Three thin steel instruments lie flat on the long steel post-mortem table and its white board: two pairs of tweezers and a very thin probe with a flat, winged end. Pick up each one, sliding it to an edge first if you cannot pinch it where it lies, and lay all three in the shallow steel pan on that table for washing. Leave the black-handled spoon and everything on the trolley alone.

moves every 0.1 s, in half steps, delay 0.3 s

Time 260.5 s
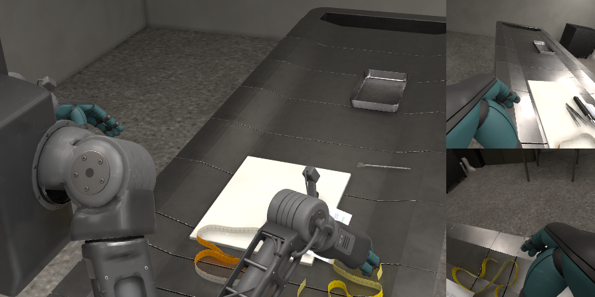C529 R544684481493571570593530479096t515488623i521606624m504606625r487607622e466682392 L428669562564573474471492405096t515512623i521394624m504394625r487393622e327690517

hold
Lm500502500
Li498500500m500519499r500511501
Li496500500m500544485r500542494
Li495500500m502556462r502564467
Lm502543456r503553448
Li498500500m502519467r503526454
Lr501503475
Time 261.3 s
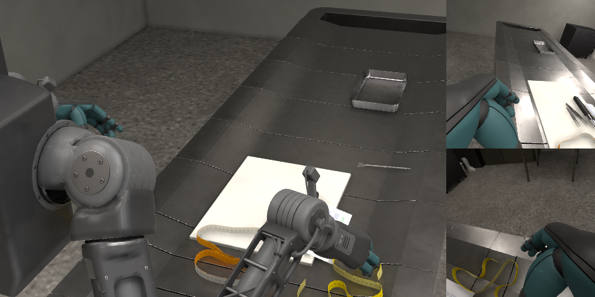C529 R544684481493571570593530479096t515488623i521606624m504606625r487607622e466682392 L428669562564573474471492405081t515512623i518394624m504437611r488435615e327690517

Lm500501494r500500491
Lm500500496r500499496
Lr500500498 B501500498
B503500494
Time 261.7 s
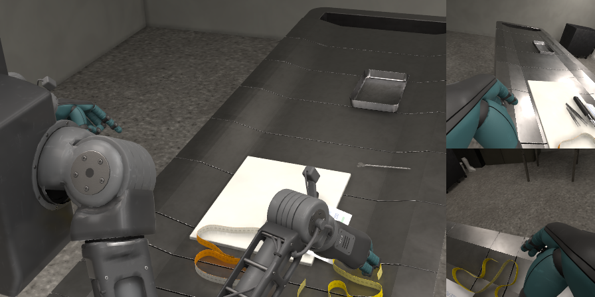C529 R544684481493571570593530479096t515488623i521606624m504606625r487607622e466682392 L428669562564573474471492405072t515512623i516395624m506456578r490460568e327690517

B507500488
B511500481
B515500474
B519501468
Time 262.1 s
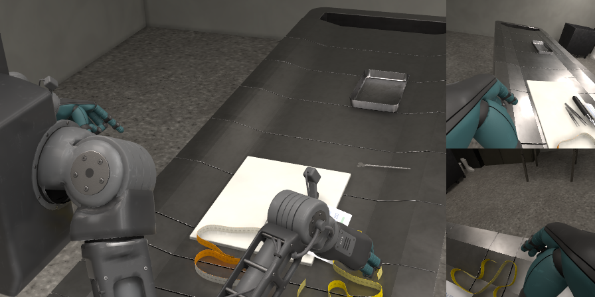C529 R545684479495571570593530477096t515488623i521606624m504606625r487607622e466682392 L430669562563573473470492405072t515512623i516395624m506456575r490460566e329690520

B523502462
B526502457
B531503452
B535505446
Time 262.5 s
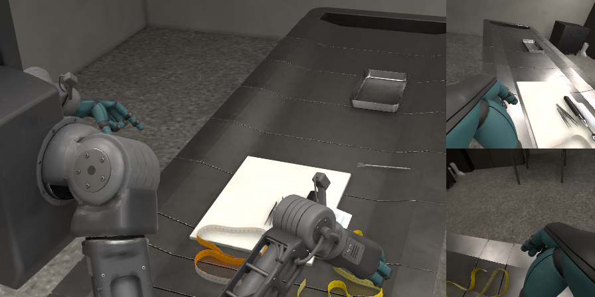C529 R549684472501571570590530469096t515488623i521606624m504606625r487607622e463682393 L443669566561573468461492408072t515512623i516395624m506456575r490460566e338690533

B539507441
B543510437
B548514433
B551517428
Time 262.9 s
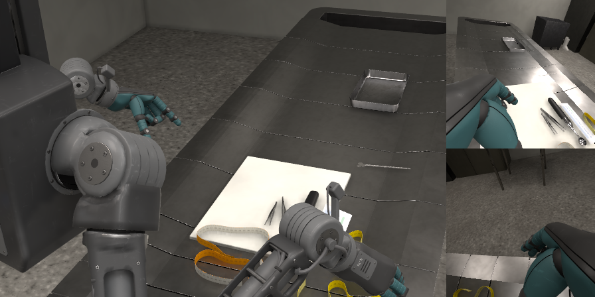C529 R555684462512571569584530455096t515488623i521606624m504606625r487607622e457682397 L465669571555573458447492416072t515512623i516395624m506456575r490460566e356690555

B554520425
B556525422
B557531420
B558535418
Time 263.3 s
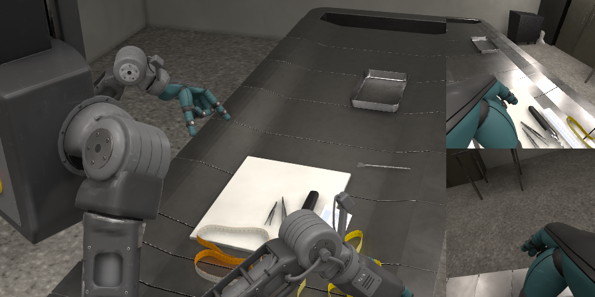C529 R558684451526571565573530438096t515488623i521606624m504606625r487607622e448682408 L492669577545573448430492429072t515512623i516395624m506456575r490460566e383690584

B558539416
B556544414
B554549414
B552553414
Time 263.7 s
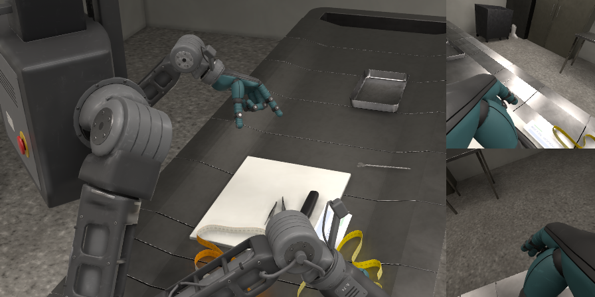C529 R553684444541571557555530422096t515488623i521606624m504606625r487607622e437682429 L521669581531573438415492448072t515512623i516395624m506456575r490460566e416690615

B548555414
B543557415
B538558416
B533559418
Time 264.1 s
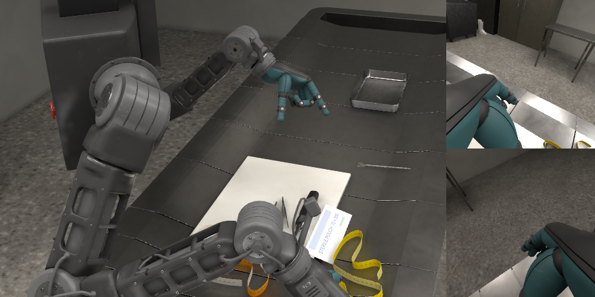C529 R541684442555571544533530411096t515488623i521606624m504606625r487607622e424682458 L545669584514573433405492472072t515512623i516395624m506456575r490460566e452690643

B528558420
B524557423
B519554426
B514551429
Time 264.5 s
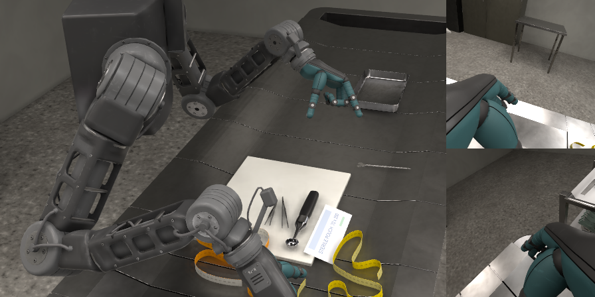C529 R522684447564571529510530405096t515488623i521606624m504606625r487607622e412682491 L560669583497573431400492496072t515512623i516395624m506456575r490460566e485690663

B511548433
B508544438
B504540442
B502535447
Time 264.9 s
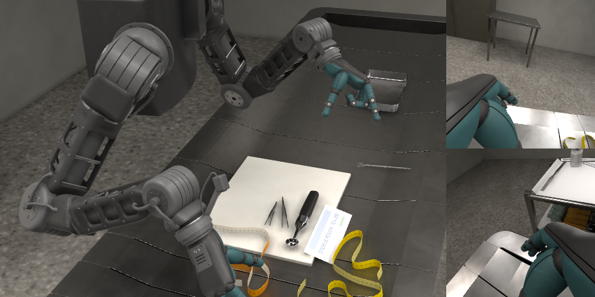C529 R503684454568571517492530405096t515488623i521606624m504606625r487607622e405682514 L567669581484573433401492515072t515512623i516395624m506456575r490460566e505690672

B501531452
B500526458
B499522464
B499515470
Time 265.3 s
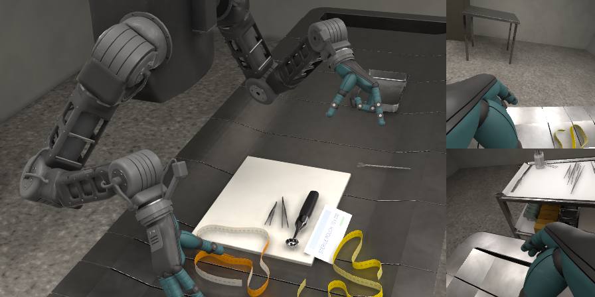C529 R482684464570571504475530408096t515488623i521606624m504606625r487607622e397682546 L569669577472573437406492533072t515512623i516395624m506456575r490460566e528690679

B500506475
B500500482
B500499488
hold
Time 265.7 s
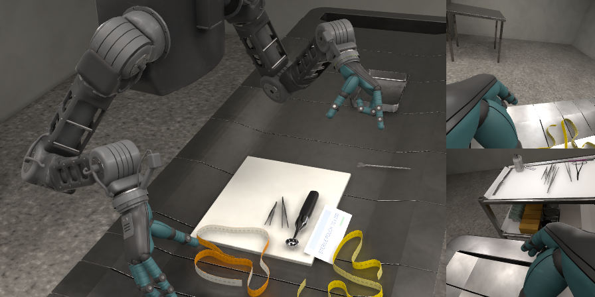C529 R472685470570571498467530411096t515488623i521606624m504606625r487607622e395682557 L568669574466573440409492541072t515512623i516395624m506456575r490460566e536690680

hold
hold
hold
hold
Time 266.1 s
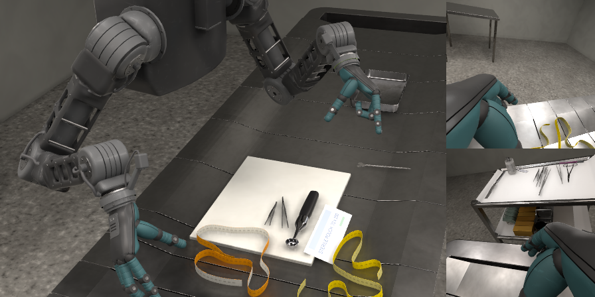C529 R467684469570571496464530411096t515488623i521606624m504606625r487607622e392682559 L566669571465573441410492544072t515512623i516395624m506456575r490460566e538690677

hold
L488510506504496498500t500491501i499509501
L476524512505492496500t500488501i499511501
L461538519509490494500t500487501i500513501
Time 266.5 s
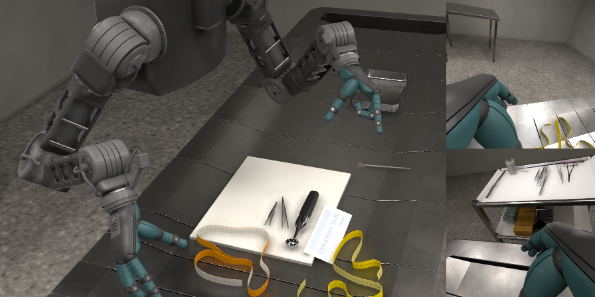C529 R467684469570571496464530411096t515488623i521606624m504606625r487607622e392682559 L566669571465573441410492544072t515512623i516395624m506456575r490460566e538690677

L452546525513486492500t500488500i500513500
L443556530516482492500t500487500i500513500
L436566537519480491500t500487500i500512500
L433572540522480491500t500488500i500513500
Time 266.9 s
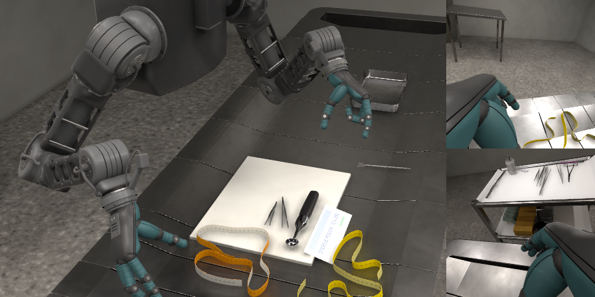C529 R467684469570571496464530411096t515488623i521606624m504606625r487607622e392682559 L560675574471577443408493538053t515500624i515407625m506456575r490460566e534691680

L436576540522480491500t500489500i500512500
L441574543522480491500t500491500i500512500
L442570549520480493500t500491500i500510500e451492543
L447564548519482491500t500491500i500505500e460490538
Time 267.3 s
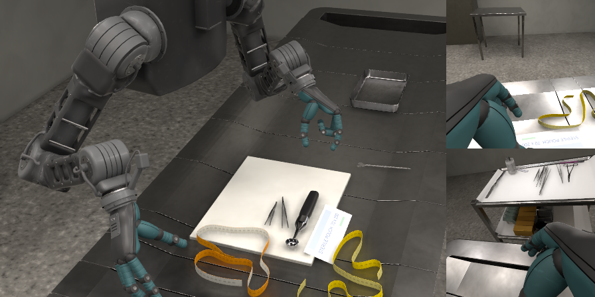C529 R467684469570571496464530411096t515488623i521606624m504606625r487607622e392682559 L546691583486587452402495521027t515483624i515426625m506456575r490460566e519693691

L458558541518484493500t500501500e464492528
L469550532515486496500t501491498i502512497m500500498r500500499e470494520
L477544525511490498500t500497500i500502500m500500499r499500500e478494516
L487536515t501488497i501509497m500500499r500500499
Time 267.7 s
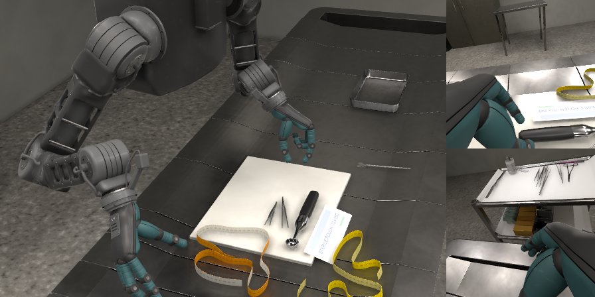C529 R467684469570571496464530411096t515488623i521606624m504606625r487607622e392682559 L536704593496592462400499508014t515474625i515434625m506456575r490460566e511692698

L495526506503498500500t499500501i498495502m500500501r500500501
L499514502t500494498i500506498m500500499r500500499
Lt499505501i499495501m500500501r500500501
Lt500503501i500497501
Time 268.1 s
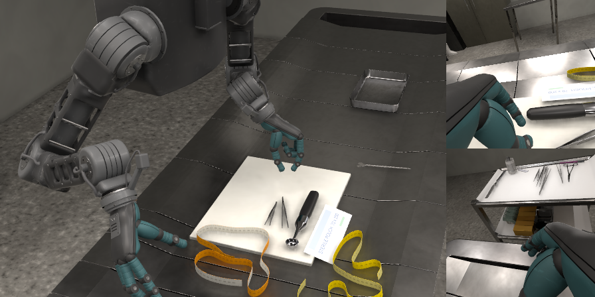C529 R467684469570571496464530412096t515488623i521606624m504606625r487607622e392682559 L532713598499595469400500502003t516467623i516441624m506456573r490460566e506690702

hold
L500500497
L496504485
L492510470
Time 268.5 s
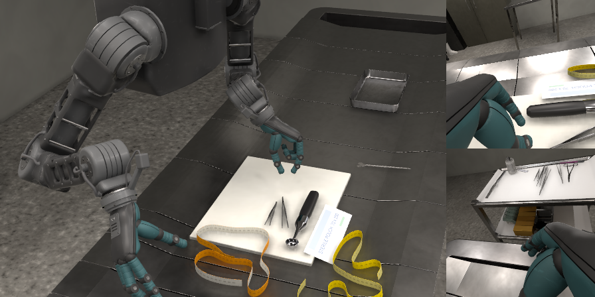C529 R467684469570571496464530411096t515488623i521606624m504606625r487607622e392682559 L532714598499595469400500502009t515471624i516437626m506456574r490460566e506690702

L490514453
L485518439
L481522434e493520435
L480524436501500498500
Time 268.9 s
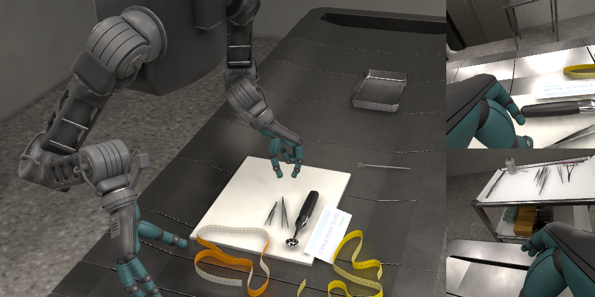C529 R467684469570571495464530411096t515488623i521606624m504606625r487607622e392682559 L530716592499595469400500502010t515471624i516436626m506456574r490460566e504692696

L487526451
L489528467
L495528484
L498522496
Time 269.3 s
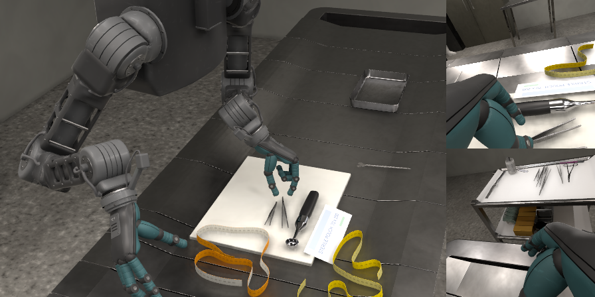C529 R467684469570571495464529411096t515488623i521606624m504606625r487607622e392682559 L527721579500595469400501502010t515471624i516436626m506456574r490460566e502696683

L500512500
hold
hold
hold
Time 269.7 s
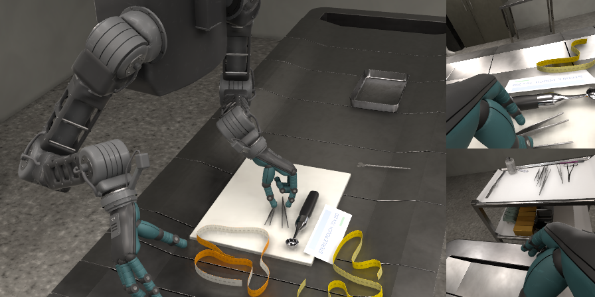C529 R467684469570571495464530411096t515488623i521606624m504606625r487607622e392682559 L526725576500595469400501502010t515471624i516436626m506456574r490460566e501696682

L502502501
L503504500
L504508501
L504508501
L504508501
L498500499
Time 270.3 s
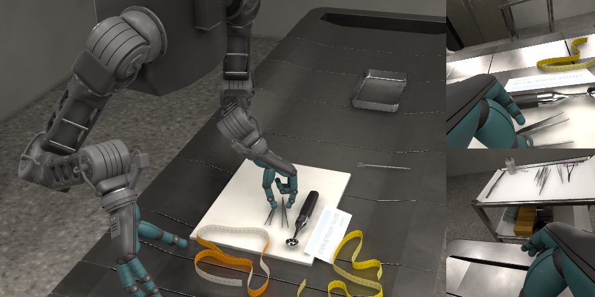C529 R467684469570571496464530411096t515488623i521606624m504606625r487607622e392682559 L526726577500595469400500502010t515471624i516436626m506456574r490460566e502696682

hold
Lt499501500
hold
hold
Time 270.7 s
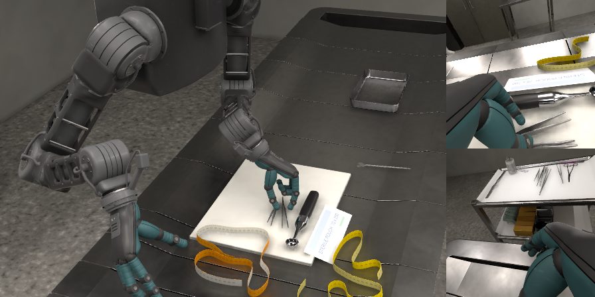C529 R468684469570571496464530411096t515488623i521606624m504606625r487607622e392682559 L527727577500595469400500502008t516470624i516436626m506456574r490460566e502696682

hold
Lt500495500i500506500
hold
Li500507500
Lt500496500i501507500
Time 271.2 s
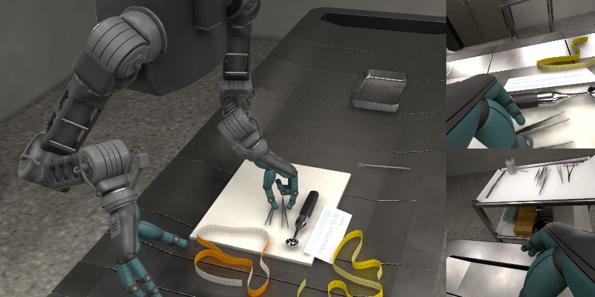C529 R467684469570571496464530411096t515488623i521606624m504606625r487607622e392682559 L526727576500595469400501502009t515470624i516436626m506456574r490460566e502696682

Lt500496500i501507499
Lt500496500i501505499
Lt500496500i500500499
Lt500496500
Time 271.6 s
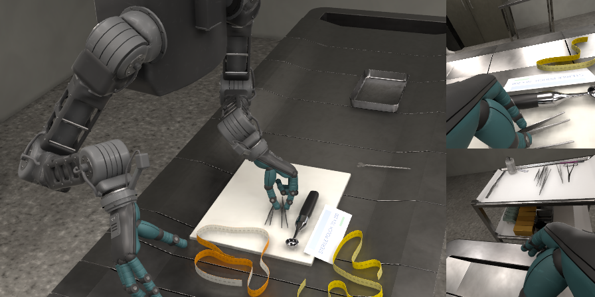C529 R467684469570571496464530411096t515488623i521606624m504606625r487607622e392682559 L526727576500595469400501502000t515465624i516444626m506456574r490460566e502696682

L500496500t500495500
L500490500t500498499i500502499
L500480500t500493498i501509498m500500498r500500498
L500470500t501489495i502514495m500500497r500500497
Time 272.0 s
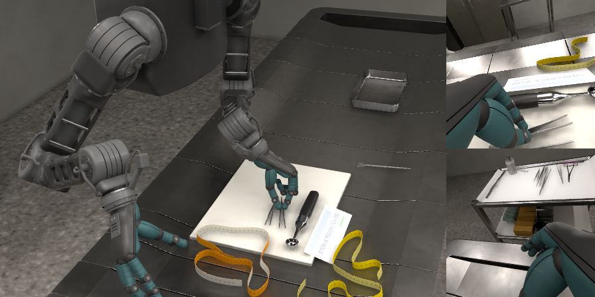C529 R467684469570571496464530411096t515488623i521606624m504606625r487607622e392682559 L526727576500595469400501502000t515461624i516447625m506456574r490460566e502696682

L500458500t501487495i502514495m500500497
L500448500i502514495m500500497r500500497
L500456500t501489496i502511496m500500497r500500497
L500478500t501498499i501502499m500500497
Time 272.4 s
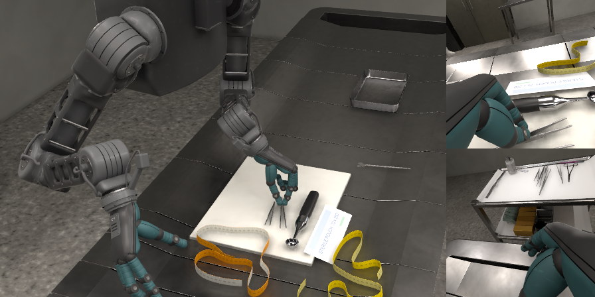C529 R467684469570571496464530411096t515488623i521606624m504606625r487607622e392682559 L526723576500595469400501502000t515459624i517448625m506456573r490460565e501696682

Lm500500497r500500497
Lm500500497r500499498
L500500500t500497499m500500499
L500506500t500498499i500502500r500499500
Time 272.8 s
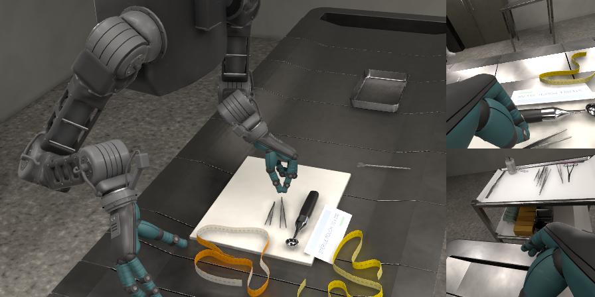C529 R467684469570571496464530411096t515488623i521606624m504606625r487607622e392682559 L526714576500595469400501502000t515459624i517448625m506456569r490460561e500697679

L498518499499502502500t500504500i499496501m500500503r500500503
L497532500499504502500t500510500i499490500m500500506r500501505e511498515
L499538502500504500500t500512500i499487500m500500506r500501506
L499534502500504500500i499490500m500500505
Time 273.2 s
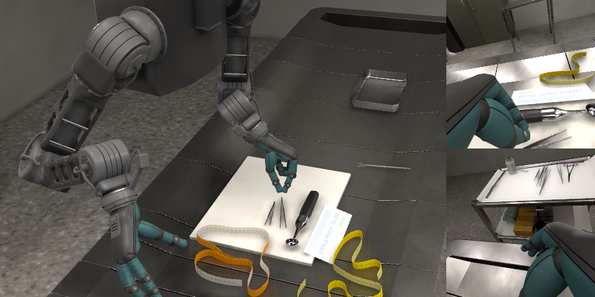C529 R467684469570571496464530411096t515488623i521606624m504606625r487607622e392682559 L526715576500595469400500502000t515460624i517447626m506456567r490459560e500696680

L498526499t500504500i499495500m500500502
L500518500
hold
hold
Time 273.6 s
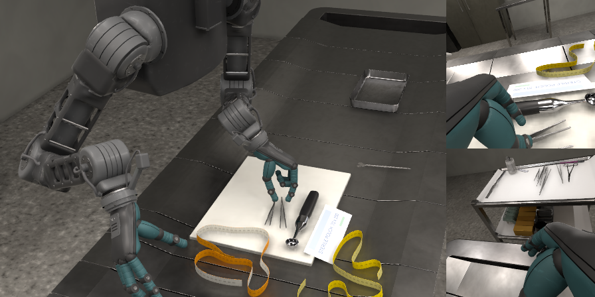C529 R467684469570571496464530411096t515488623i521606624m504606625r487607622e392682559 L526722576498595469400500505010t515471624i516436626m506456574r490460566e502696683

hold
L500502500
L501506498
L503508500
L500508500
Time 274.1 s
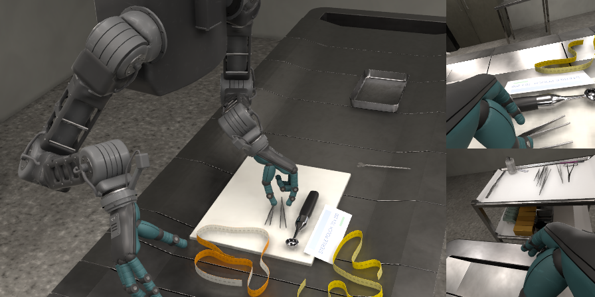C529 R467684469570571496464530411096t515488623i521606624m504606625r487607622e392682559 L526724576498595469400500505011t515471624i516435625m506456574r490460566e502696683

L500508500
L503508500
L504508501
L504508501
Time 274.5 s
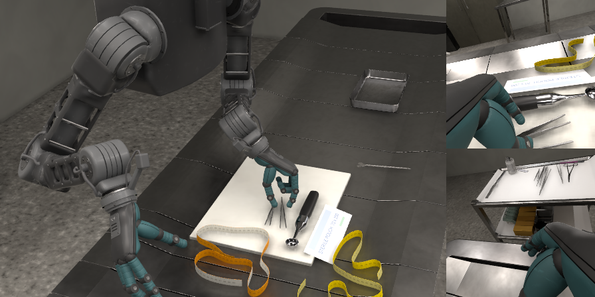C529 R467684469570571496464530411096t515488623i521606624m504606625r487607622e392682559 L526725576498595469400500505011t515471624i516435625m506456574r490460566e502696683

L503508500
L503508500
L503508500
L504508501
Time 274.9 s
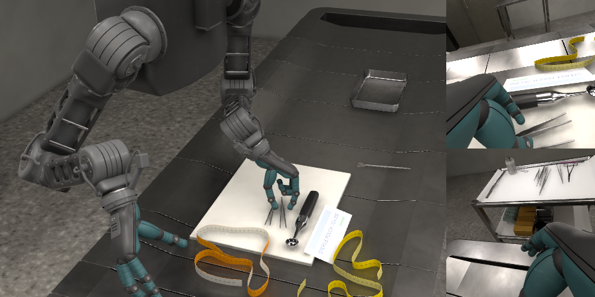C529 R467684469570571496464530411096t515488623i521606624m504606625r487607622e392682559 L527727576498595469400500505011t515471624i516435625m506456574r490460566e502696684

L504508501
L504508498
L500500500t500498500i500502500
Lt501493499i501507498m500500498r500500498
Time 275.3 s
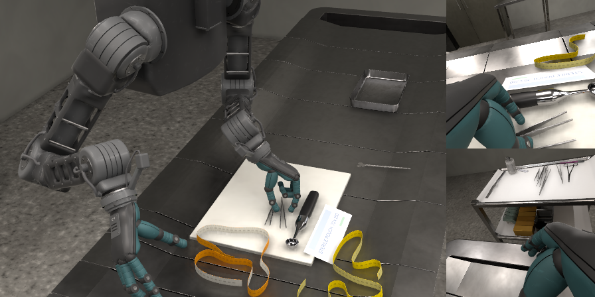C529 R467684469570571496464530411096t515488623i521606624m504606625r487607622e392682559 L527729576498595469400500505011t515471624i516435625m506456574r490460566e503696684

Lt501489498i502511497m500500497r500500497
Lt500489497i501511496m500500497
Lt500492498i500506498m500500497r500500497
Li500505499m500500497r500500497
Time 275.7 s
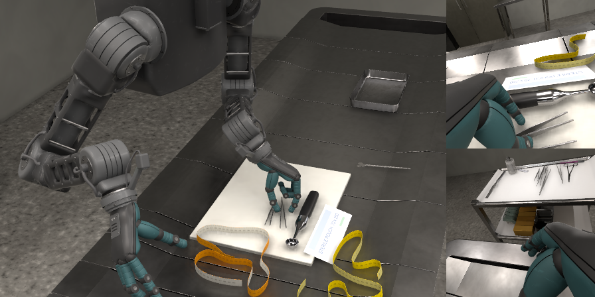C529 R467684469570571496464530411096t515488623i521606624m504606625r487607622e392682559 L528729576498595469400500505005t516468623i516440624m506456573r490460565e503696684

Lt500502501i499498501m500500497
Li500499501m500500497r500500497
L500496500t501500500i500501500m500500497r500499497
L500490500m500500497r500499498
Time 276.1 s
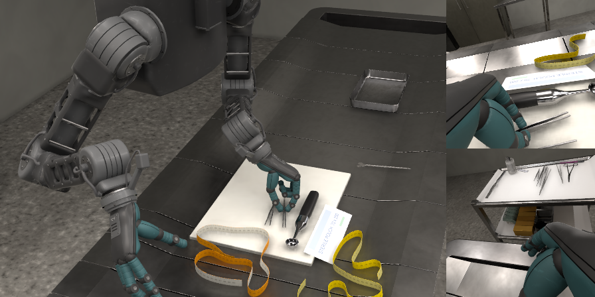C529 R467684469570571496464530411096t515488623i521606624m504606625r487607622e392682559 L528729576498595469400500505000t515462622i516445623m506456569r490460561e503696684

L498480499t501497500r500499499
L498470499r500499500
L500460500
L500450500t500497499i500503500
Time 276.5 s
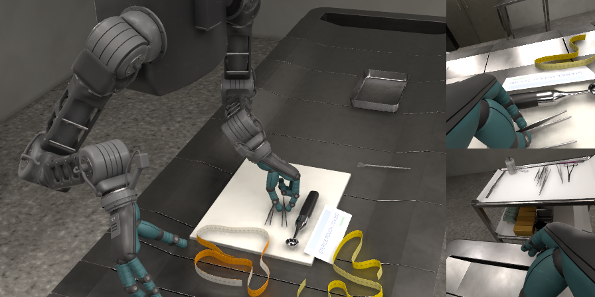C529 R467684469570571496464530411096t515488623i521606624m504606625r487607622e392682559 L528728576498595469400500505000t516465623i516444624m506456566r490459558e502696684

L500452500
L500474500t500497499
Lt500496499i501504498
L500500500
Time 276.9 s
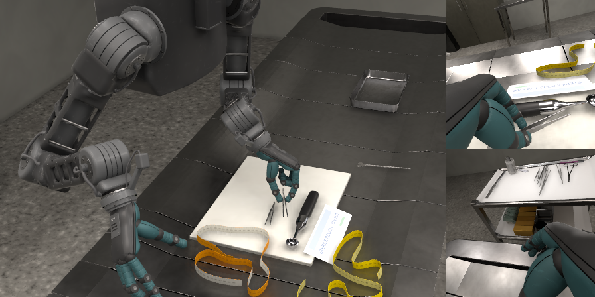C529 R467684469570571496464530411096t515488623i521606624m504606625r487607622e392682559 L528718576498595469400500505000t516464623i516444624m506456565r490458558e501696681

hold
Li500503499
L503496502500498500500i500503500
L510488507500494500500
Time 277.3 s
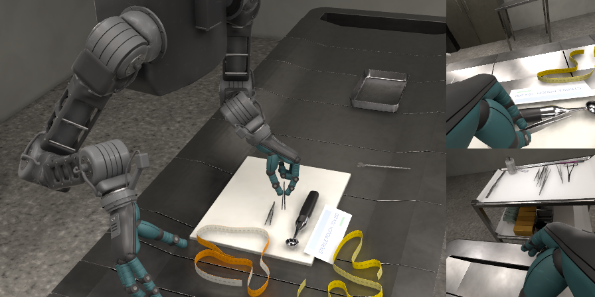C529 R467684469570571496464530411096t515488623i521606624m504606625r487607622e392682559 L528716576498595469400500505000t515463623i517446624m506456565r490458558e501696681

L520482517500488500500e506500499
L536482529500482500500
L550486539500476500500i501504498
L559490548500468500500
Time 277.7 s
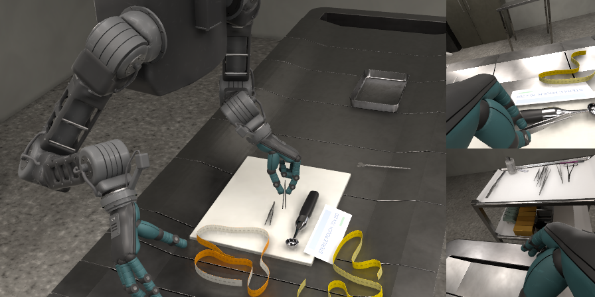C529 R467684469570571496464530411096t515488623i521606624m504606625r487607622e392682559 L529715577499595469400500502000t515463623i516445625m506456565r490458558e501696681

L564492555500464500500
L566492556501464498500t501495499i500504499
L566492558501464498500t501496499i500503499e502498507
L566492558500462500500e506500505
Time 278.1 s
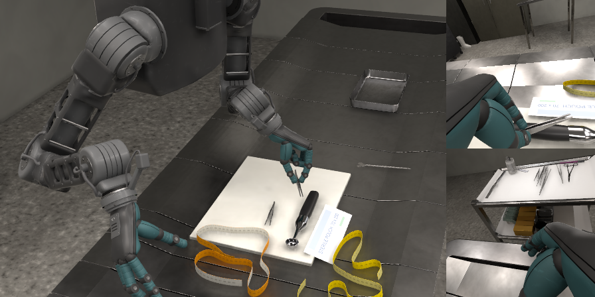C529 R467684469570571496464530411096t515488623i521606624m504606625r487607622e392682559 L540712586505595469402499482000t515463623i517446624m506456565r490458558e501696683

L565494560500462500500
L565494560501462498500t501496499i501504499
L564494562501462498500
L563494563498464499500t501495499i501505499r500500499e507502498
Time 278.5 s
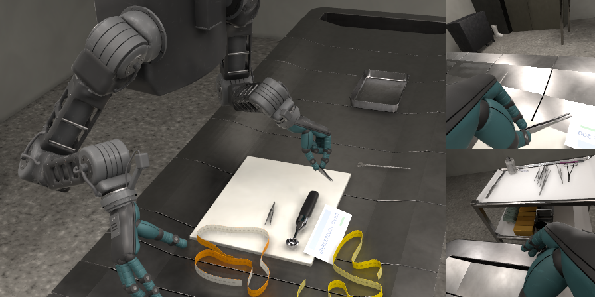C529 R467684469570571496464530411096t515488623i521606624m504606625r487607622e392682559 L553711597512595471409499459000t515462623i516446624m506456565r490458558e501696684

L560496564498464499500t500497499i500504499e508502499
L559496565501464498500t500496499e509500494
L556496566501462498500e510500490
L555498567500462500500t501495498i501505498e510502490
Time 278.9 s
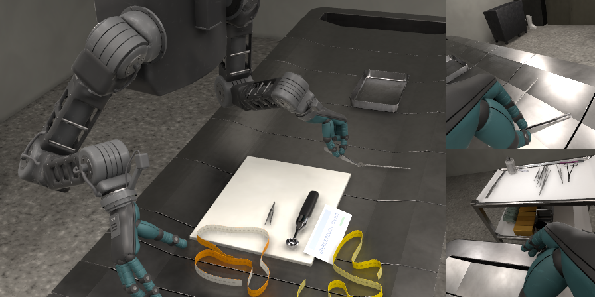C529 R467684469570571496464530411096t515488623i521606624m504606625r487607622e392682559 L569709613521595476426499433000t516462624i517446625m506456565r490458558e502696683

L554498572500464500500t501496499i501504499e512502491
L553498573501464498500e514502491
L550498574501462498500t501494498i501505498e517502490
L547500574500462500500t501495499m500499499e518502489
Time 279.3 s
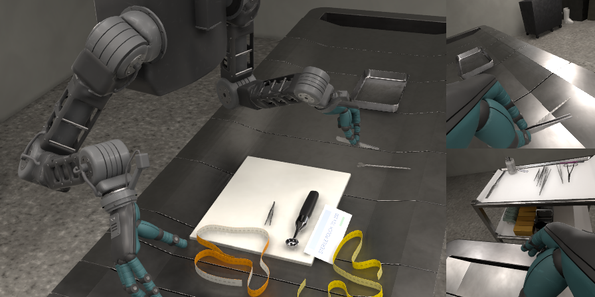C529 R467684469570571496464530411096t515488623i521606624m504606625r487607622e392682559 L582709627527595482447499415000t515462623i517446624m506456565r490458557e504696682

L545500578500464500500e520500490
L544500579501464498500i500503499e522500494
L542500581501462498500e525500493
L541500582501462498500i500504499m500500501e529500494
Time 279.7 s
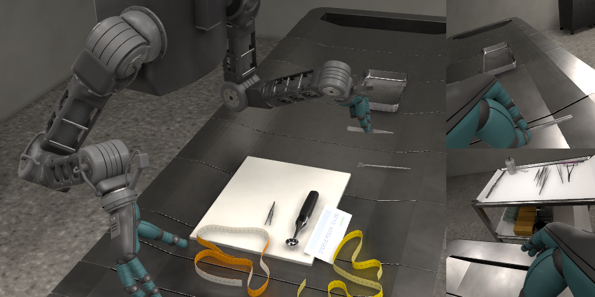C529 R467684469570571496464530411096t515488623i521606624m504606625r487607622e392682559 L591709642531595490469499405000t516462623i517447624m506456565r490458557e506697680

L539502586500464500500e528498493
L538502587500464500500e528498488
L535504588500464500500t501494498i501506498e529498484
L534504589503464500500t501493498i501507498m500500499e533498485
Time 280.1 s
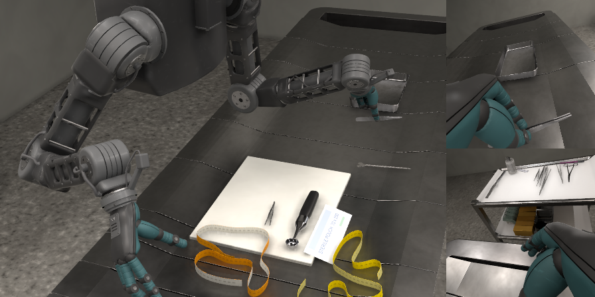C529 R467684469570571496464530411096t515488623i521606624m504606625r487607622e392682559 L601709659533594499496500400000t516462624i516446625m506455564r490458557e512697678

L533504591503462500500t501494498i501505498
L533504591501462498500t501493498i501506498
L531504592501464498500t501492497i501508497m500500499r500499499
L529504596500464500500t501490497i501509497
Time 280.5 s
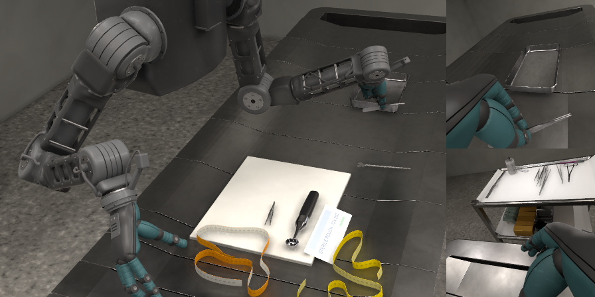C529 R467684469570571496464530411096t515488623i521606624m504606625r487607622e392682559 L610710681531595509526500404000t516462624i516447625m506455565r490458557e520696675

L528506597500464500500t501489496i502510496m500500499
L528506597501464498500t501488496i502512495m500500499
L526506593501464498500e559476487
L523508587500466500500t502487496r500500499e563474472
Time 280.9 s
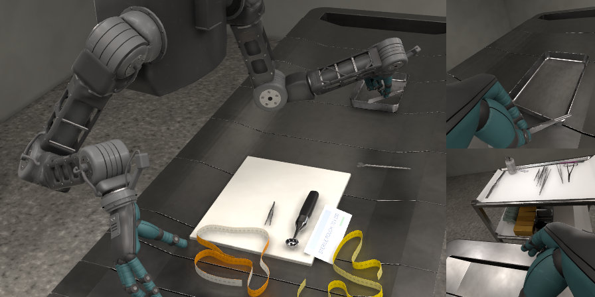C529 R467684469570571496464530411096t515488623i521606624m504606625r487607622e392682559 L616711702528595517552500415000t516462624i517447625m506455564r490457556e531693676

L521510573500472500500e559472474
L517510562503478500500e551474485
L512512548503484500500e540476490
L507518528500490500500e524484491
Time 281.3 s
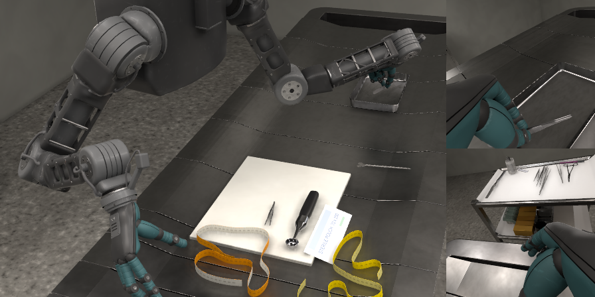C529 R467684469570571496464530411096t515488623i521606624m504606625r487607622e392682559 L621713720523595523570500429000t515462624i517448625m507455563r490457556e541689674

L503518512500494500500e513492492
Lt501491497i501508497
L500502500t501496499i501504499
Lm500500501r500500501
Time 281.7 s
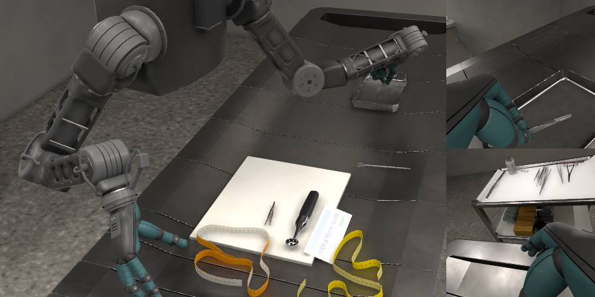C529 R467684469570571496464530411096t515488623i521606624m504606625r487607622e392682559 L624716731520594526579500439000t516461624i517447625m507455563r490457555e551684671

Li501505498r500500502
L500504500t501494498i501506498r500501502
L500514497
L501528496
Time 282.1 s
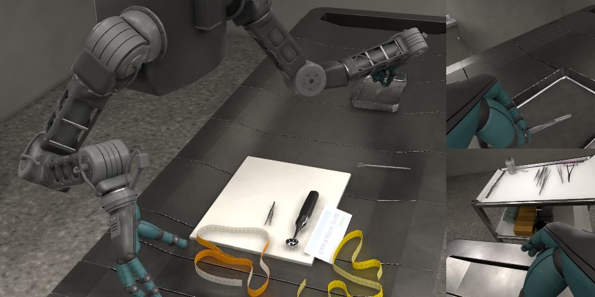C529 R467684469570571496464530411096t515488623i521606624m504606625r487607622e392682559 L624717731520594526580500439000t516462624i517447625m507455563r490457556e551684670

L502538494501502498500
L502542494
L501538496m500501501
L501530498
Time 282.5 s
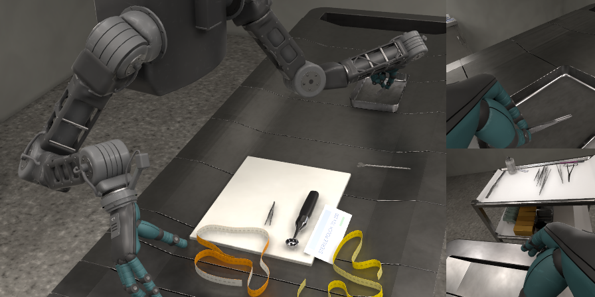C529 R467684469570571496464530411096t515488623i521606624m504606625r487607622e392682559 L624720730520594527580500439000t516462624i517447625m507455564r490458557e550684670

L500522500
L500514500t500496499i500504499
Lt500499500i500501500
Lt500502500i500498500m500499499
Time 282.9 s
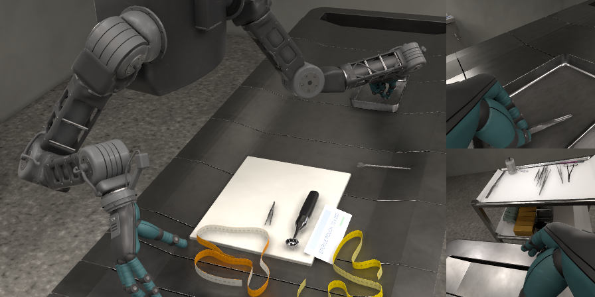C529 R467684469570571496464530411096t515488623i521606624m504606625r487607622e392682559 L624729729521594527579500439000t516462624i517447625m507456565r490458558e549684670

Lt500504500i500497500
Lt500506499i499493499m500500501r500500501
L500500500t500506499i499492499m500499503r500501505
Lt500504500i499494500m500501507
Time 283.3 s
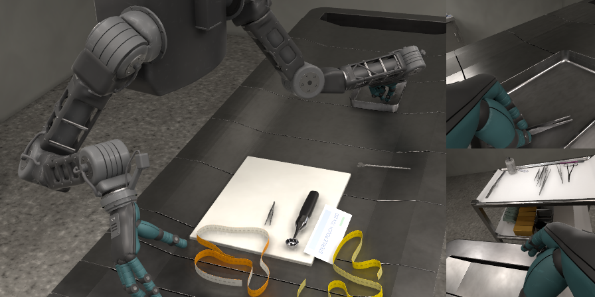C529 R467684469570571496464530411096t515488623i521606624m504606625r487607622e392682559 L624730729521594527579500439000t515464625i516444626m507455564r490458558e549684670

Lt500501500m500500504r500501505
Lm500500503r500501504
Lt500499500i500501500m500500502
Lr500500502
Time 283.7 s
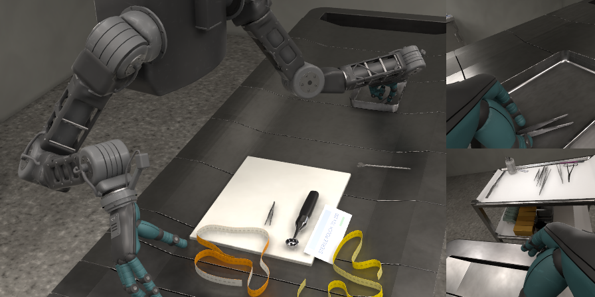C529 R467684469570571496464530411096t515488623i521606624m504606625r487607622e392682559 L624730729521594527579500439009t515470624i516437625m507455567r490459561e549684670

Lm499500502r500500501
Lm499500502
L500496500
L500484500
L500468500m500500501
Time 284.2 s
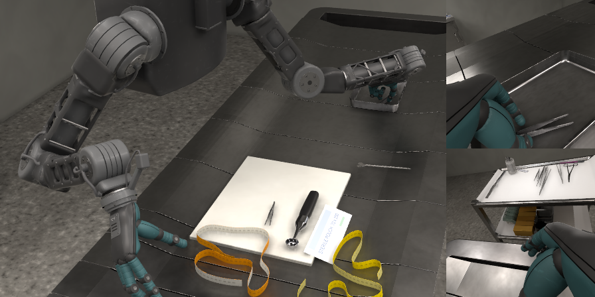C529 R467684469570571496464530411096t515488623i521606624m504606625r487607622e392682559 L624730729521594527579500439008t515469624i516437625m506456572r490460566e549684670

L500454500
L500446500m500501501
L500444500
L500448500e512492487
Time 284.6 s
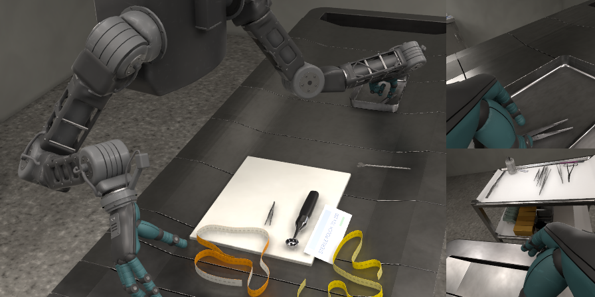C529 R467684469570571496464530411096t515488623i521606624m504606625r487607622e392682559 L624725729521594527579500439008t515469624i516437625m506456573r490460566e549684670

L500458500e514490481
L500472500e509494487
hold
L499498502
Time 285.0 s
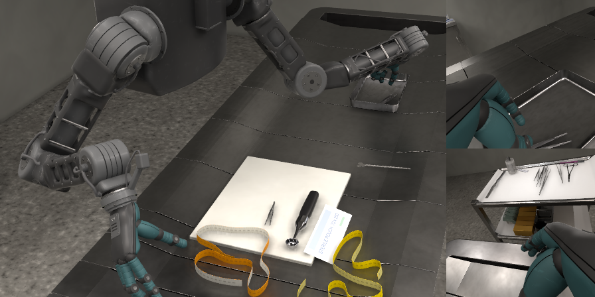C529 R467684469570571496464530411096t515488623i521606624m504606625r487607622e392682559 L624714729521594527579500439007t515469624i516437625m506457574r490460566e551683668

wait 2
L500500500i500499500
Lt500507502i499490502
Lt499522503i498475502
Lt500534501i499467500
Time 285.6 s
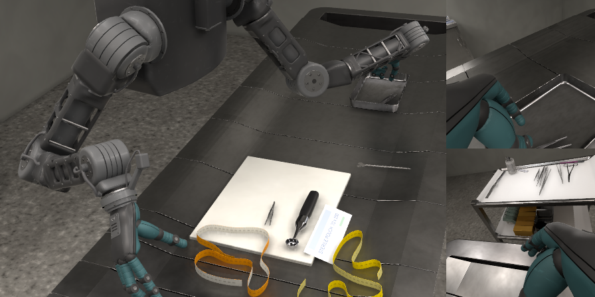C529 R467684469570571496464530411096t515488623i521606624m504606625r487607622e392682559 L624711729521594527579500439007t515469624i516437625m506457574r490460566e552683667

Lt500535497i500467496
Lt501524496
hold
hold
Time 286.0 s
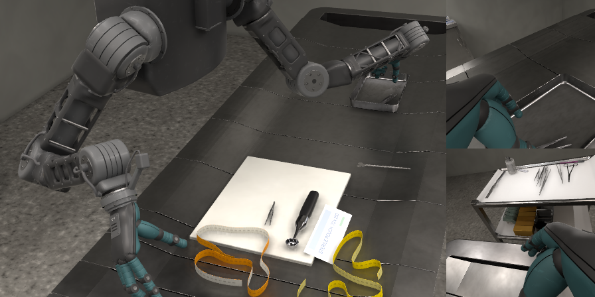C529 R467684469570571496464530411096t515488623i521606624m504606625r487607622e392682559 L624711729521594527579500439047t515495627i514409627m506457574r490460566e552683667

hold
hold
hold
hold
hold
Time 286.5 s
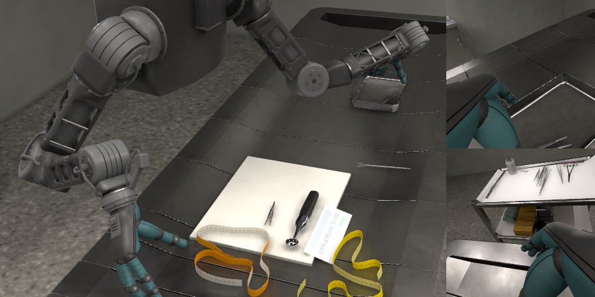C529 R467684469570571496464530411096t515488623i521606624m504606625r487607622e392682559 L624711730521594527579500439071t515512623i515395623m506457574r490460566e552683667

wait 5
L495500484500506500500t499492501i500515502
L490500466500512500500t499489501i500518497
L483504445500520500500t499486501i500516496
L480504433500526500500t500489497i501514484
L475504422499530502500t500489491i501511486
L472502413500534500500t501487483i501510489e428528467
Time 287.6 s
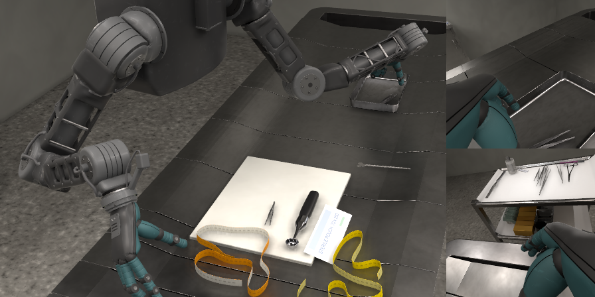C529 R467684469570571495464530411096t515488623i521606624m504606625r487607622e392682559 L623711725523594526575500434055t515503624i515411623m506457574r490460566e549684665

L470502409500536500500t501490485i501509496e418532497
L467504409502536501500t501489490i501510499e419530525
L469504410502538501500t501489496i501511500e424524536
L467504409499538502500t501490499i500505500e430518531
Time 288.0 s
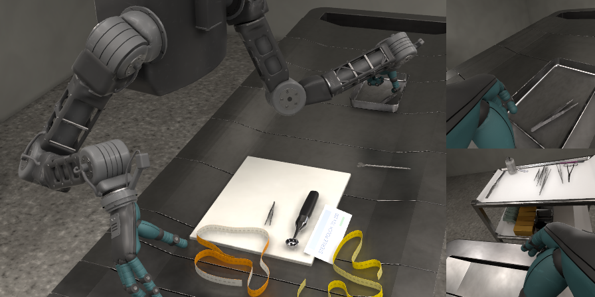C529 R467684469570571495464530411096t515488623i521606624m504606625r487607622e392682559 L618712707528594519557500418032t516487613i516425608m506457574r490460566e536691657

L467504409497536500500t501491500i500504500e439512532
L466504411499536502500t501494500i500502500e445508531
L465504412499538502500t500504499i501504499e446506520
L464504414500538500500t500502499i501505498m500499498r500500498e454504526
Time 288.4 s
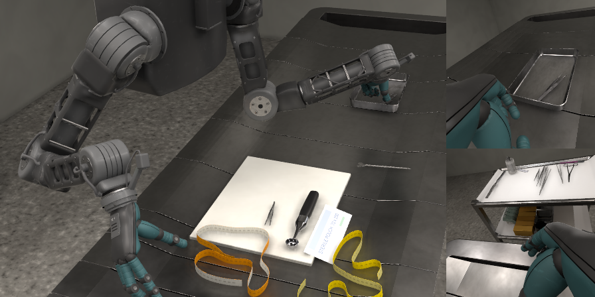C529 R467684469570571496464530411096t515488623i521606624m504606625r487607622e392682559 L609713684532594510530500405013t517474607i517435608m506457574r490460566e516697664

L464504414500536500500t500499500i500501500m500499500r500500501e461502536
L461502417499536502500t500497500i499499500r500500501e463498530
L460502419499538502500t500496500i499498501m500500502e461498516
L458504419499538502500e461498513
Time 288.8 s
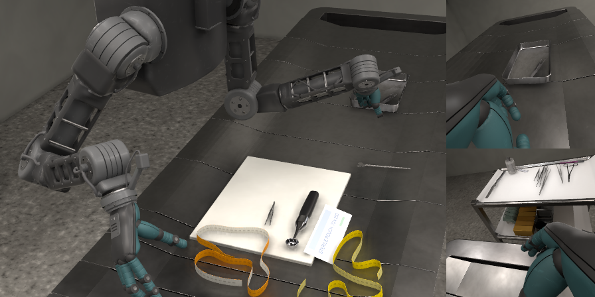C529 R467684469570571496464530411096t515488623i521606624m504606625r487607622e392682559 L601713665533594502502501400011t517474606i518439607m506456573r490460565e506697671

L456504421500536500500e465498514
L457504424500536500500e469496515
L456504425499538502500e471496516
L453504426499538502500e474494518
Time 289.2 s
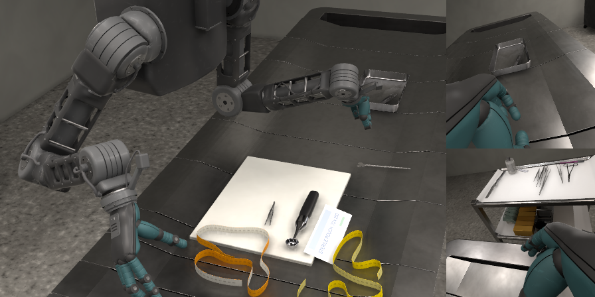C529 R467684469570571496464530411096t515488623i521606624m504606625r487607622e392682559 L592714647532594492475501403009t517470606i518437608m506456574r490460566e498697674

L449502428500538500500e476494519
L446502431500536500500e479494519
L445504433500536500500e483494520
L445504433499538502500e504496532
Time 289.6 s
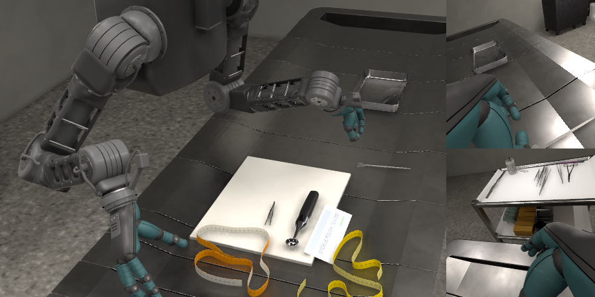C529 R467684469570571495464530411096t515488623i521606624m504606625r487607622e392682559 L581715631528595484449501414008t517470606i518437608m506456574r490460566e492696678

L444504434499538502500e520498540
L443502439500536500500e515496531
L441504439500536500500e501496518
L438504439499538502500e499498512
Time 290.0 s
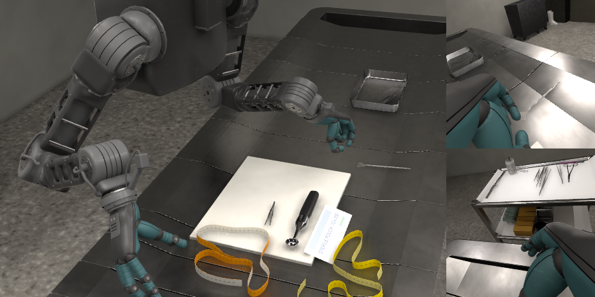C529 R467684469570571496464530411096t515488623i521606624m504606625r487607622e392682559 L571715618523595478430500429008t517470606i518437608m506456574r490460566e491695682

L438504439499538502500e520500517
L438504442500538500500e535500516
L437506444500538500500e527500510
L434506444502536501500e512500501
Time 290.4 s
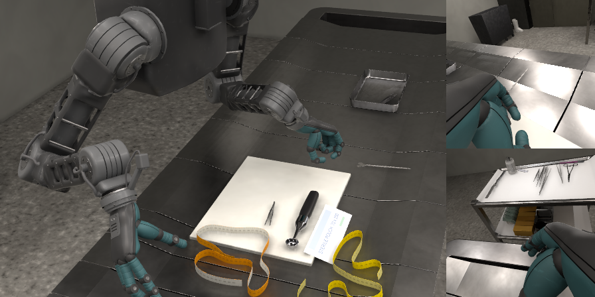C529 R467684469570571496464530411096t515488623i521606624m504606625r487607622e392682559 L557716605516595472413500450008t517470606i518437608m506456574r490460566e493694687

L431506445500536503500e504500495
L431506445499538502500e504502495
L432510448500538500500e505504494
L432512450500536500500e504502491
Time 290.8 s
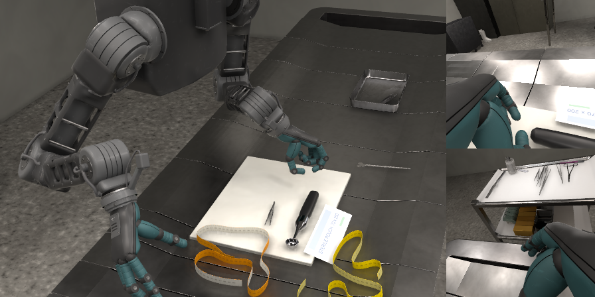C529 R467684469570571495464529411096t515488623i521606624m504606625r487607622e392682559 L541717591507595470402500479008t517470606i518437608m506456574r490460566e498694688

L435514453499534502500e504502491
L442520460499530502500e504502491
L458530472500522500500e505502496
L476538482500514500500e506500499
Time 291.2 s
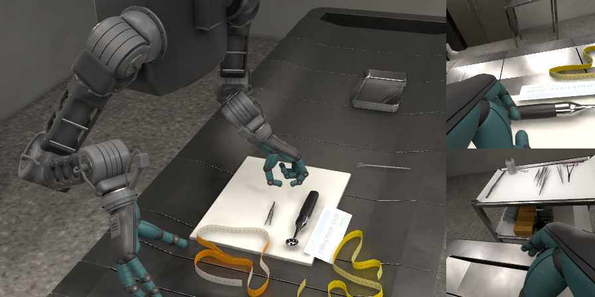C529 R467684469570571495464530411096t515488623i521606624m504606625r487607622e392682559 L526720580499595469400500506008t517470606i518437608m506456574r490460566e499695686

L489536492e505498504
L497528498
L500516500
hold
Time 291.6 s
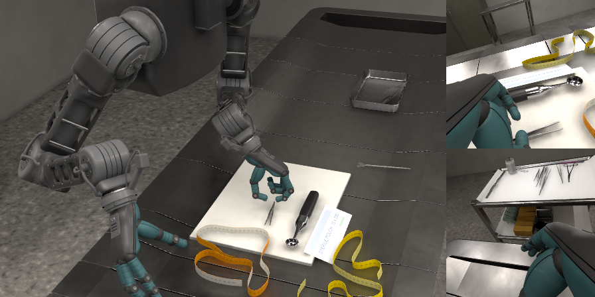C529 R467684469570571495464530411096t515488623i521606624m504606625r487607622e392682559 L519726576495595470402501517008t517470606i518437608m506456574r490460566e500695686

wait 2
L500502500
L502506501
L502508501
L502510501
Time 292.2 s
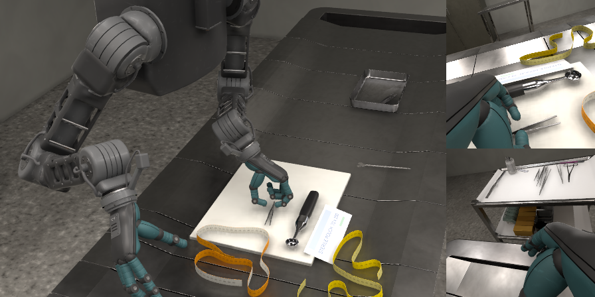C529 R467684469570571496464530411096t515488623i521606624m504606625r487607622e392682559 L519729576495595469402500517008t517470606i518437608m506456574r490460566e500695686

L500510500
L500510500
L500510500
L500510500
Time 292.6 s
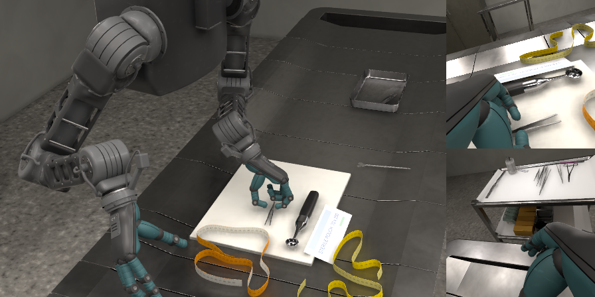C529 R467684469570571496464530411096t515488623i521606624m504606625r487607622e392682559 L519730576495595469402500517008t517470606i518437608m506456574r490460566e500695686

L500510500
L500508500
L500508500
L500508500
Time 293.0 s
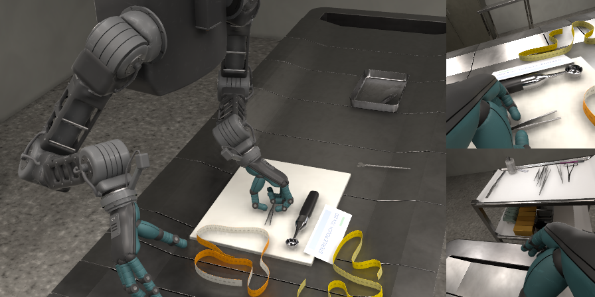C529 R467684469570571496464530411096t515488623i521606624m504606625r487607622e392682559 L519733576495595469402500517008t517470606i518437608m506456574r490460566e500695687

L500500500
Lt500500501
hold
hold
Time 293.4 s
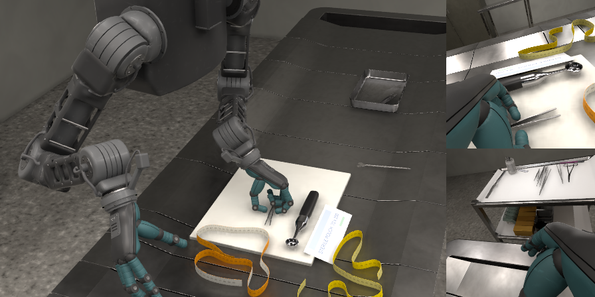C529 R467684469570571496464530411096t515488623i521606624m504606625r487607622e392682559 L519734576495595469402500517008t517470606i518437608m506456574r490460566e500695687

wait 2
Lt500495500i500505500
Li501505500
Li501505500
L502500501500502500500i501505500
Lt500499500i500505500
Lt500499500i500505500
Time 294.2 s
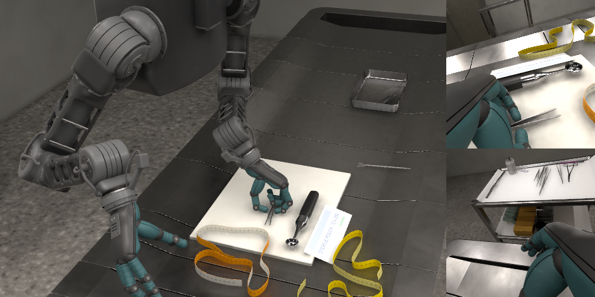C529 R467684469570571496464530411096t515488623i521606624m504606625r487607622e392682559 L519733576495595469402500517004t517467606i518440608m506457574r490460566e500695687

Lt500498500i500505499
Lt500500499i500502498r500500499
Lt501497498i501504497m500500497r500500497
Lt501495496i501505496
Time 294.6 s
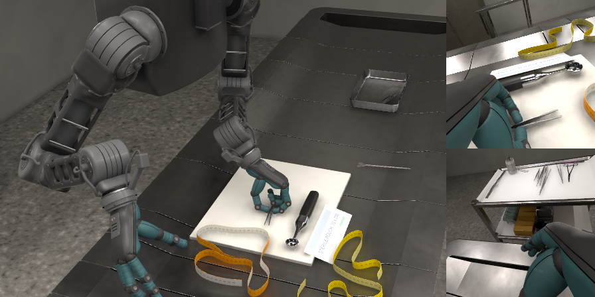C529 R467684469570571496464530411096t515488623i521606624m504606625r487607622e392682559 L520733576495595469402500518000t517465606i519444609m506457574r490460566e500695687

Lt501495497m500500497r500500497
L498494499t500494498i501506498m500500497r500500497
L500484500i501505498m500500497
L500472500m500500497r500500497
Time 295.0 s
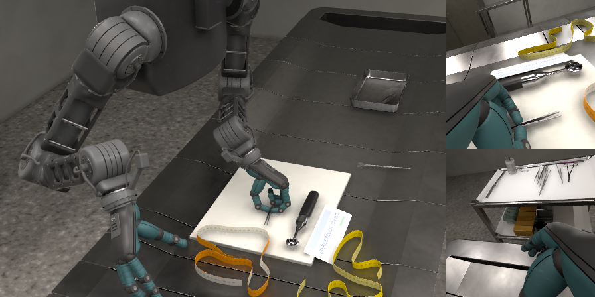C529 R467684469570571496464530411096t515488623i521606624m504606625r487607622e392682559 L520734576495595469402500518000t518463605i519447607m506456572r490460564e500695687

L500464500t501494497i501506497m500500497r500500497
L498454499t501494497m500500497
L498450499m500500497r500499497
L501464498
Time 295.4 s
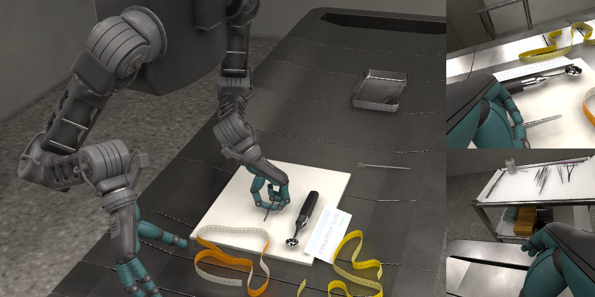C529 R467684469570571496464530411096t515488623i521606624m504606625r487607622e392682559 L520730576495595469402500518000t518463605i519447608m506456569r490460561e500695687

Lm500500497
Lm500499498r500499499
hold
L500500500500498500500
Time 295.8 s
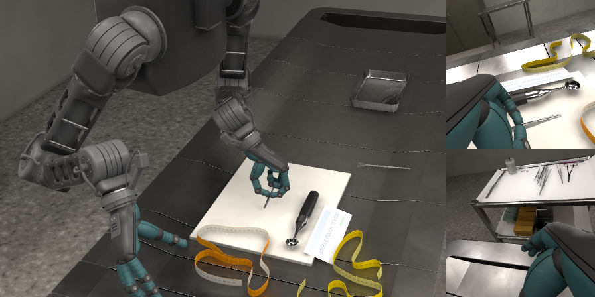C529 R467684469570571496464530411096t515488623i521606624m504606625r487607622e392682559 L519721576494595469402500518000t518463606i519448608m506456565r490459557e499695685

L508490506500496500500m500499499r500499499
L518482513500492500500e506500502
L535482526500484500500
L553486536500476500500
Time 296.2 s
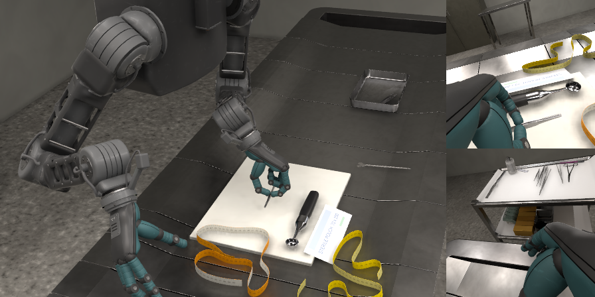C529 R467684469570571496464530411096t515488623i521606624m504606625r487607622e392682559 L520720576495595469401500517000t518463606i519448608m506455563r490458556e498695685

L566488546499470502500
L575490553500466500500
L579492558500462500500e505496514
L581492559500462500500
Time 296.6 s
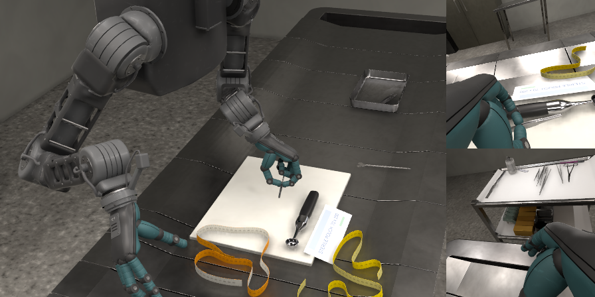C529 R467684469570571496464530411096t515488623i521606624m504606625r487607622e392682559 L529717582499595469400500504000t518463606i519448608m506455562r490457556e499695687

L579492561500462500500
L578494562501462498500
L575494563501462498500e503500502
L575494563500462497500e507502500
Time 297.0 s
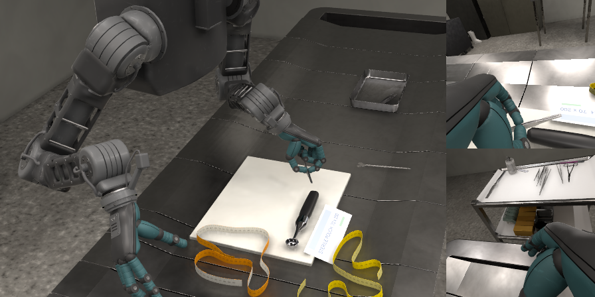C529 R467684469570571496464530411096t515488623i521606624m504606625r487607622e392682559 L546715594507595469403499477000t518463606i519448608m506455562r490457556e499694690

L576494566498462499500e507502498
L572494568500462500500e506502495
L570494571501462498500e508502493
L568496572501462498500e509502492
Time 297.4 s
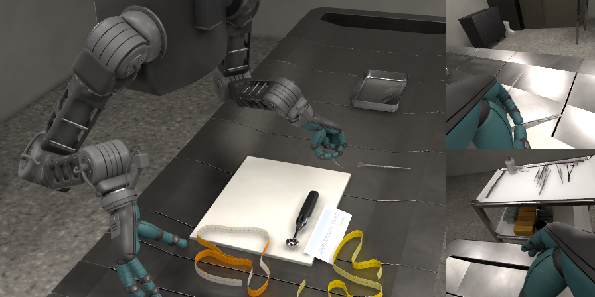C529 R467684469570571496464530411096t515488623i521606624m504606625r487607622e392682559 L565714610516595472415499447000t518463606i519448608m506455562r490457556e500694690

L566498573500462500500e510504490
L563498576500462500500e513504489
L561498579500462500500e514502491
L560496581501462498500e517502490
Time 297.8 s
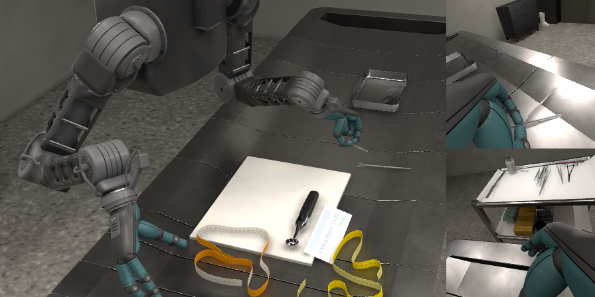C529 R467684469570571496464530411096t515488623i521606624m504606625r487607622e392682559 L580713626523595478433499426000t518463606i519448608m506455562r490457556e502695689

L557498584501462498500e519502491
L556500586500462500500e522502491
L552500588500464500500e525502493
L551500589501462498500e526502495
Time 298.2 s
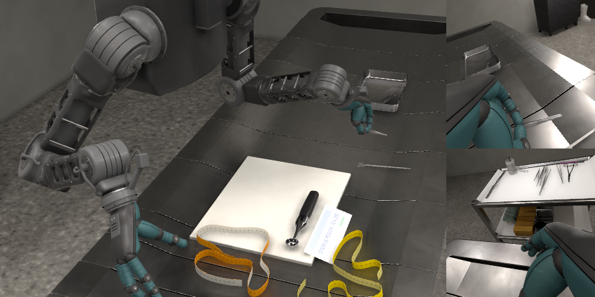C529 R467684469570571496464530411096t515488623i521606624m504606625r487607622e392682559 L592713641528595484453499412000t518463606i519448608m506455562r490457556e504695687

L549500593501462498500e529500494
L546502596501462498500e531498495
L544502599500462500500e534498498
L541502600500462500500e539496501
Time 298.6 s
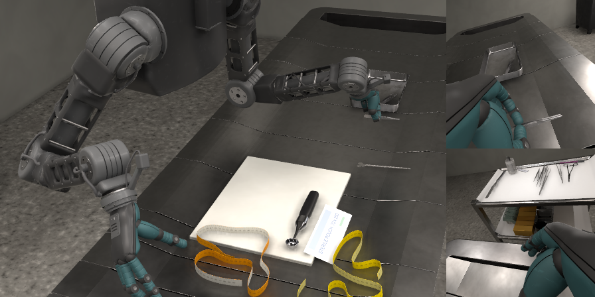C529 R467684469570571496464530411096t515488623i521606624m504606625r487607622e392682559 L605713663532595494483499401000t518463606i519448608m506455562r490457556e511695685

L540502601501464498500
L537504602501464498500
L534504602500464500500
L533504604500464500500e549486511
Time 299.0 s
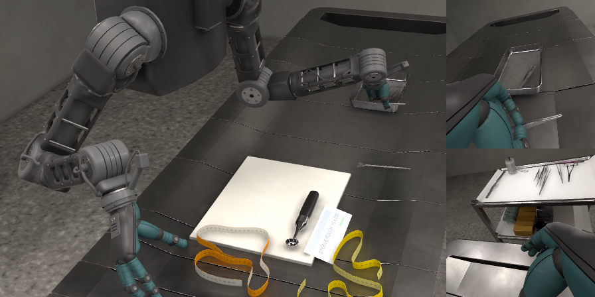C529 R467684469570571496464530411096t515488623i521606624m504606625r487607622e392682559 L613714682533594502508499400000t518463606i519448608m506455562r490457556e516695685

L532504605501464498500e550482517
L529504606503466500500e553480516
L529506603502466501500e555476516
L529506603500466500500
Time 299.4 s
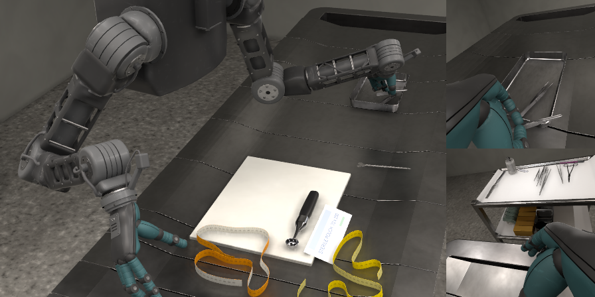C529 R467684469570571496464530411096t515488623i521606624m504606625r487607622e392682559 L622715708531594511537499407000t518463606i519448608m506455562r490457556e529692687

L528506605501466498500
L525508605501466498500
L522508598501468498500
L519506589500472500500
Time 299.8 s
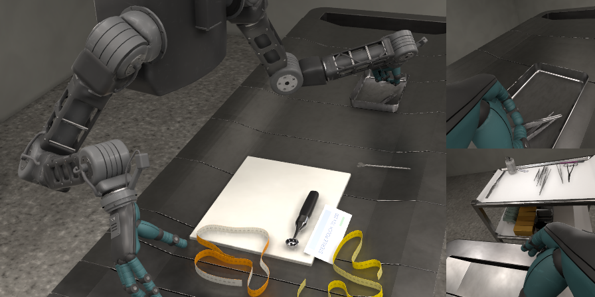C529 R467684469570571496464530411096t515488623i521606624m504606625r487607622e392682559 L628717730527594519560499420000t518463606i519448608m506455562r490457556e541686690

L517508575500476500500
L513512559501482498500
L509516539501488498500
L505518521502494501500
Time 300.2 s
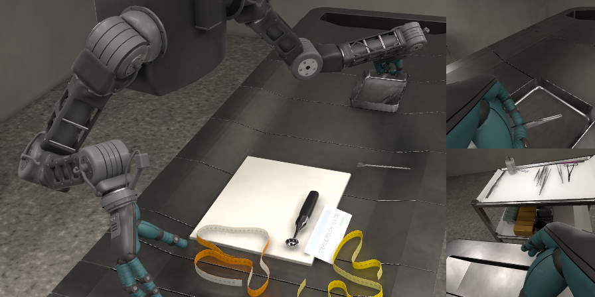C529 R467684469570571496464530411096t515488623i521606624m504606625r487607622e392682559 L632718748523594524574499433000t518463606i519448608m506455562r490457556e551678693

L502514507502498501500
hold
hold
hold
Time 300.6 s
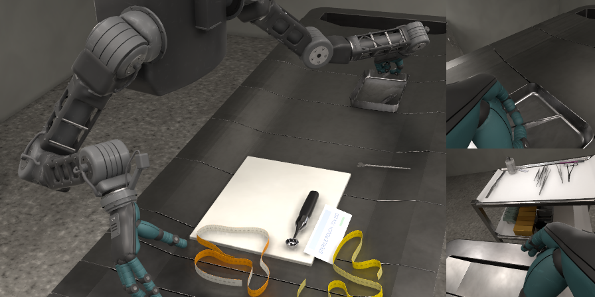C529 R467684469570571496464530411096t515488623i521606624m504606625r487607622e392682559 L634722756520594527579500439000t518463606i519448608m506455562r490457556e559671696

L500512500
L500524500
L500536500
L502540501
L503538500
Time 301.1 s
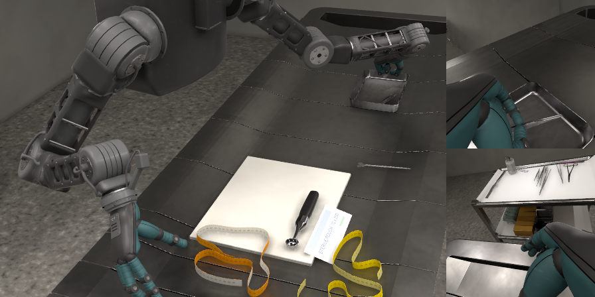C529 R467684469570571496464530411096t515488623i521606624m504606625r487607622e392682559 L634723756521594527579500439000t518463606i519448608m506455562r490457556e559671696

L501532498
L500524500
L499516502t501495498i501505497
L500508500t500498499i500502499
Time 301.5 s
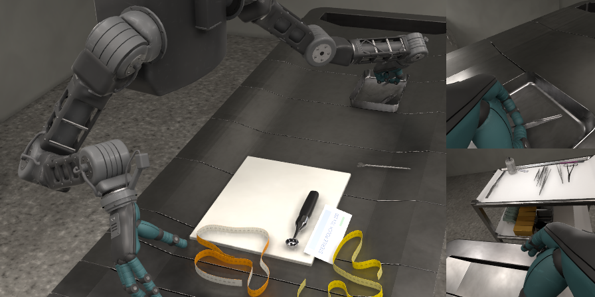C529 R467684469570571496464530411096t515488623i521606624m504606625r487607622e392682559 L634731756521594527579500439000t518463606i519448608m506455562r490457556e561669695

Lt500501500i500499500
L500500500t500504500i500497500
Lt500505500i499495500
Lt500508500i499490499m500501505r500502504
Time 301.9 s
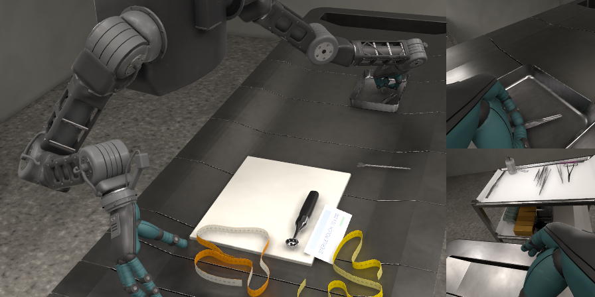C529 R467684469570571496464530411096t515488623i521606624m504606625r487607622e392682559 L634735756521594527579500439000t518463606i519447608m506455562r490457556e562668695

Lt500506501m500502507r500501505
Lt500501501i499495500m500501508r500500507
Lm500501507r500501506
Li500501500m500500505r500501505
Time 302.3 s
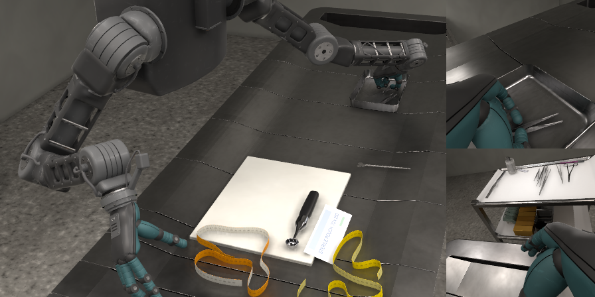C529 R467684469570571496464530411096t515488623i521606624m504606625r487607622e392682559 L634735756521594527579500439007t517470606i518440608m506455565r490458557e562668695

Li500501500m500500502
Lm500500502
hold
L500498500
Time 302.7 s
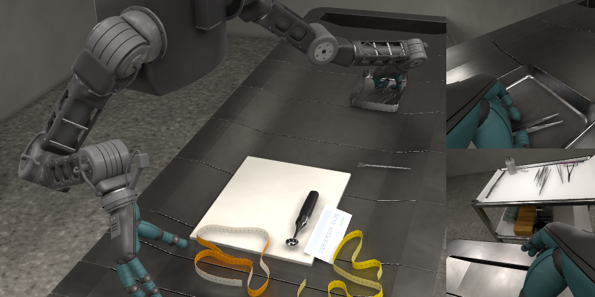C529 R467684469570571496464530411096t515488623i521606624m504606625r487607622e392682559 L634735756521594527579500439008t517469607i518436608m506457573r490459564e562668695

L500486500r500501501
L501472498
L499454494
L499442482499504502500
L496446455499512502500
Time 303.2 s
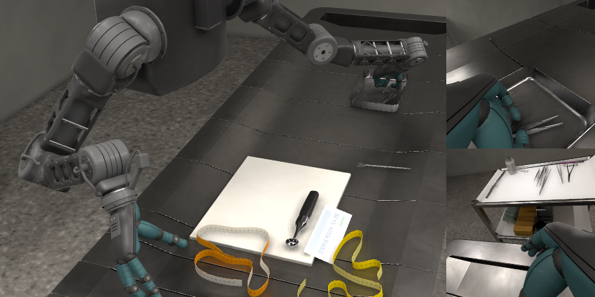C529 R467684469570571496464530411096t515488623i521606624m504606625r487607622e392682559 L634731756521594527579500439007t517469607i518437608m506457574r490460566e561669695

L494456426500518500500e453548483
L490470406500522500500
L490480399500526500500
L490486396499526502500
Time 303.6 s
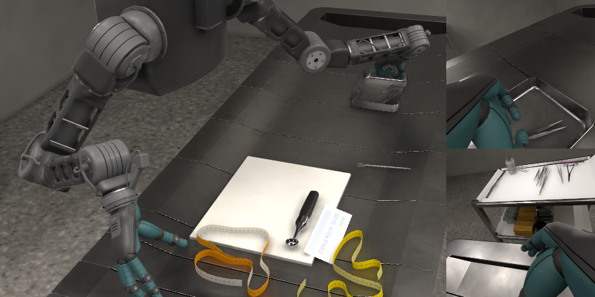C529 R468684469570571496464530411096t515488623i521606624m504606625r487607622e392682559 L634721749522594525576500434007t517469607i518437608m506457574r490460566e557674694

L490490396499526502500
L487492396500528500500
L484494397500528500500e459524478
L483496398500526500500e464520481
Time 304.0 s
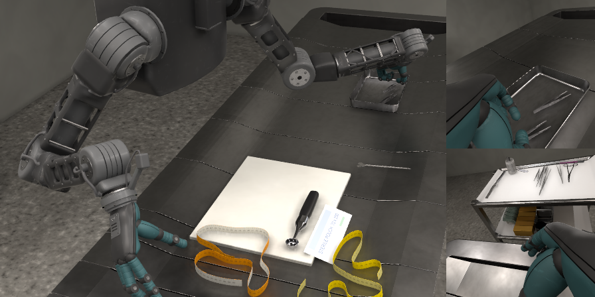C529 R467684469570571495464530411096t515488623i521606624m504606625r487607622e392682559 L631717727526594520562500422007t517469607i518437608m506457574r490460566e546684688

L483496398499526502500e464522464
L481498397499528502500e462524450
L477500396500528500500e464518468
L473502398500528500500e464514488
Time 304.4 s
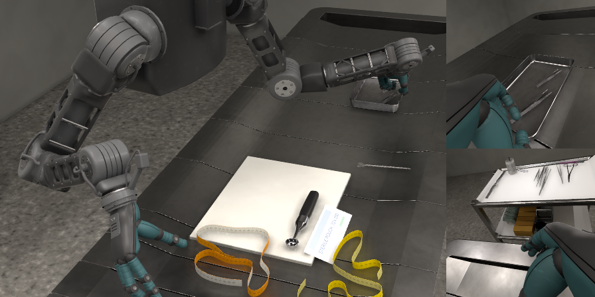C529 R467684469570571496464530411096t515488623i521606624m504606625r487607622e392682559 L628715705530594515545500411007t517469607i518437608m506457574r490460566e538689683

L472502403500528500500e465512490
L471504402499530502500e465510484
L466506401499530502500e466510482
L463508401500528500500e466508485
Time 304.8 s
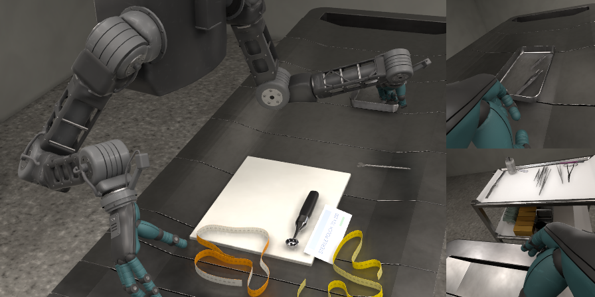C529 R467684469570571496464530411096t515488623i521606624m504606625r487607622e392682559 L622715682532594508525500403007t517469607i518437608m506457574r490460566e530693676

L461510404500528500500
L460510406499530502500
L457514406499530502500
L456516408500530500500e472504492
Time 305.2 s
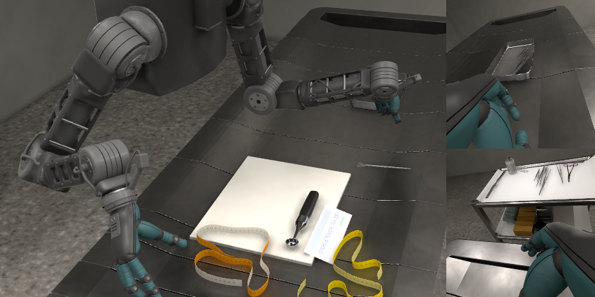C529 R467684469570571495464530411096t515488623i521606624m504606625r487607622e392682559 L615716661532595501504500400007t517469607i518437608m506457574r490460566e522696673

L456520411500528500500e475504494
L461524422500526500500e478502493
L467530434499522502500e480502493
L476540455499514502500
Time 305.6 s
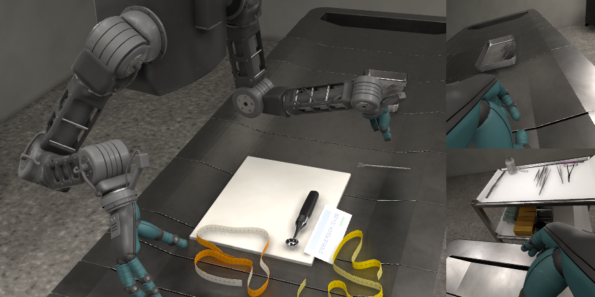C529 R467684469570571495464530411096t515488623i521606624m504606625r487607622e392682559 L605720640531595494481500402007t517469607i518437608m506457574r490460566e515697670

L488544476500508500500
L497538490
L500528497
L500514500
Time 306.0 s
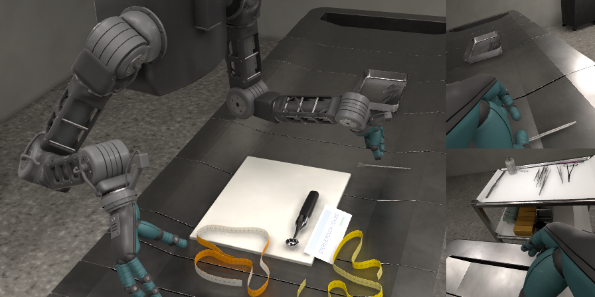C529 R467684469570571495464530411096t515488623i521606624m504606625r487607622e392682559 L599727628530595490469500405007t517469607i518437608m506457574r490460566e510697669

hold
hold
hold
L499504502
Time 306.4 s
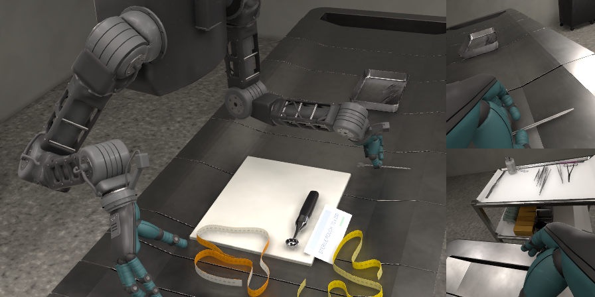C529 R467684469570571496464530411096t515488623i521606624m504606625r487607622e392682559 L598732627530595490468500405007t517469607i518437608m506457574r490460566e509697669

L499510502
L499512502498498499500
L500512500
L500510500
L500510500
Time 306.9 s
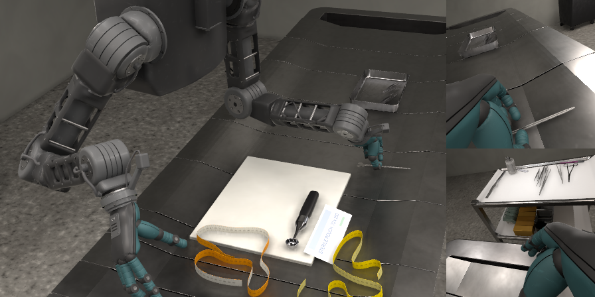C529 R467684469570571496464530411096t515488623i521606624m504606625r487607622e392682559 L598733627530595490468500405007t517469607i518437608m506457574r490460566e508697669

L500510500
L500510500
L500508500e509498512
L500506500e515498516
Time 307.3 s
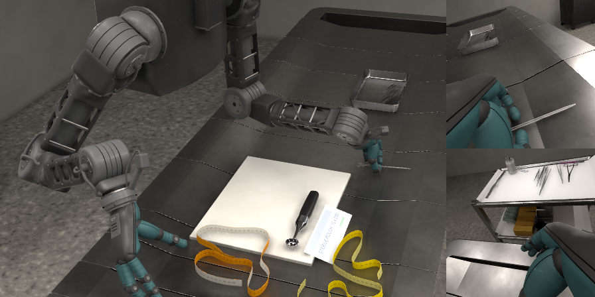C529 R467684469570571496464530411096t515488623i521606624m504606625r487607622e392682559 L598736627531595489468500405007t517469607i518437608m506457574r490460566e508697669

L502506501e514498515
R500500500 L500500500e500500500
hold
hold
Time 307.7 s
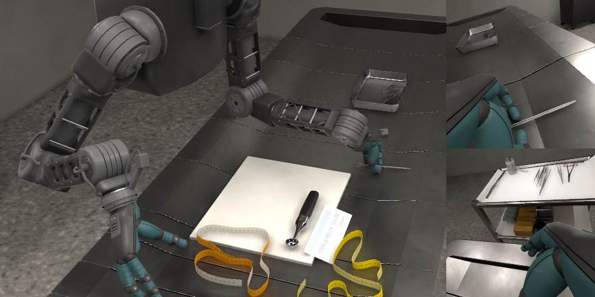C529 R467684469570571496464530411096t515488623i521606624m504606625r487607622e392682559 L598737627531595489468500405007t517469606i518437608m506457574r490460566e510697671

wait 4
L500502500t500495500i501505500
hold
Li501505500
Li500505500
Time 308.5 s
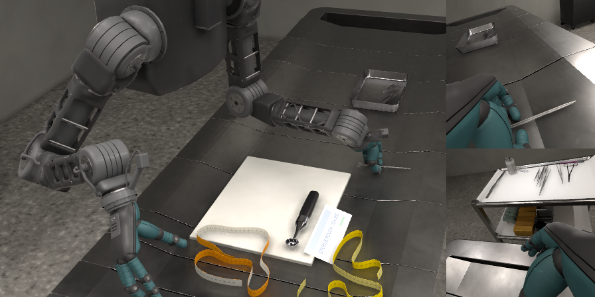C529 R467684469570571496464530411096t515488623i521606624m504606625r487607622e392682559 L598737627531595489468499405007t518469606i518437608m506457574r490460566e510697671

Li500505500
Lt499499500i500505500
Lt500498500i501505500
Lt500497500
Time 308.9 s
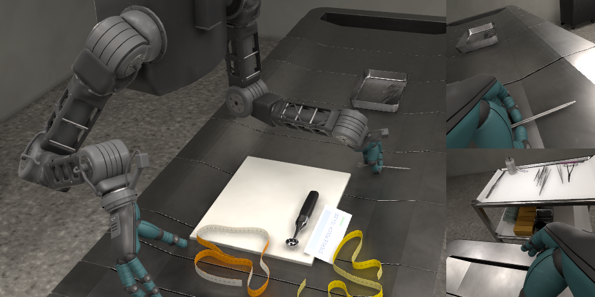C529 R467684469570571496464530411096t515488623i521606624m504606625r487607622e392682559 L598737627531595489468499405000t518464606i519444608m506457574r490460566e510697671

Lt500500499i500501499m500500499
Lt500498498i500503497m500500497r500500498
Lt500497498r500500497
L500494500i501504498m500500497
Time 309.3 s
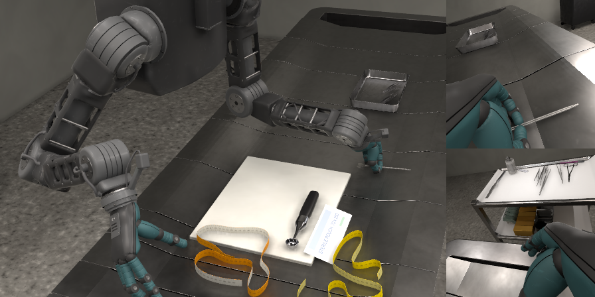C529 R467684469570571496464530411096t515488623i521606624m504606625r487607622e392682559 L598737627531595489468500405000t518463607i519447609m506457574r490460566e510697671

L500484500t500498500i500502500m500500497r500500497
L500470500m500500497r500500497
L500462500m500500497
L500454500m500499498r500499498
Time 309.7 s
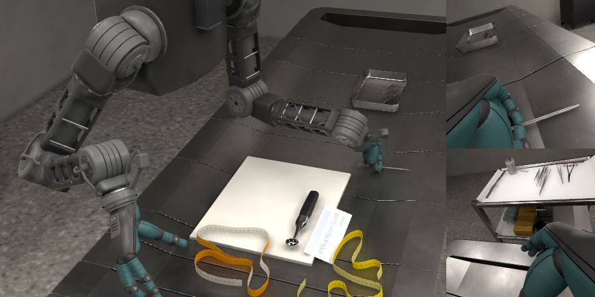C529 R467684469570571496464530411096t515488623i521606624m504606625r487607622e392682559 L598737627530595489468500405000t517463606i519448607m507457571r490460564e510697671

L500450500
L500466500
L500488500
hold
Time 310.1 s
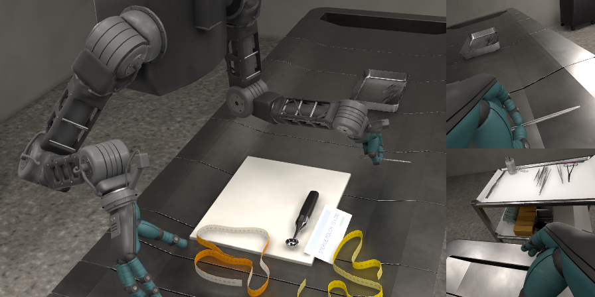C529 R467684469570571496464530411096t515488623i521606624m504606625r487607622e392682559 L598727627531595489468499405000t517463606i519448608m507456568r490460560e510697670

hold
L504488508500498500500
L509476522500494500500
L518472543502486501500
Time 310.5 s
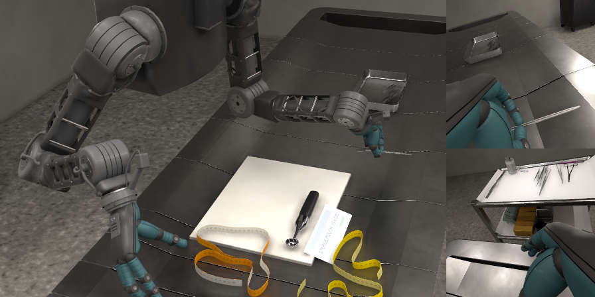C529 R467684469570571496464530411096t515488623i521606624m504606625r487607622e392682559 L598724628530595489468500405000t517463606i519448608m507456568r490459560e511697670

L525476563502480501500e520498510
L534478582499474502500e524498515
L536478596499468502500e525496513
L537480602502466501500e527496510
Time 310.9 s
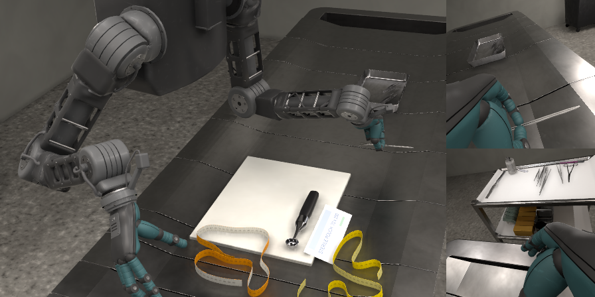C529 R467684469570571496464530411096t515488623i521606624m504606625r487607622e392682559 L601720634531595492475500403000t517463606i519448608m507456568r490459560e513697671

L536482603502466501500e531494512
L533486604500468503500e529494514
L530490604500468503500e531492515
L528492607502468501500e533492516
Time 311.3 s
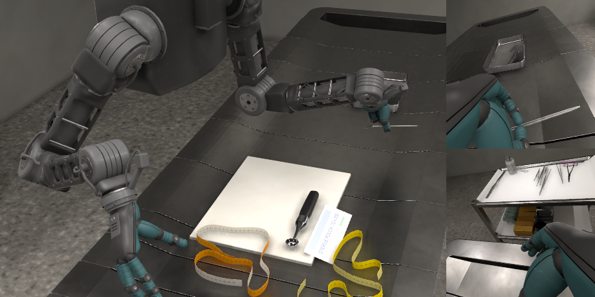C529 R467684469570571496464530411096t515488623i521606624m504606625r487607622e392682559 L608716652531595498495499400000t517463606i519448608m507456568r490459560e517696673

L525494608502466501500e531492518
L521496607500466503500e531490518
L520496609499468502500e529490504
L517498609500468500500e530490497
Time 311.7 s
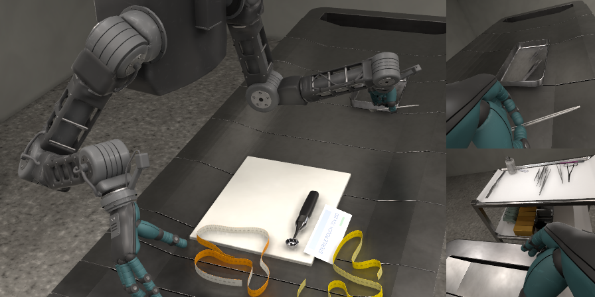C529 R467684469570571496464530411096t515488623i521606624m504606625r487607622e392682559 L615714678529596506522500402000t517463606i519448608m507456568r490459560e526694677

L512502608502468501500e533490489
L508504610500470503500e538488488
L508504610499470502500t501497499i500503498r500499499e545484483
L506504611500470500500i501503498m500500499e553478479
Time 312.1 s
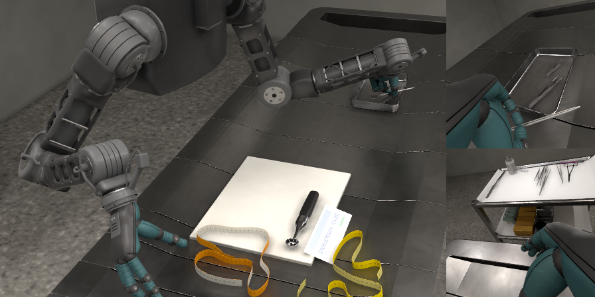C529 R467684469570571496464530411096t515488623i521606624m504606625r487607622e392682559 L619713702525596512545500411000t517463606i519448608m507456568r490459560e533692677

L504504607502470501500t501496498i501504497m500500498r500499498e559472484
L502506598502472501500m500500497r500499498e554470507
L503506591502474501500m500500497r500499498
L501508580500480500500t501495498i501504498r500499498
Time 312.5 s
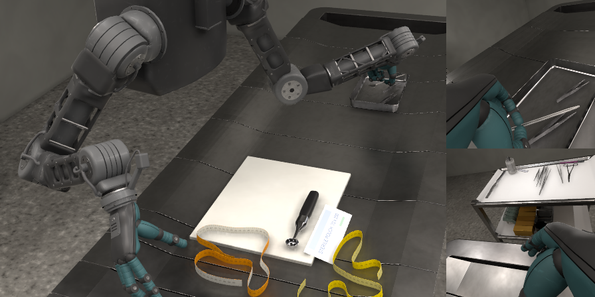C529 R467684469570571496464530411096t515488623i521606624m504606625r487607622e392682559 L621714726520596516564499423000t518463606i519448608m507456567r490458559e544687674

L499510562500484500500m500499498
L500516537500490500500t501496498
L500520517500494500500t501498499i500503499m500500501r500501501
L501514506m500501503r500501502
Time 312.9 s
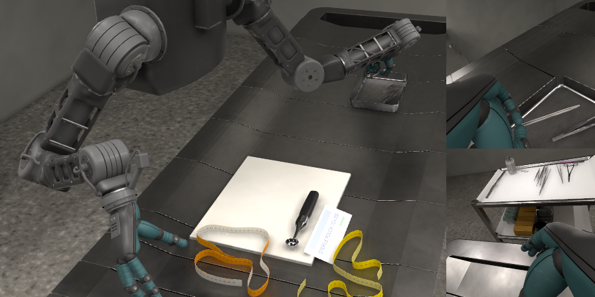C529 R467684469570571496464530411096t515488623i521606624m504606625r487607622e392682559 L621716744516597519577500436000t518462606i520448608m507456564r490457557e552681680

Lm500501504r500501503
L500500500
hold
L500502500
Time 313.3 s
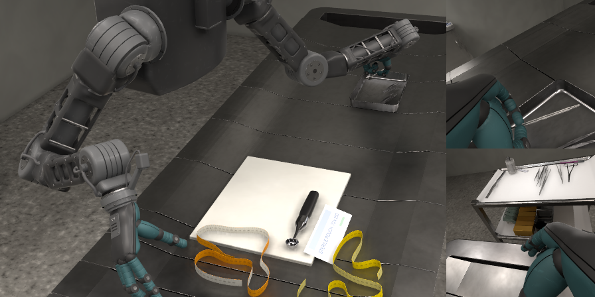C529 R467684469570571496464530411096t515488623i521606624m504606625r487607622e392682559 L621719748515597520579500439000t518463606i519448608m507456564r490458557e553680682

L500514500
L500528500
L496544499
L496552499
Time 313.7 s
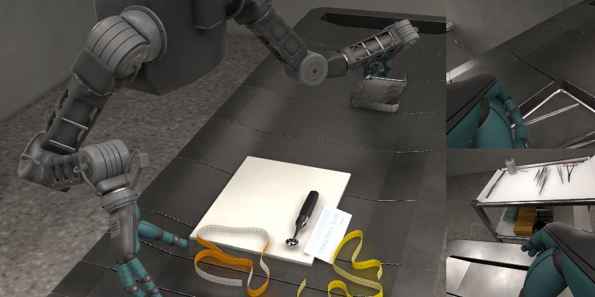C529 R467684469570571496464530411096t515488623i521606624m504606625r487607622e392682559 L621719748516597520579500439000t518463606i519448608m507456567r490458559e553680682

L497550500
L500542500
L500530500
L500520500t500499500i500502499m500500501r500500501
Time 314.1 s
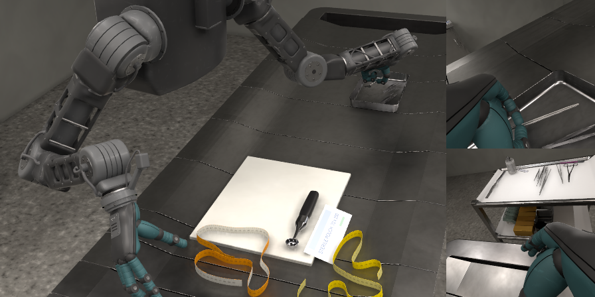C529 R467684469570571496464530411096t515488623i521606624m504606625r487607622e392682559 L621729748515597520579500439000t518463606i519448608m507456567r490458559e552681682

L500510500i500501500
Lt500501500i500499500m500500499r500500499
Lt500503500i500497500m500500499r500500499
Lt500505500i500495500
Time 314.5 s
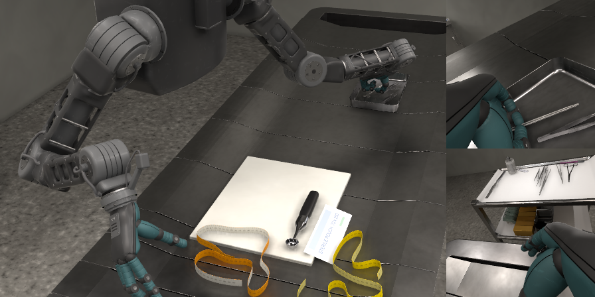C529 R467684469570571496464530411096t515488623i521606624m504606625r487607622e392682559 L620735748515597520579500439000t518463606i519448608m507456567r490458560e552681682

Lt500507501i499491499m500501503r500501503
Lt500502500i499493499m500500505r500501505
Li499496500m500500506r500501505
Lr500501504
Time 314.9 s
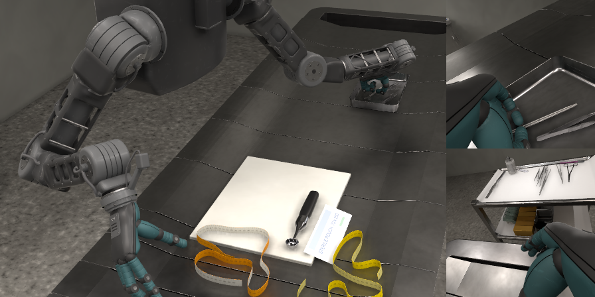C529 R467684469570571496464530411096t515488623i521606624m504606625r487607622e392682559 L620735748516597520579500439002t518467606i519444609m507456567r490458559e552681682

Li500501500m499500503
Lt499499500
hold
hold
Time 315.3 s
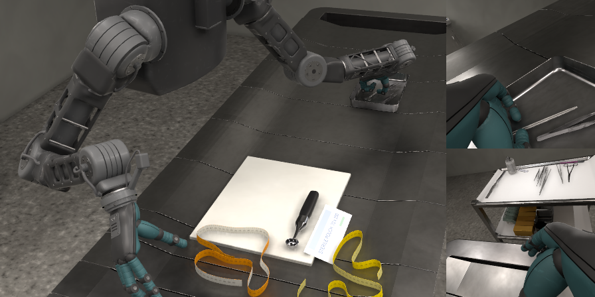C529 R467684469570571496464530411096t515488623i521606624m504606625r487607622e392682559 L620735748516597520579500439006t518468606i518438608m507456573r490460565e552681682

L500486500
L500468500t500506500i499494500
L500448500t499516502i498484500
L497432498t497515501
L486418492t498511500
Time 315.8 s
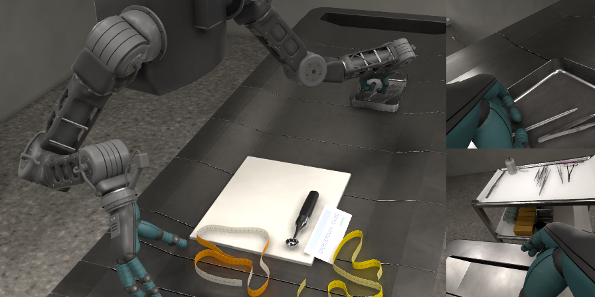C529 R467684469570571496464530411096t515488623i521606624m504606625r487607622e392682559 L620732748516597520579500439006t517468606i518438608m506457574r490460566e552681682

L475412484e489512477
L461424472e491514448
L450440463t501501500e485516437
L452454465t501500500e478516452
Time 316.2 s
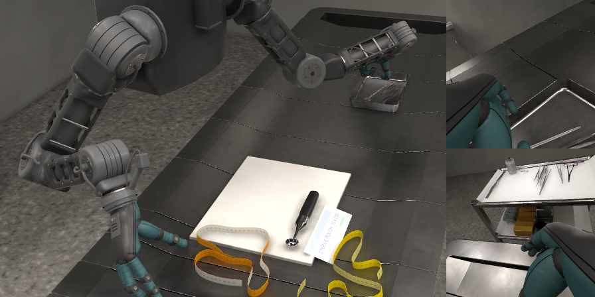C529 R467684469570571496464530411096t515488623i521606624m504606625r487607622e392682559 L619717747516597520579500439028t515483607i516423608m506456574r490460566e551682681

L457462474
L469472482
L481480486
L492490491
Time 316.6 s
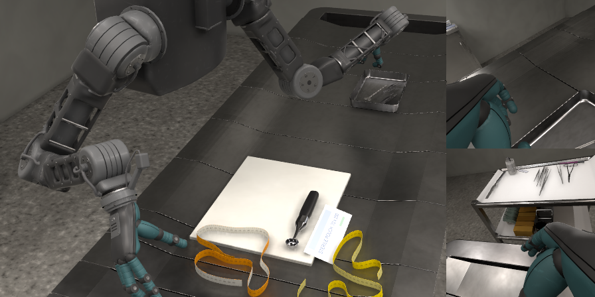C529 R467684469570571495464529411096t515488623i521606624m504606625r487607622e392682559 L609705740516597520579499439029t516484607i516423608m506456574r490460566e548685670

hold
hold
hold
hold
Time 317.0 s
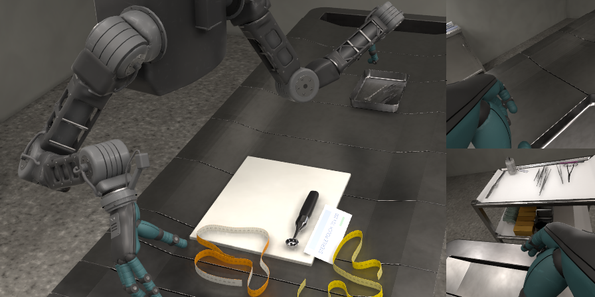C529 R467684469570571495464530411096t515488623i521606624m504606625r487607622e392682559 L605701737516597520579500439029t516483607i516423608m506456574r490460566e545687668

hold
hold
hold
hold
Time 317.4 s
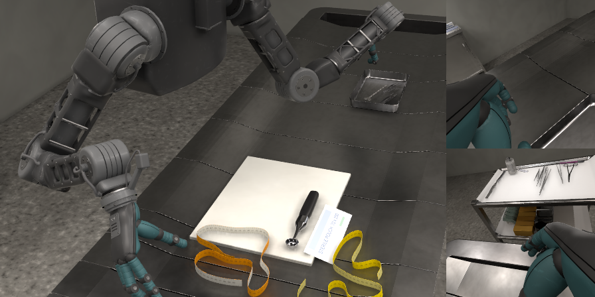C529 R467684469570571496464530411096t515488623i521606624m504606625r487607622e392682559 L605701738516597520579500439029t516483607i516423608m506456574r490460566e545687668

hold
hold
hold
hold
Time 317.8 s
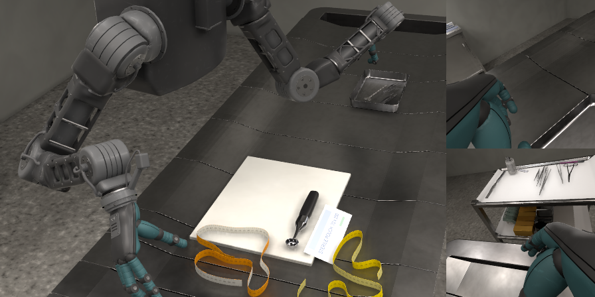C529 R467684469570571496464530411096t515488623i521606624m504606625r487607622e392682559 L605701738516597520579500439029t516483607i516423608m506456574r490460566e545687668

done
